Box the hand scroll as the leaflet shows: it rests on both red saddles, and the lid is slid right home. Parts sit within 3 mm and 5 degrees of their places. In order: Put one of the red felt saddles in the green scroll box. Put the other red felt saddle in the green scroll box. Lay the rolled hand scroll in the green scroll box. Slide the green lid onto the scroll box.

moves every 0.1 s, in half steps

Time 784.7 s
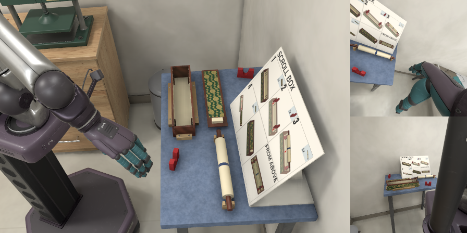C548 R460657365500600500593500463096t515488623i521606624m504606625r487607622l472604602e371566421

R498500500
Rm500498500
Ri498500500m500481499r500489501l500498501
Ri496500500m500456485r500458494l502476507
Ri495500500m502446462r502437467l506446496
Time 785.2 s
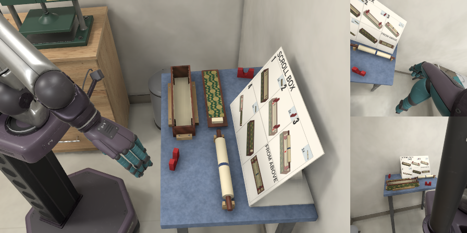C548 R460657365500600500593500463096t515488623i520606624m504592625r487598623l472602604e371566421

Rm502461457r503452448l507440467
Ri498500500m502485471l504464455
Rm501496488l501491467
Rm500499494l500501488
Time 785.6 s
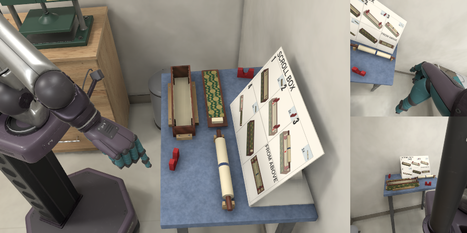C548 R460657365500600500593500463072t515488623i515605624m506544579r490540571l478538565e371566421

Rm500500496r500501495l501501495
Rl501501496 B505502500
Rr500500498 B517507500
Rr500500499l500500499 B532513500
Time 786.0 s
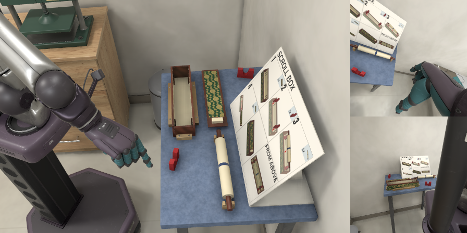C548 R461657365500600500593500463072t515488623i515606624m506544575r490540566l479539560e373566421

B540517501
B538516501
B526511500
hold
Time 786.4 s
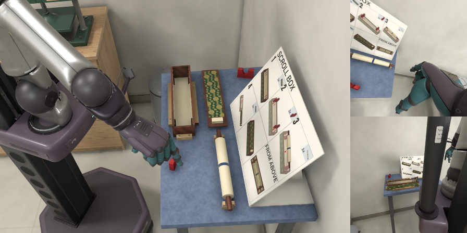C548 R480657365499600500593501463072t515488623i515606624m506544575r490540566l479539559e389566421

hold
hold
hold
hold
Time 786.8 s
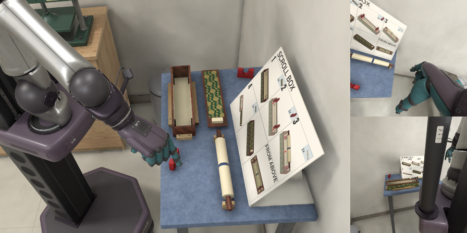C548 R478657365500600500593500463072t515488623i515606624m506544575r490540566l479539559e389566421

hold
hold
R498498498
hold
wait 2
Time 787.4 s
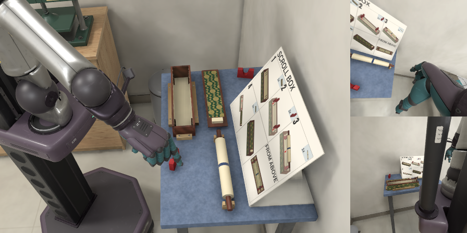C548 R478657365500600500593500463072t515488623i515606624m506544575r490540566l479539559e389566421

R501518514496500503500t500509502i500491502
R503540530495498505500t500512502i500489502
R505566548492498510500t500513501i500486501
R506580558490496512500t500510500i500489500
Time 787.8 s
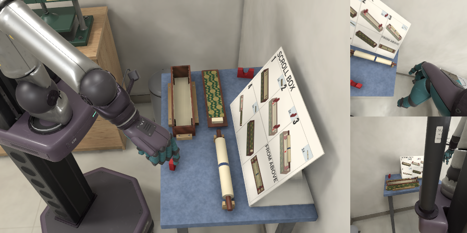C548 R479663369496600497593502463051t515501625i515591626m506544575r490540566l479539559e388566417

R509588563488496512500t500509499i500490499e518506440
R510590567488496512500t500509500i500490500e534508441
R510590567488496512500t500510500i500488500e549510444
R510590567488496512500t500510500i500489500e566512449
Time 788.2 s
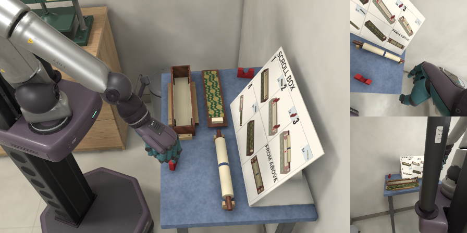C548 R480676378490599492593507465035t515512625i515579626m506544575r490540566l479539559e392567407

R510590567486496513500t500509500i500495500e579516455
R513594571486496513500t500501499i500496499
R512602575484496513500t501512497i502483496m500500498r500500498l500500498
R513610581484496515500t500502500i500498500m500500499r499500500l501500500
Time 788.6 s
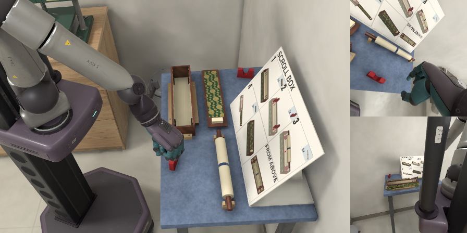C548 R481693390481597483593512466015t516523623i517564623m506544573r490540565l479539558e406571400

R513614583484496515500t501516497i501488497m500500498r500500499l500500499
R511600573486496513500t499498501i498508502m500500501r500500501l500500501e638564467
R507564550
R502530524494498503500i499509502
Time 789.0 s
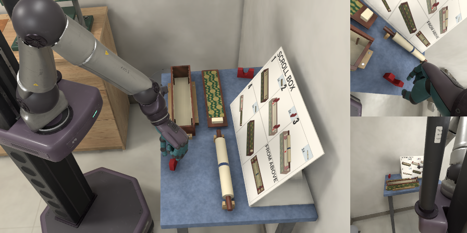C548 R483708401475594476593517467018t515524624i515570625m506544574r490540566l479539559e427580394

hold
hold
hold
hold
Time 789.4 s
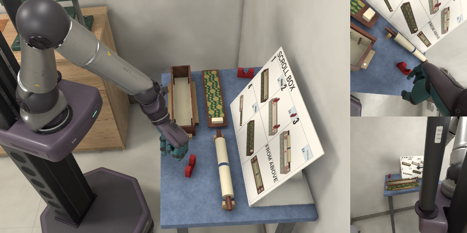C548 R483709401475594476593516467020t515522624i515571626m506544574r490540566l479539559e429581394

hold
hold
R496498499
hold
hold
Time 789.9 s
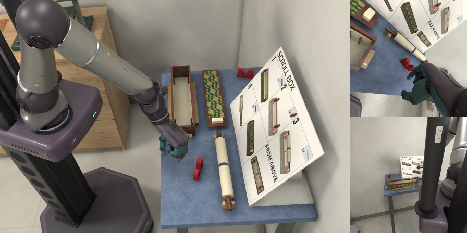C548 R483709401475594476593517467020t515522624i515571626m506544574r490540566l479539559e429580394

hold
hold
R511488492
R527478483500502500500
R553482470
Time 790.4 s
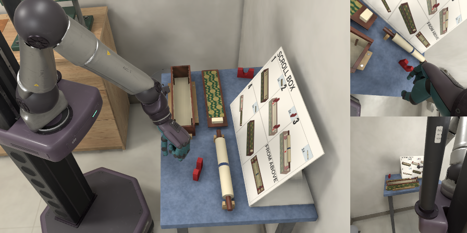C548 R485707400475594476593517467020t515522624i515571626m506544574r490540566l479539559e428580394

R574496458500504500500
R588510449500504500500
R588514449500506500500
R564510462e533536472
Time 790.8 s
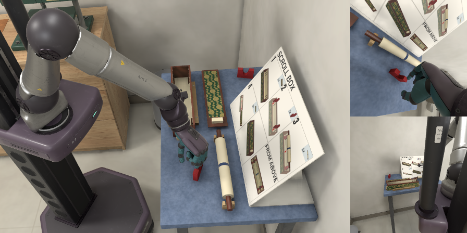C548 R499708393473594477592517465020t515522624i515571626m506544574r490540566l479539559e433585390

R535506479
hold
hold
hold
hold
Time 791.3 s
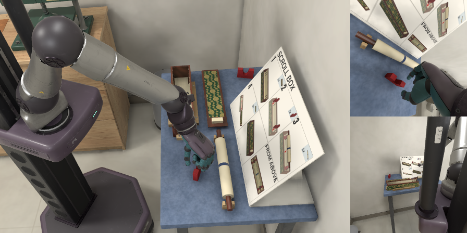C548 R502709391474594477592517464020t515522624i515571626m506544574r490540566l479539559e436588388

R498508500t501505500i500494500
R500518500500498498500
R500528500t500505500i500494500
R500534498t500504500i500494500
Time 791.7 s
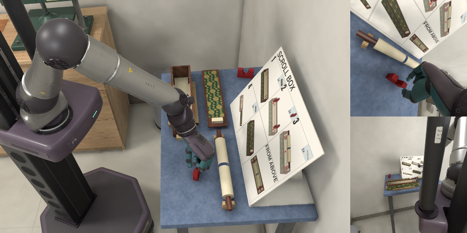C548 R502712391474594476592516465012t515528624i515565626m506544574r490540566l479539559e437589388

R498532498i500494500
R498526500t500504500i501493500
R498516500t500504500i501493500
Rt500499500i500498499
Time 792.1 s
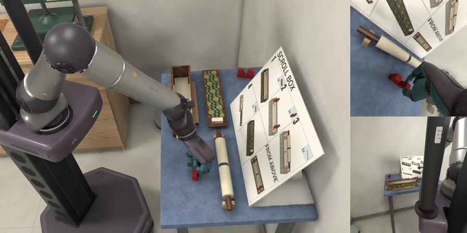C548 R502716391474594476592516465006t515530625i516559627m506544574r490540566l479539559e440591387

Rt500504499i500494498m500500499r500500499l500500499
Rt501506498m500500497r500500497l501500497
Rt501507498i501494498
Rm500500497r500500497l501500497
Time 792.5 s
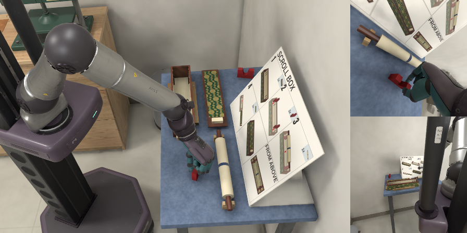C548 R502716391475594476592516465005t515530624i516558626m506544572r490540563l479539557e440592387

Rm500500497r500500497
Rt500506499m500500497l500501498
hold
Rm500500497r500501498l500501499
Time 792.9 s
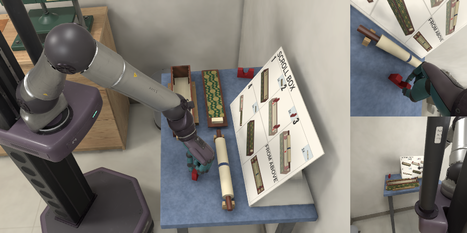C548 R502716391475594476592516465006t515530624i516558625m506544568r490540560l479540554e440592387

hold
hold
Rr500499499
hold
hold
Rr500499499
hold
Rr500499500
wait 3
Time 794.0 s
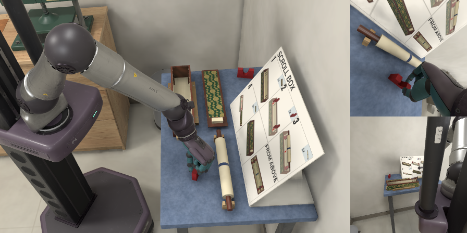C548 R502716391475594476592516465006t515530624i516558625m506544566r491539559l479540554e440592387

R498476500
R497454505500496500500
R495442517500484502500
R494444532501470504500
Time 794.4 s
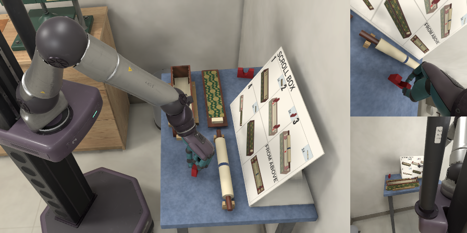C548 R502710392475594475593516469006t515530624i516558625m506544566r491539559l479540554e437588388

R494458544499458506500
R492470546499454506500e474482501
R492480548499450506500e479488496
R491484548501450506500
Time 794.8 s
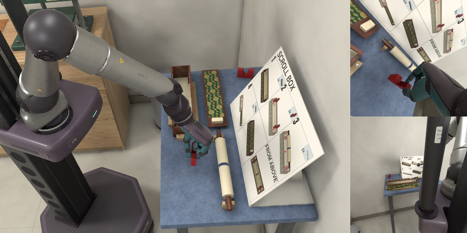C548 R501705399479593469598520493006t515530624i516558625m506544566r491539559l479540554e432585389

R491486550501450506500
R491486550499452506500
R491486548499452506500
R491486550499450506500
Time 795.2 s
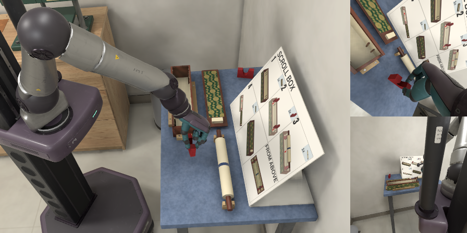C548 R500703407485592463595523519006t515530624i516558625m506544566r491539559l479540554e430583389

R492486548501450506500
R492486548501450508500
R492486548501450508500e495510470
R491486548499450506500e498514466
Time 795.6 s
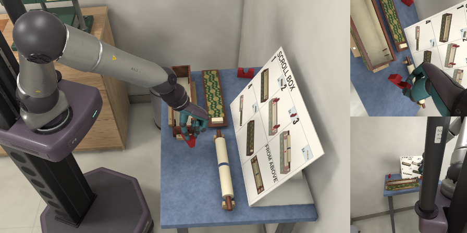C548 R500701415492591460585527545006t515530624i516558625m506544566r491539559l479540554e428584387

R491486548499452506500e499518464
R491486548499452506500
R491484548501452506500
R490484547501450506500
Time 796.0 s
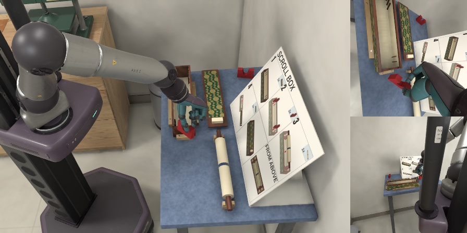C548 R499699423500591458570530565006t515530624i516558625m506544566r491539559l479540554e428586381

R490484547501450506500
R490486547499450508500
R492486548499450508500
R492486548499450508500
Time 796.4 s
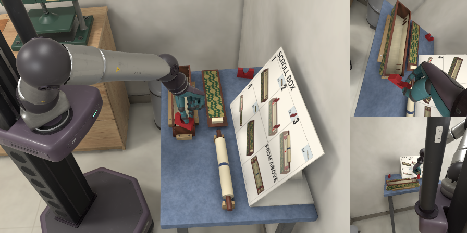C548 R498697430507591459548533582006t515530624i516558625m506544566r491539559l479540554e430591375

R492486546499450506500
R490486547499450506500e529546470
R490488547499452506500
R490490547501452506500
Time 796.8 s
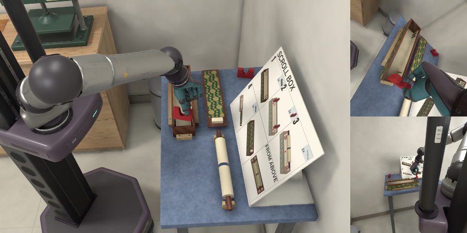C548 R497695438515591462523534591006t515530624i516558625m506544566r491539559l479540554e435598371

R491502542501456506500
R493514538501460506500
R494516525499472504500
hold
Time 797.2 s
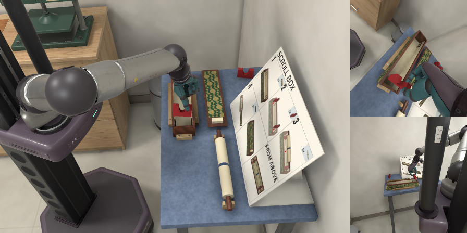C548 R497696444520592465503535594006t515530624i516558625m506544566r491539559l479540554e441605370

hold
hold
hold
R498508500502500500500
R496518503504500499500
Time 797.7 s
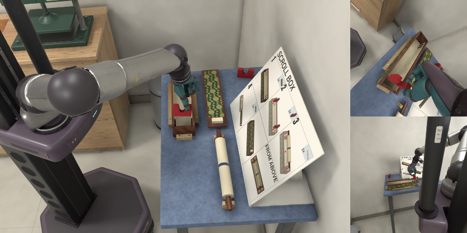C548 R497697444520592466501535594006t515530624i516558625m506544566r491539559l479540554e441605370

R496524503
R498522500
R502512500
R506506499500500498500
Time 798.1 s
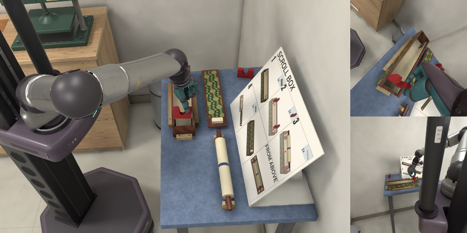C548 R497700444520592467501534594006t515530624i516558625m506544566r491539559l479540554e443607370

R504504499499498494500
R498508500500498490500
R492510501499498486500
R490512500501498486500e492492499
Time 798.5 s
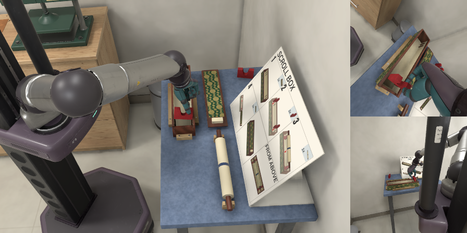C548 R497701444523591467502534594006t515530624i516558625m506544566r491539559l479540554e442606370

R492514499
R494520499501498494500
R496520501
R496520503
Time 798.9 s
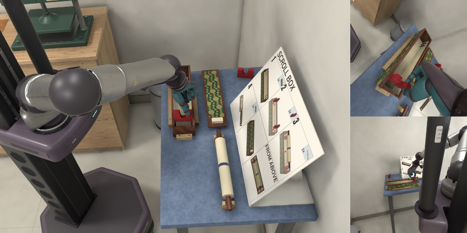C548 R497705444529590467503533594006t515530624i516558625m506544566r491539559l479540554e442606370

R497514507502500500500
R497508507506500501500
R496504499518500501500
R498500488533500500500
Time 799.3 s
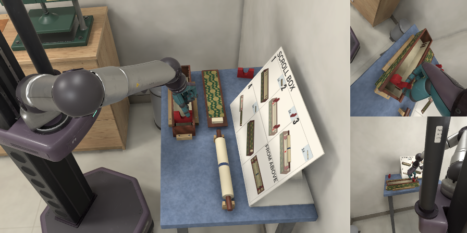C548 R497707446529591470502531595005t515530624i516558625m506544566r491539559l479540554e443607370

R497504482536500499500
R498506480533500500500
R499504486522500500500
hold
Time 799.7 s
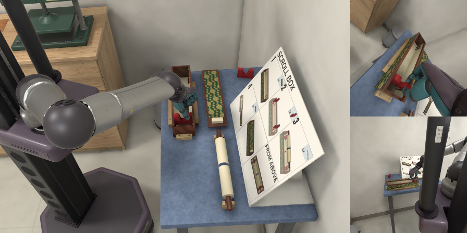C548 R496708444528595485502514599005t515530624i516558625m506544566r491539559l479540554e438618358

R500500498
hold
hold
R498510500m500499507r499502507l500499505
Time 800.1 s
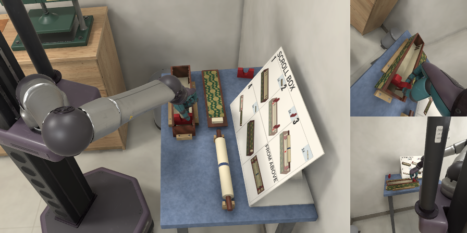C548 R497708443528595489502511599005t515530624i516558625m506544566r491539559l479540554e437620356

R498520500t501513497i502488496m500500505r499502504l500499503
R498528500498500500500t502518494i503483493m500501500r500502500l500500499
R498530500m500500497r500500497
R498528500i503483493m500500497r500500497l501501498
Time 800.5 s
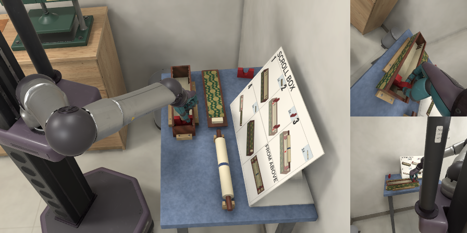C548 R497712443528595488502512599004t515532624i516557625m507544569r490541561l478540555e439620357

R498526500498500498500m500500497r500501497l501501498e511512502
R498518498m500500497r500501497l501501498e506510501
Re504506501
Rt502518495m500500497r500501498l500501498
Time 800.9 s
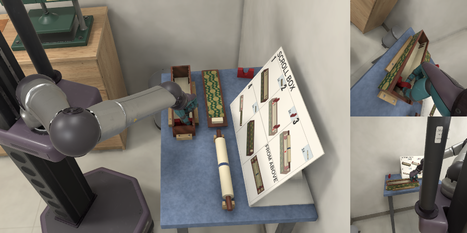C548 R497715443529595488502512599004t515531624i516557625m507544566r490541558l479541553e440622357

hold
hold
Ri503484494m500501499r499501499
R498502500t501509497i502492497r500501500
Rt500500499i499500500m500500501r500500501
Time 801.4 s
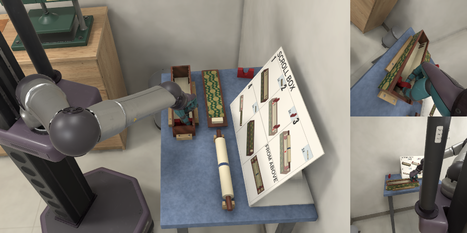C548 R497715443529595487503512599005t515531624i517557625m507545563r490543556l478542551e440621357

Rt500498500i499502500m500499501r500499500
R498500498t500496500i499504500
Rt500492500i499511500m500500502r500500502l500499501
Ri499511500m500498504r500500504l501497503
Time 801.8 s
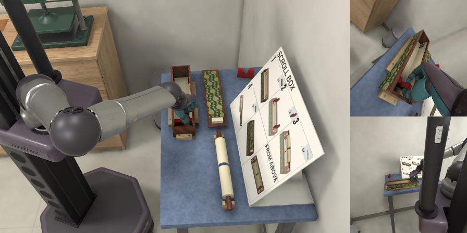C548 R497715443529595487502513599013t515526624i515563625m507544565r490542557l478542551e440622357

Rt500497500m500499507r500499503l500498505
Ri500502500m500500504r500499506l500499503
Rm499501504r500499505l500500502
R498498500r500499504l500500502
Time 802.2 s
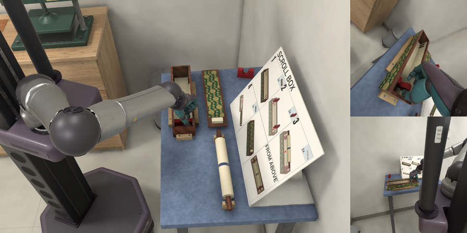C548 R497715443529595487502513599017t515524624i515570625m507543571r490540564l478539556e440621358

R498496500r500500502
R498492500m500500502l500500502
R498476500m500500502
R498450500l501500502
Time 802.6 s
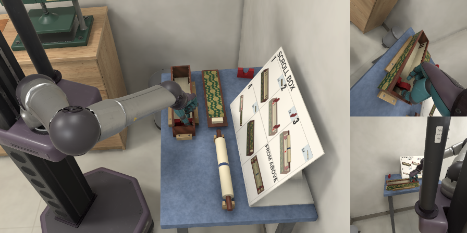C548 R497714443529595487502513599018t515523624i515570625m506543573r490540566l478539558e440621358

R512436512502500500500
R535436534508502499500t500501500
R562454560512502498500
R584478582514504497500e571536544
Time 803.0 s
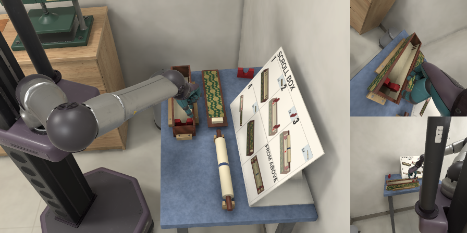C548 R501705447529595490503510599018t515524624i515570625m506543574r490540566l479539559e440619359

R596494594516504497500
R602504601518504497500
R602506601518504497500
R602508601518506497500
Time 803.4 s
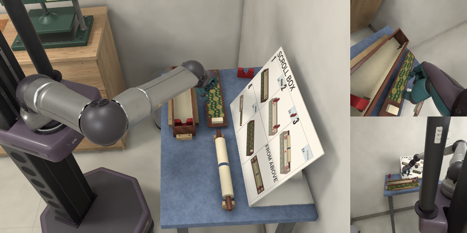C548 R517704463530595498505501600017t515524624i515570625m506543574r490540566l479539560e454628368

R602508601518506497500
R602510601518506497500e570572581
R602510601517504495500e564578584
R601508599517504495500e559580591
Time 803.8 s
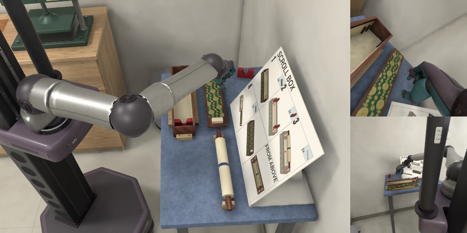C548 R534706480531595506508491599017t515524624i515570625m506543574r490540566l479539560e466638381

R601508599517506495500e552578598
R603508599519506494500
R604508601519506494500
R604508601519506494500
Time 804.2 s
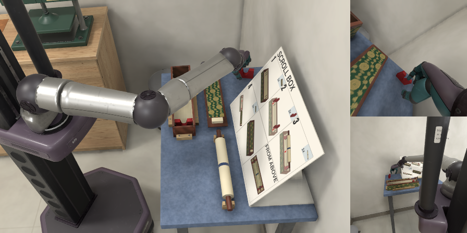C548 R551707496533593514511482598017t515524624i515570625m506543574r490540566l479539560e474650398

R584508582515504495500
R552506552
R524502522
hold
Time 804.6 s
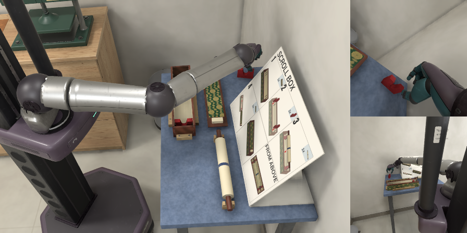C548 R561709507534592519512475596017t515524624i515570625m506543574r490540566l479539560e476658413

hold
hold
R498508498t500504500i500496500
R496520499
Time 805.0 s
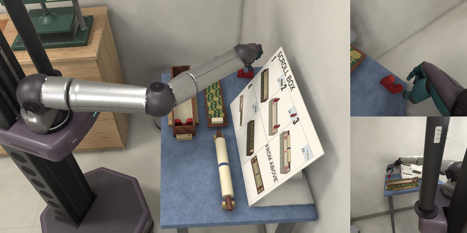C548 R562709507535592520512475596014t515526624i515568625m506543574r490540566l479539560e476658413

R496530499t500504500i500495500
R498534498t500504500i500495500
R498532498t500504500i500495500
R498526498t500504500i500495500
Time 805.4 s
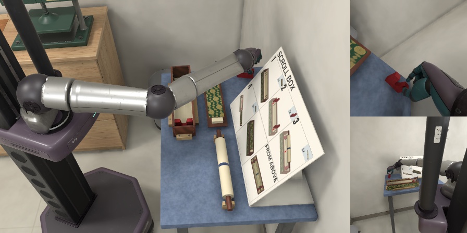C548 R562715507535592520512475596007t515531624i515562625m506543574r490540566l479539560e476661414

R498516498t500504500i500495500
Rt500499500
Rt501503499i501496499m500500499l500500499
Rt501505499i501495498m500500497r500500497l500500497
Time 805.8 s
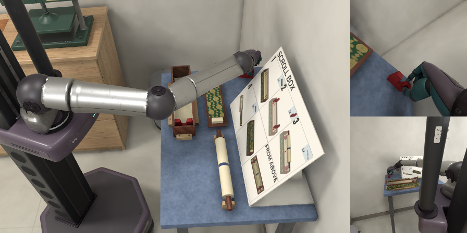C548 R562716507535592520512475596005t515531624i516560626m506543573r490540566l479539559e476662414

Rt501508498i501494498
Rm500500497r500500497l500500497
Rt501506499m500500497r500500497
Rm500500497l500501498
hold
Rm500500497r500501498l500501499
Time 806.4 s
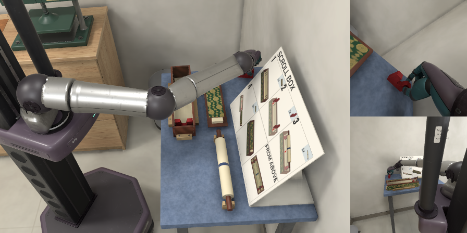C548 R562716507535592520512475596004t515532624i516560625m506544568r490541560l478540554e476662414

hold
hold
Rr500499499
hold
hold
Rr500499499
hold
Rr500499499
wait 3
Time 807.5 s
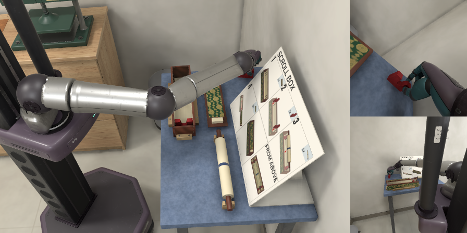C548 R562716507535592520512475596004t515532624i516560625m506544566r491539558l478541554e476662414

R496478501
R492456499
R471438497502498502500e501466471
R444436494503496504500e494458446
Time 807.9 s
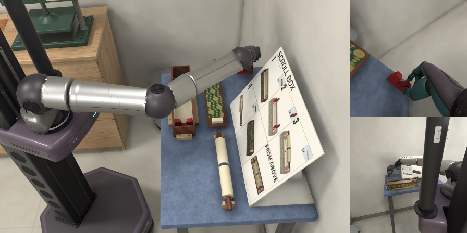C548 R560710507534592520512475596004t515532625i516560625m506544566r491539558l478541554e476659413

R411446490505492505500e490460423
R386456488507490505500e484458411
R372464487507488507500e477462407
R366468488507488507500e474464413
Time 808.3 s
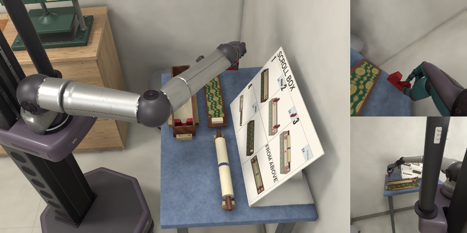C548 R543703506531592525507472596004t515532625i516560625m506544566r491539558l478541554e474652399

R364470488508488509500e474466423
R364470488508488509500e470468426
R364470488508488509500
R364470488510486508500
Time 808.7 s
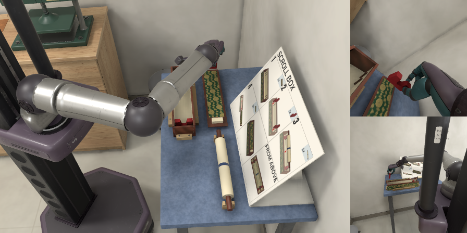C548 R521699504525592530503468595004t515532625i516559625m506544566r491539558l478541554e469646387

R364470488510486508500
R368474487510488508500
R382488489507490507500
R403504491505492505500
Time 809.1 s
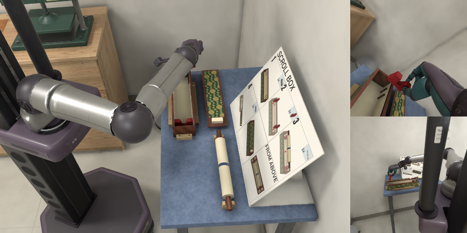C548 R501695503520591536498463593004t515532625i516559625m506544566r491539558l478541554e464641378

R436510495503494504500
hold
hold
R495500497500498502500
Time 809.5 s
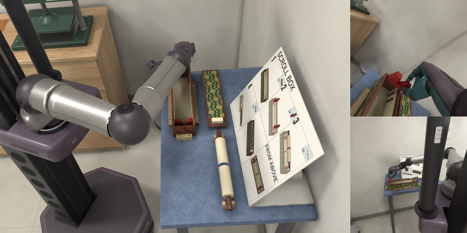C548 R496697503518591537497463593004t515532625i516559625m506544566r491539558l478541554e463640376

R496500499
hold
hold
R500506500500498498500
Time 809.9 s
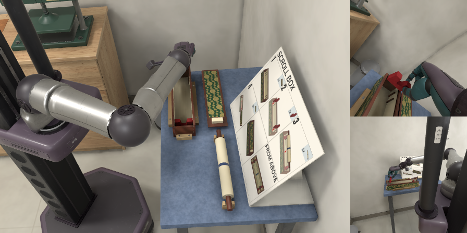C548 R495697502517591537496463593004t515532625i516559625m506544566r491539558l478541554e463641376

R500514500497496496500
R500520500
R500520500
R502514500
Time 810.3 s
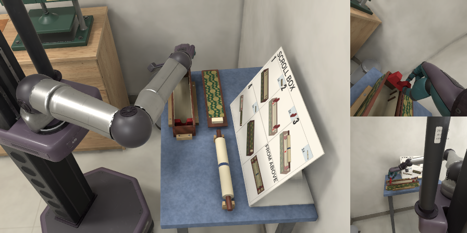C548 R496700503518591537494464593004t515532625i516559625m506544566r491539558l478541554e464643376

R506508499500500498500
R504506499499502494500
R498506498500502490500
R492508499499504486500
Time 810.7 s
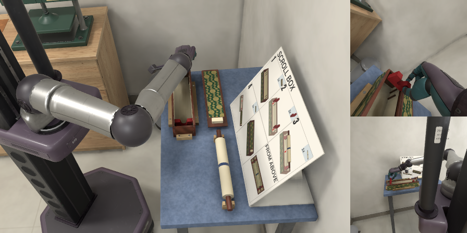C548 R497701503521591536494464593004t515532625i516559625m506544566r491539558l478541554e464642377

R489510498501504486500
R491516497
R493520497501500494500
R497520496
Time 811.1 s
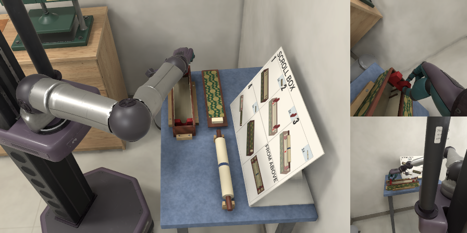C548 R496704502526589536493464593004t515532625i516559625m506544566r491539558l478541554e464638378

R497518496
R497512492498500498500
R497508492494500499500
R496504499482500499500e505436540
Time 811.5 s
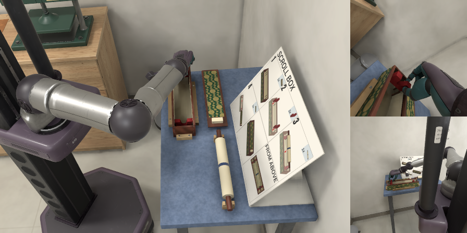C548 R496706501527590535493466594004t515532625i516559625m506544566r491539558l478541554e464638378

R496502509467500500500
R497504517463500499500e509388594
R499504518467502498500
hold
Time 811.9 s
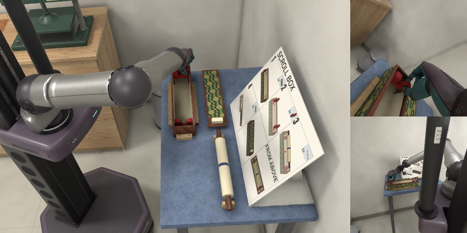C548 R496708503527595518493483598004t515532625i516559625m506544566r491539558l478541554e465623390

R499500504
R498498500496500501500
hold
hold
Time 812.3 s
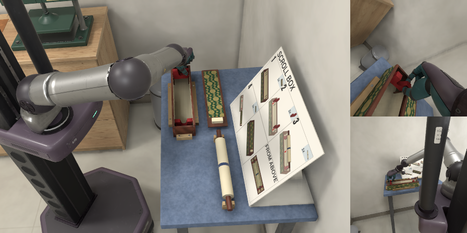C548 R496708504527595515493486599004t515532625i516559625m506544566r491539558l478541554e465620394

hold
hold
R498508498502500500500t500507498m500500507r499501508l501499505
R498520498504500499500t501513496i502488496m500500505r499502505l501499503
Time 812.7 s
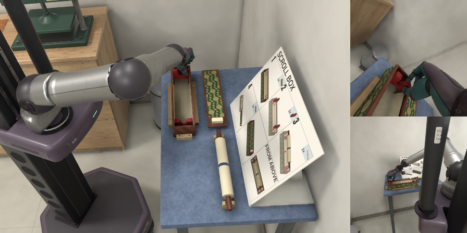C548 R496708504527595516493486599004t515532625i516559625m506543570r490539562l479540557e465620394

R497530496514500499500t502519494i503483494m500501500r500502500l500500499
R497532496522500500500m500500497r500500497l500500498
R497530494524500500500m500500497r500500497l501501498
R497526496520500498500m500500497r500501497l501501498
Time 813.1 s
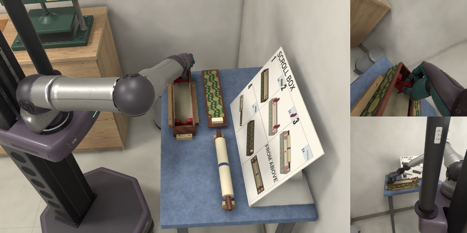C548 R496714503527593525493476597003t515533624i517559626m506544568r490540560l479540555e467628389

Rm500500497r500501497
R498510500m500500497l500500498
hold
Ri502483493m500501498r500501498l500501498
hold
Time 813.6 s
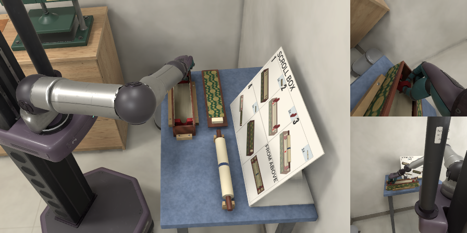C548 R496715503528592528493473596003t515533624i516559625m506545564r490542556l478542552e467633387

hold
Rt501509497i501491497
R498500500t501500500i501500500m500499501r500500501l500499501
Rt500498500i500502500
Rt500496500i500504500
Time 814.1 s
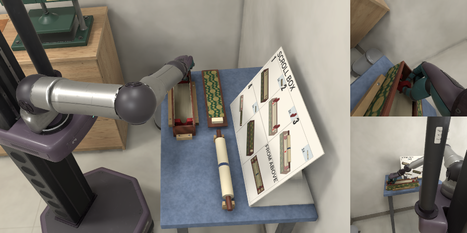C548 R496715503527592528493473596006t515532624i516561626m506544564r490542557l478541552e467633387

Rt500495500i499505500m500500502r500499502l500500502
Rt500495500m500498504r500499504
Rt500497500m500499507l501497503
Rt499500500m500500505l501498504
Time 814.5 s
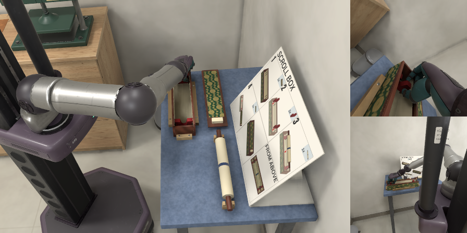C548 R496715503527592528493473596013t515526624i516566626m507542569r491541560l478540554e467633387

Rt500501500m500501504r499501504
R498496498m500500502r499500504l500500502
R498494498m500500502r500500502l500500502
R498492498m500500502r500500502
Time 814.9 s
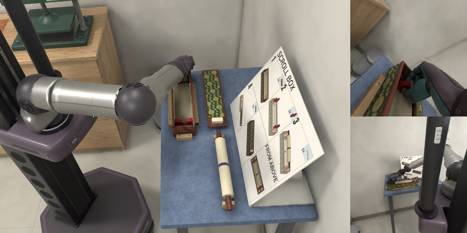C548 R496715503527592528493473596012t515527624i516566626m507543573r490541564l479539558e467633386

R498482500r500500502l500500502
R498468500
R498452498r500499501
R497442492
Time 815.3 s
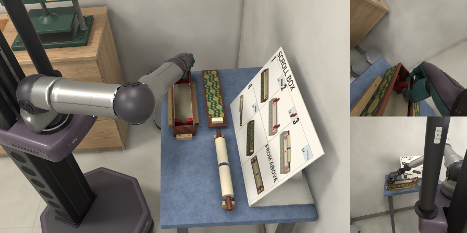C548 R496711504527592528493473596012t515527624i516566626m507543574r490541566l478539560e466632386

R496448491
hold
hold
R500494498
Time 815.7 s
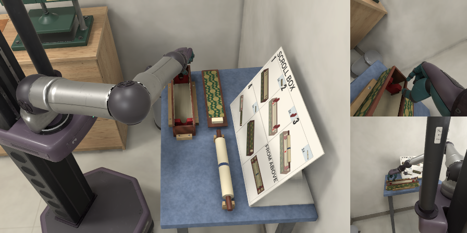C548 R496705502527592528493473596012t515527624i516566626m507543574r490540566l478539560e464629383

hold
hold
R498498498t508507501i504506500r500496502
Rt516507500i505513501r500501508
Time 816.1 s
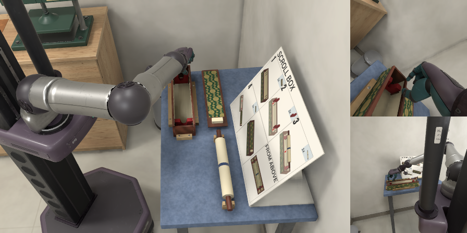C548 R496705502527592528493473596011t517529625i517568626m507543574r490539567l478539560e464629383

Rt515506500i504517502r499502509
Rt513502499i502517501r499503509
Rt511501499i501517499r499504509
Rt510500498i501517497r500503508
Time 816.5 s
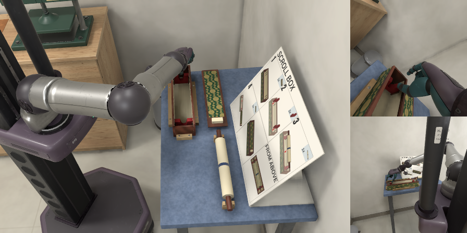C548 R496705502527592528493473596017t536534624i521590627m507543574r489541579l478539560e464629383

Rt510500498i501517496r500502507
Rt507500498i501517495r500500505
Ri501512496r500499505
Ri501510496r500499505
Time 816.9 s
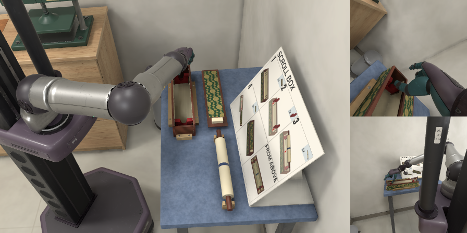C548 R496705502527592528493473596027t546534622i522610622m507543574r489543587l479539560e464629383

Rr500500505
Rr500500505
Rr500501505
Rr500501505
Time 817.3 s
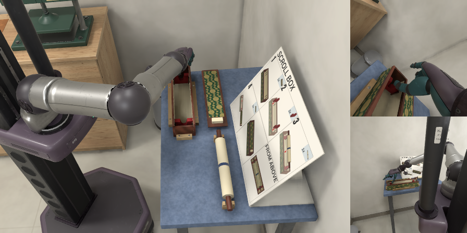C548 R496705502527592528493473596031t547534622i523617619m507543574r489543596l479539560e464629383

R497498486500500502500t500501500r500501505
R499498464498498502500r500501505
R499498429494496503500r500501505
R501498396492496503500r500501505
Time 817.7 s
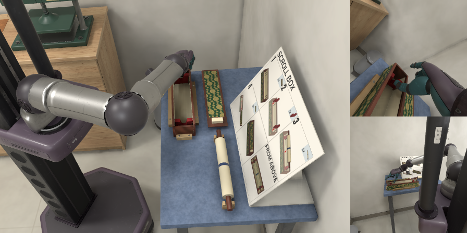C548 R496705496526593527492474596030t547535622i523617619m507543574r489544603l479539560e463633378

R501498374489494506500r500502505
R501498362489494506500r500502505e430556397
R503498359487492508500r500502505e428554405
R504498357487492506500r499502504e426544416
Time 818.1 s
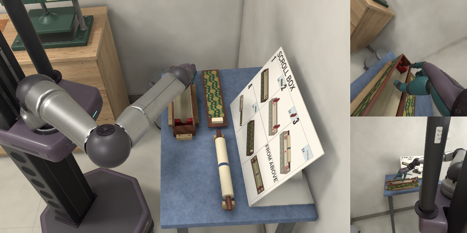C548 R497705477523595523490479597030t547535622i523617619m507543574r489547609l479539560e452641362

R508498356487492508500r499503504
R515498357487494506500r499503504
R521498358489494508500r500503504
R527498359487494506500r500503504
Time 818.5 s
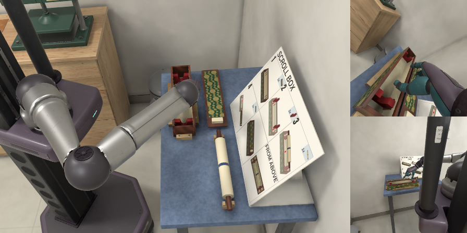C548 R499705452518597517487485598030t547535622i523617619m507543574r488551615l479539560e441646351

R534500362487494508500r500503504e458514469
R542500362487494506500r500503504
R549500365489494506500r500504504
R555500366489494506500r499504503
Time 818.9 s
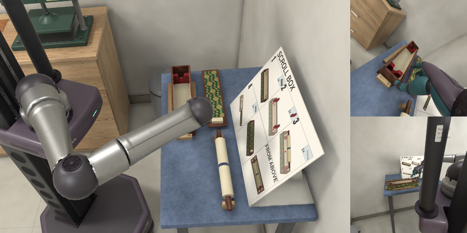C548 R506705429514598511484491598030t547535622i523617619m507543574r488556620l479539560e435648347

R558498370489492506500
R560498371487494506500r500501501e521502513
R560498373487494506500
R560498373487494506500
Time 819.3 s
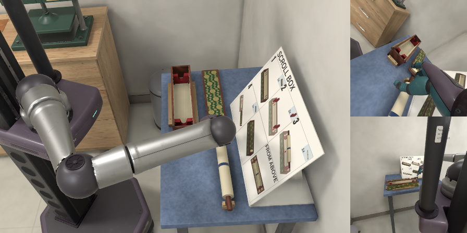C548 R516705409510599506480496598030t547535622i523617619m507543574r488558622l479539560e437648348

R556506382489494506500
R548520398491494506500
R535526426492496503500
R519520458
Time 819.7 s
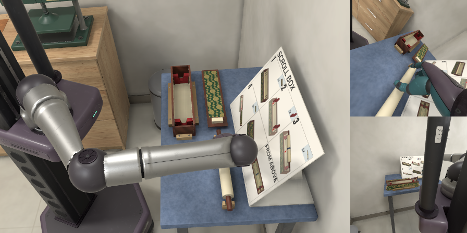C548 R523708393507600502478500597030t547535622i523617619m507543574r488558622l479539560e442649352

hold
R501502496
hold
hold
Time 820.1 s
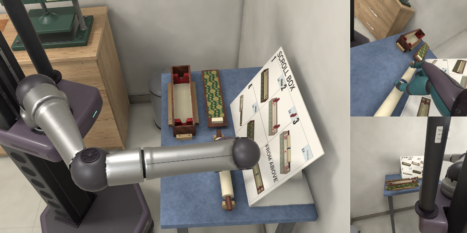C548 R524709391507600501477501597030t547535622i523617619m507543574r488558622l479539560e443649352

R498510500498500500500t501495501
R498522502
R498536502
R500542502t501497500
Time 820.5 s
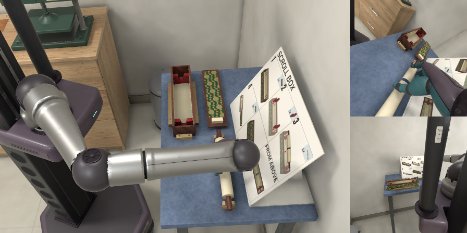C548 R524712392507600500477501597035t548530623i523617619m507543574r488558622l479539560e444650353

R500540500
R498534500500504500500e502524500
R494524499500514500500t501501500e486518488
R490516500500524500500i499500500e474512478
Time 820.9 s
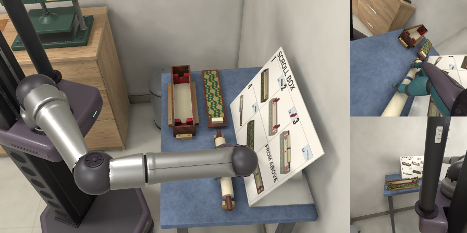C548 R524718392507600500481501598036t549529623i524618619m507543574r488558622l479539560e444653352

R492508499502522500500i498500500
Ri497501500
Ri496501499r500499499
Rt500499500
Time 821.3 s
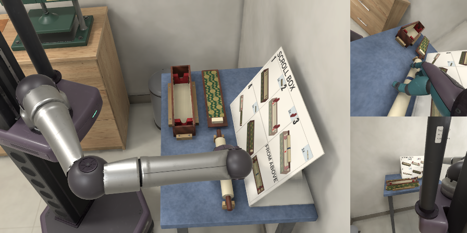C548 R523718391507600501488500599035t549530623i525618619m507543574r487558622l479539560e441654350

Ri496501499
Rr500498499
Rt489497502i497502499r501498500
Rt489495503
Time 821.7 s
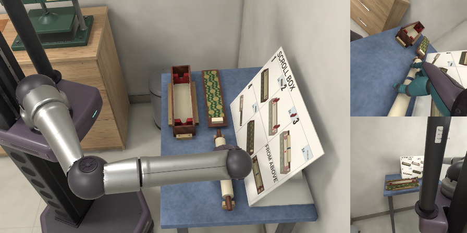C548 R523718391507600501488500599038t543528624i525618619m507543574r487557621l479539560e441654350

Rt489502502r501499501
Rt490505501
Rt490505501
R498500502t490504501r501498499
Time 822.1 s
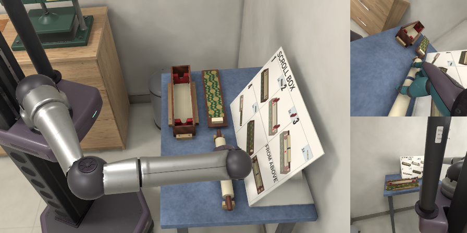C548 R523718391507600501489500599038t537528625i525619618m507543574r487558623l479539560e440654350

Rt489503501
Rt489501501
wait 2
R500478502
R499456504
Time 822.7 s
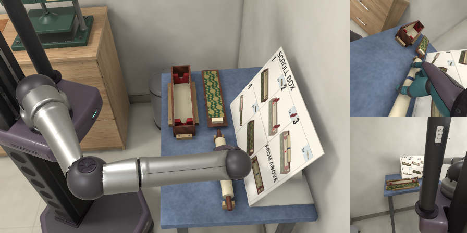C548 R523718391507600500489500599038t536528626i525619618m507543574r487559623l479539560e440654350

R497432507
R493420516
R481426542498500500500
R467438575e485462495
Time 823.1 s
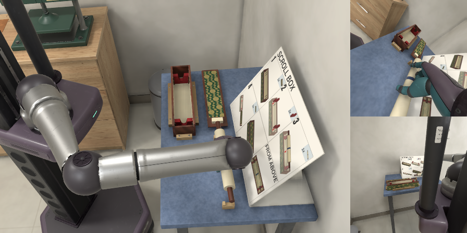C548 R522707394507600500489501599038t534528626i526620618m507543574r487560623l479539560e439647350

R454456606e489470496
R447470623e494474499
R443478634500502500500e498476502
R442482639
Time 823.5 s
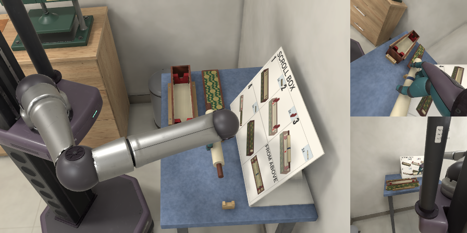C548 R515702411507600499489502599038t534528626i526620618m507543574r487560623l479539560e438642349

R440482639
R440482637
R440482637
R440484637500502500500e533466535
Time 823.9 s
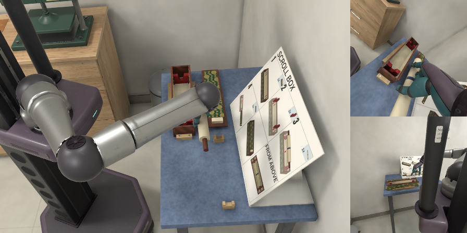C548 R506699433506600499490502599038t534528626i526620618m507543574r487560623l479539560e440636352

R441484637
R441484637
R441484635
R442492628
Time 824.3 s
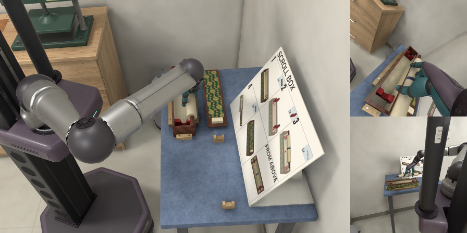C548 R497697455506600498491503600038t534528626i526620618m507543574r487560623l479539560e447630360

R453518602e545482555
R468540571e538502540
R482542538e524512522
Re512510508
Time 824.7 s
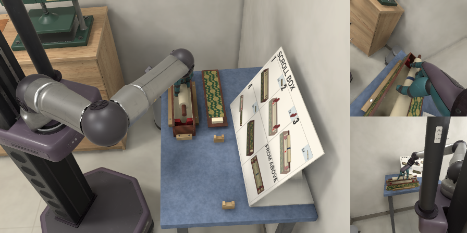C548 R491701469506600498491503600038t534528626i526620618m507543574r487560623l479539560e453628367

R493510505500500498500
R496500501
hold
hold
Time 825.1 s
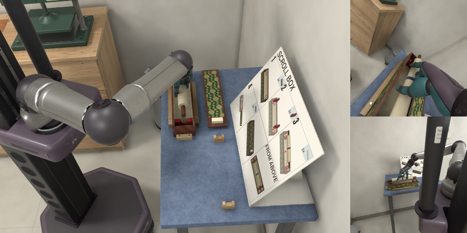C548 R491703470507600498491503600038t534528626i526620618m507543574r487560623l479539560e454627368

R497506496504500499500
R497516494506502499500
R497530494
R497538496
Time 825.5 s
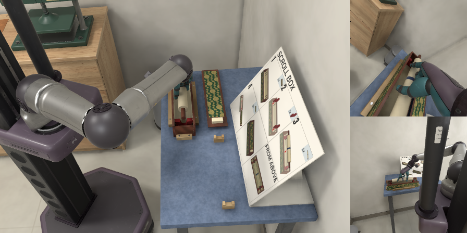C548 R491706469507600500492501600038t534528626i526620618m507543574r487560623l479539560e453629367

R498544498
R496548499e510530500
R496548501
R496544503
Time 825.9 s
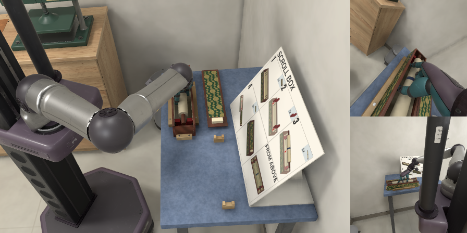C548 R490713469507600500492501600038t534528626i526620618m507543574r487560623l479539560e455633367

R498536502
R498526500
R498518498
R498512498
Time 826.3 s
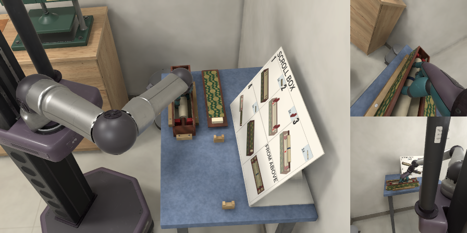C548 R490718470507600500492501600038t534528626i526620618m507543574r487560623l479539560e456636368

hold
hold
hold
Rt500497499
Rr501498499
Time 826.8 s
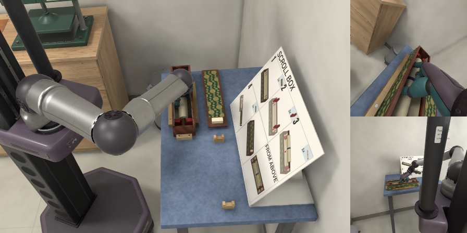C548 R491719470507600500492500600038t535528625i526620618m507543574r487560623l479539560e456636368

Rt500497499
hold
Rt500498500
hold
Rt499499500
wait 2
R502500500498486500500
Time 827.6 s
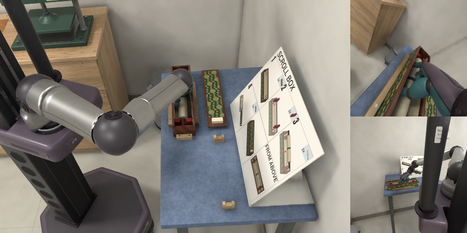C548 R491719470507600500491500600039t536528624i526620618m507543574r487559623l479539560e456637368

R506498499498474500500
R506496499498474500500
R504490499t504498499i498500500
R502480498t502497500r500501500
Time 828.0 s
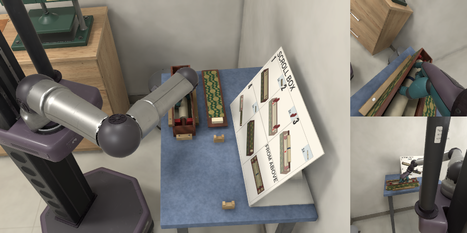C548 R492718470507600500479501598038t542528622i523620618m507543574r488558622l479539560e458640368

R500468498t501496500
R498450498t500498499i498501499e493484495
R498436498t501499499r501499500
R500430500i499501499
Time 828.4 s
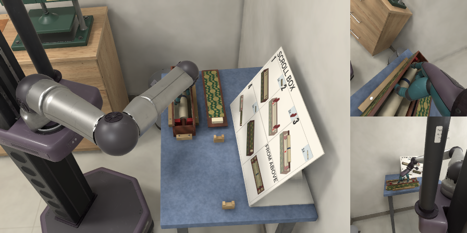C548 R492710469507600500479501598040t543526621i521618619m507543574r488558622l479539560e457638368

R504434499t502500500
R502454500t502500499
R502474500t503500499
hold
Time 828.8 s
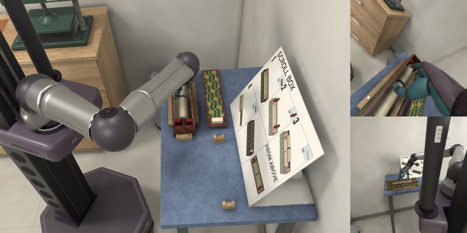C548 R492703469507600500479501598039t546526621i521617619m507543574r488558622l479539560e456634368

hold
Rt502500500
hold
Rt500499500i500503498m500500501
Rt495491503i501500500m499501511r500496497
Rt484478506i502495503m498514535r501483483
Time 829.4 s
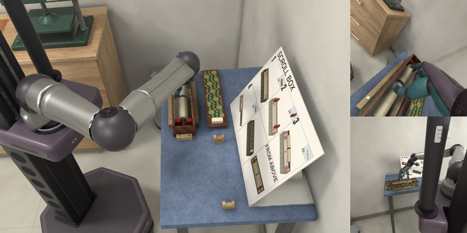C548 R493703470507600500479501598041t546523621i521616620m506543578r488556621l479539560e456634368

Rt482469503i503492504m499537546r502481464
Rt478473499i502492504m501557535r501490455
Rt481484497m502545514r501500469
Rm501527501r500502485
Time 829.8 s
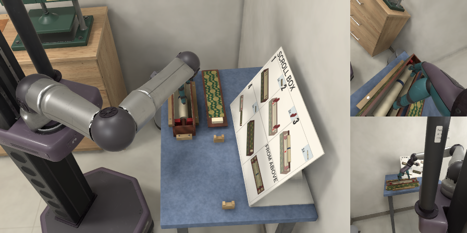C548 R493703470507600500479501598096t520490624i523606624m506596626r490539573l479539560e456634368

Rr500500494
Rr500501496
R501492496t500511501i500485501m500488500
R510482488500502500500
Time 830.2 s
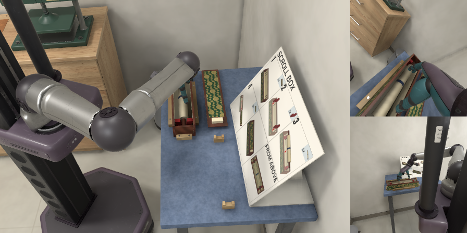C548 R493703470507600500479501598096t515491624i523601625m506603625r490540566l478539560e456634368

R530480472500506502500t500514501i500488500m500488500
R558492453501510504500t500512500i500489500m500488500
R582506434501514506500t500512500i500489500m500488500e497532486
R596518424501516506500t500510500i500495500m500489500e503538491
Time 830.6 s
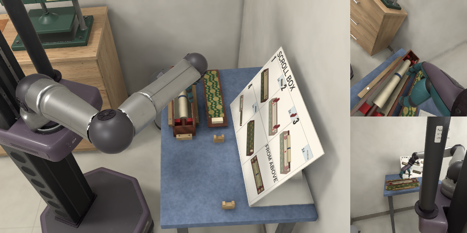C548 R498701465506600500482501598064t515506625i523585625m506587625r490540566l478539560e455635366

R601522419499518506500t500504500i500497500m500495500e505540495
R601524419499518506500t500503500i500498500m500497500e508538501
R592530426499516506500t500503500i500497500m500498500l500500499e511542504
R576540437501514504500t501514498i500492499m500492498r500500497l501501498e514540508
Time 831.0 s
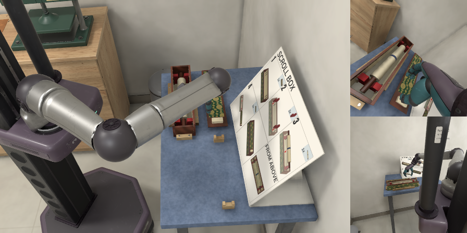C548 R516706451501600500493500600050t515514625i523579625m506579625r490540566l478539560e456641366

R553540456500510502500t500504500i500498500m500498500r500500499l501500500
R530528474t499497500i500502500m500503500r500500501l500500501
hold
hold
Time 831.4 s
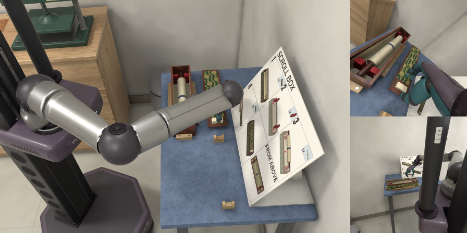C548 R523711446500600500497500600047t515516624i523578625m506579625r490540566l479539560e457646367

Rt500498500
hold
R498500498t500505500i500495500m500496500
R498510498
R497522496498502500500t500505500i500495500m500496500
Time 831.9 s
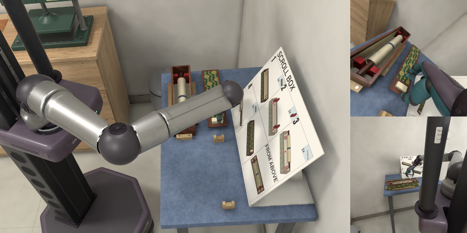C548 R523711446500600500497500600042t515518624i523575625m506576625r490540566l478539560e457646367

R497532496t500504500i500495500m500496500
R498536498t500504500i500496500m500496500
R498530500t500504500i500495500m500496500
R498522500t500504500i500496500m500496500
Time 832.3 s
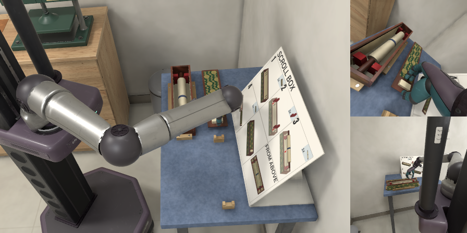C548 R523717445500600499498501600032t515523624i523569625m506571625r490540566l478539560e458648367

R498512498t500504500i500496500m500496500
R498506498t500504500i500495500m500496500
Rt500504500m500496500
Rt500504500i500495500m500496500
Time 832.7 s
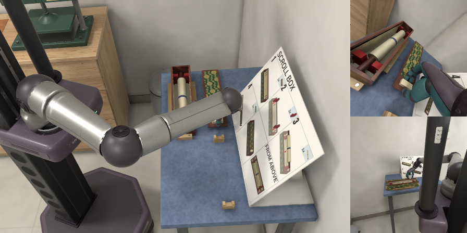C548 R523718445500600499498501600022t515528624i523564625m506566625r490540566l478539560e458649367

Rt500504500i500495500m500496500
Rt500504500i500495500m500496500
Rt500504500i500500499m500496501
Rt500499500m500496501
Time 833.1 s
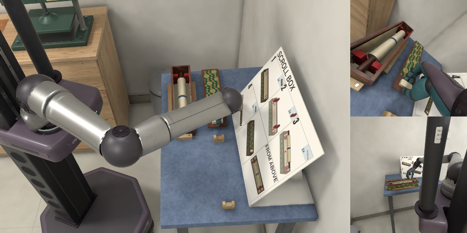C548 R523718445500600499498501600016t515531625i524561626m506562625r490540566l478539560e458649367

Rt500502499i500497499m500500499
Rt501514496i499491498m500495497r500500498l500500499
Rt502526491i498487497m500491495r500500497l501500497
Rt504532486i497484494m499486493
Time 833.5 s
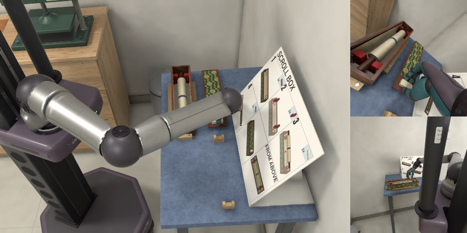C548 R523718445500600499498501600013t515532624i524560625m506561625r490540565l479539559e458649367

Rt504531487i497484494m499487494r500500497l501501497
Ri497483494r500500497
Rr500500497l500500498
Rr500500497l500500498
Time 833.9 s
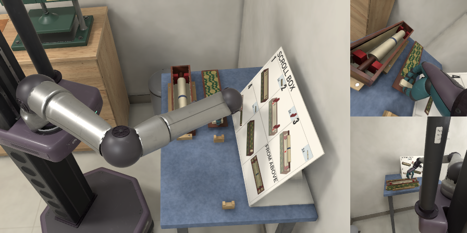C548 R523718445500600500498500600012t515533624i524560626m506560625r490540561l479540555e458649367

Ri498488496r500497498
R498500500500500500500
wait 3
Ri498491497
hold
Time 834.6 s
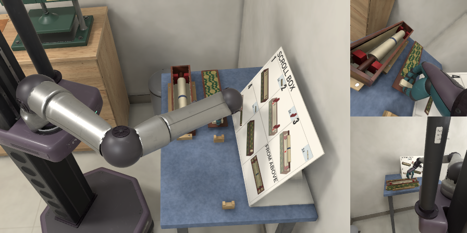C548 R523718445500600500498500600012t515533624i523560626m506560625r491537559l479540554e458649367

hold
hold
R498500500
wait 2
R498478500502500500500
R498452498
R497420494506500499500e488474488
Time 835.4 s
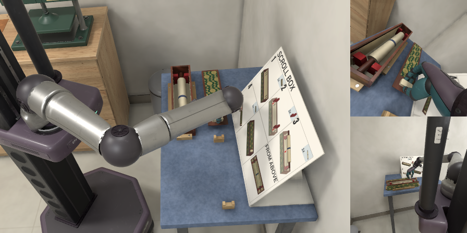C548 R523715445499600500498500600012t515534624i524562626m506561625r491537559l479540554e458648367

R495402485508500499500e480470481
R489408453510498500500t503528488e467482465
R481428418508496501500t502527488m499485493
R475456385506494499500
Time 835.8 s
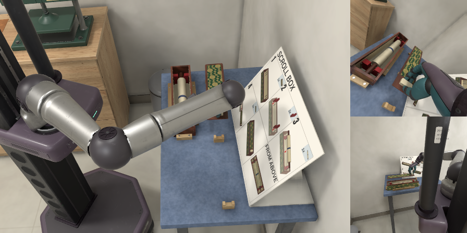C548 R522701438500600505496495600012t516535624i524563627m505562626r491537559l479540554e453644362

R472478367504494499500
R471488361502494500500e435506443
R470494357500494500500e438510448
R470496357500494500500e441512454
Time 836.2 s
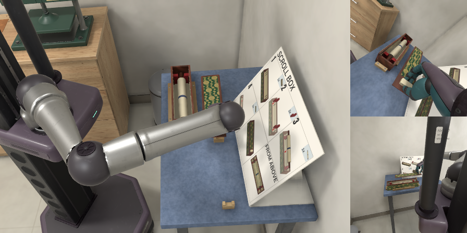C548 R518699415501600506493494600012t516535624i523563627m505562626r491537559l479540554e443644353

R470498357500492500500e446508461
R470498357e447508465
R470496359500494500500e452508470
R470496357500494500500
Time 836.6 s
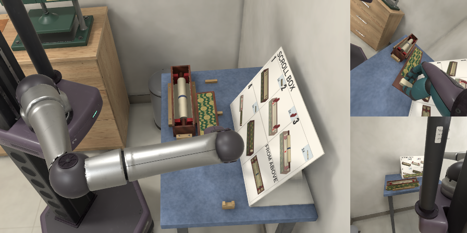C548 R513699393501600506490494599012t516535624i523563627m505562626r491537559l479540554e434645346

R470496359500492500500
R468498359500492500500
R467500364500494498500e477506486
R464506370500494498500e479510487
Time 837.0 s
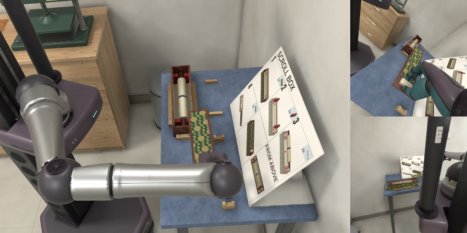C548 R509699370501600506486494599012t516535624i523563627m505562626r491537559l479540554e429645343

R462514381500494500500e478518490
R465528409
R470540436
R480536467
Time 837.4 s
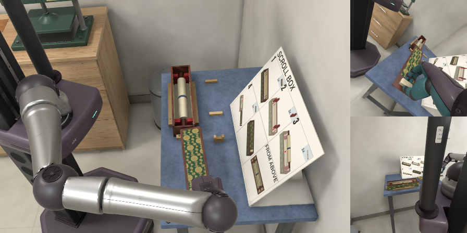C548 R504704356501600506484494598012t516535624i523563627m505562626r491537559l479540554e425648342

R489522486
hold
hold
hold
hold
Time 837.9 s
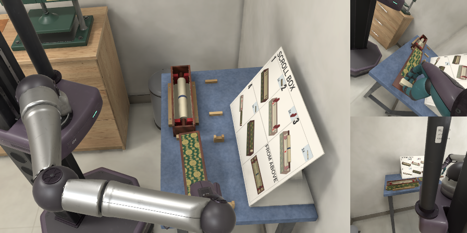C548 R503706354501600506484494599012t516535624i523563627m505562626r491537559l479540554e425650341

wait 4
R503502516505490505500
R505504528508482511500
R505504538508480513500
R503504538
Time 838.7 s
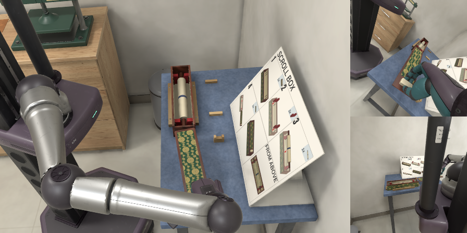C548 R504707358496600509477491597012t516535624i523563627m505562626r491537559l479540554e430651343

R499506529
R497510517
R504510509500500500500
R509508504
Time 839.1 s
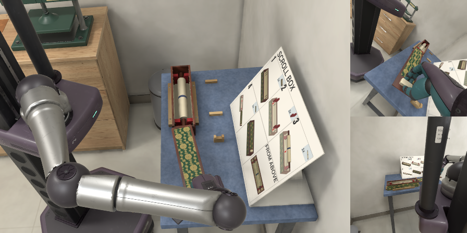C548 R504708361494599509475490596012t516535624i523563627m505562626r491537559l479540554e431651344

R505504503500504500500
R494500503500508500500
R478498504500514500500
R466496504500516500500
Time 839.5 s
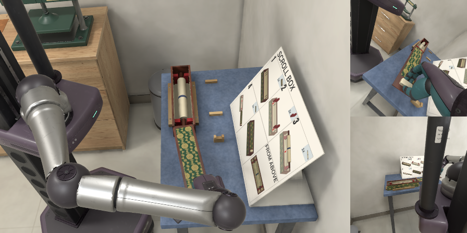C548 R504709361494599509478490597012t516535624i523563627m505562626r491537559l479540554e430651344

R454496506500518498500e435500469
R450494507500518500500e428502470
R461496507502514500500e447500479
Re470500489
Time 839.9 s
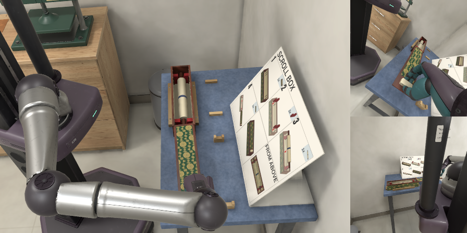C548 R497708362495599509488490599012t516535624i523563627m505562626r491537559l479540554e419651339

hold
hold
R498498500500500500500
hold
hold
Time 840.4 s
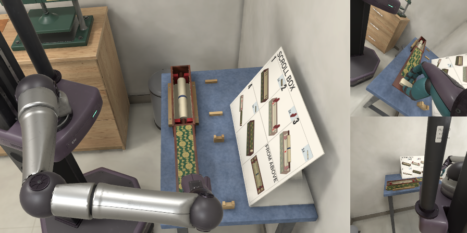C548 R496708362495599510489490599012t516535624i523563627m505562626r491537559l479540554e418651339

hold
hold
R498498500
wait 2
R497496517
R497494537498500502500
R494492568
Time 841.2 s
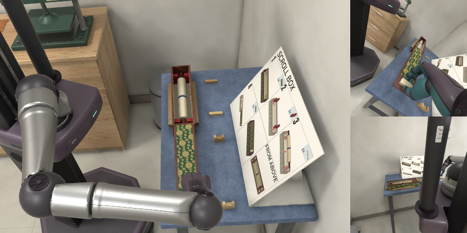C548 R496708364495599510489490599012t516535624i523563627m505562626r491537559l479540554e418650338

R494494592e500498500
R494496611
R495498619
R494498623
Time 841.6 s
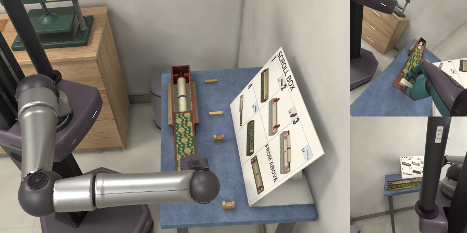C548 R495708379494599509489491599012t516535624i523563627m505562626r491537559l479540554e418649339

R494498625e518496507
R494498625e522500508
R494498625e528500511
R494496623e535500514
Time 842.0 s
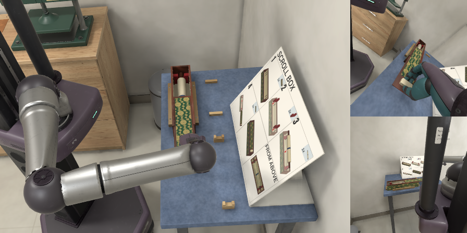C548 R495708399494599509489491599012t516535624i523563627m505562626r491537559l479540554e421648340

R494496625e540496517
R494496623e544496520
R494498623e549496524
R494498621e552494527
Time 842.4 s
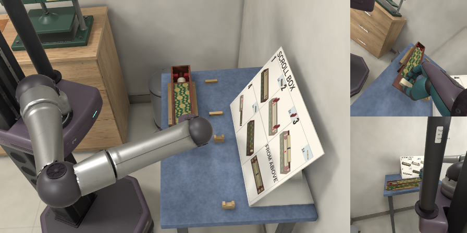C548 R494707419494599509489491599012t516535624i523563627m505561626r491537559l479540554e428648343

R493498617e552494529
R494498592
R496498566
R498496543
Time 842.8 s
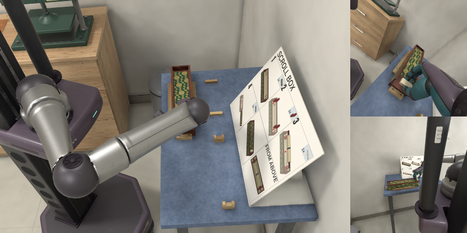C548 R493707435494599509489491599012t516535624i523563627m505562626r491537559l479540554e436646347

R496496531
R498496521
hold
hold
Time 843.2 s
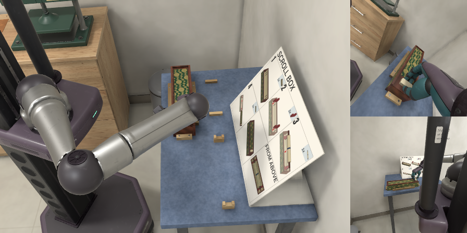C548 R493707438494599509489491599012t516535624i523563627m505561625r491537559l479540554e438646349

hold
R499498504t501514495i499494498m500492497
R498498502t500501500i500501500m500500501
Rt500498500i500503500m500502500
R498496500t500497500i500505500m500505500
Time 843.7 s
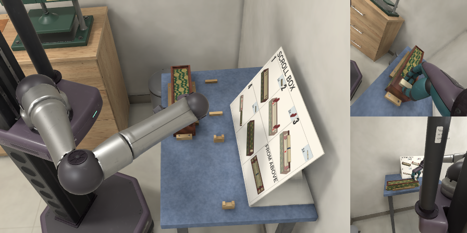C548 R493707439494599509489490599017t516531625i523565626m505562626r491537559l479540554e438646349

R498486500t500492499i500510499m500511499r500500501l500500501
R498472500t499480499i500517499m500518500r500500502l500500503
R498444498t499483500i500513500m501513500r500502504
R491420497t499490500i500506500m501507500r500501503l500500503e487466496
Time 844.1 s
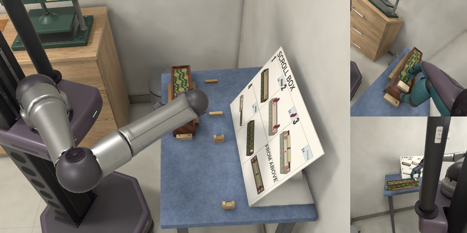C548 R493702439494599509489490599052t515513624i523581626m506579626r491538562l479540557e438644349

R476406490t500498500
R456404482r500500502l500500502
R436412471
R425422469r500501501
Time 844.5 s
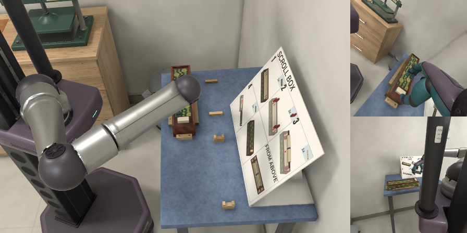C548 R487687436495599509489490599053t515513624i523580626m506580626r491539565l479540559e431637346

R440446474r499502502l500499501
hold
hold
hold
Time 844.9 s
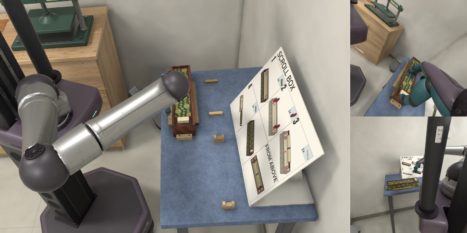C548 R481682433495599509489490599053t515513624i523580626m506580626r490540566l478539560e424633344

hold
hold
hold
hold
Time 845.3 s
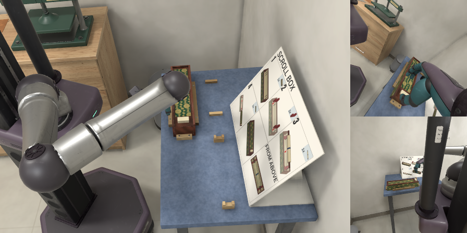C548 R481682433494599509489490599053t515513624i523580626m506580626r490540566l478539560e424633344

hold
hold
hold
hold
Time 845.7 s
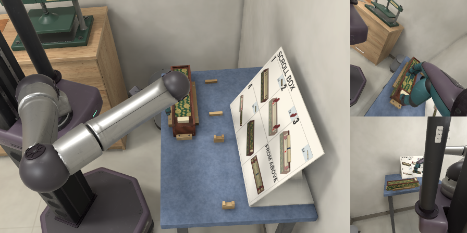C548 R481682433494599509489490599053t515513624i523580626m506580626r490540566l478539560e424633344

done
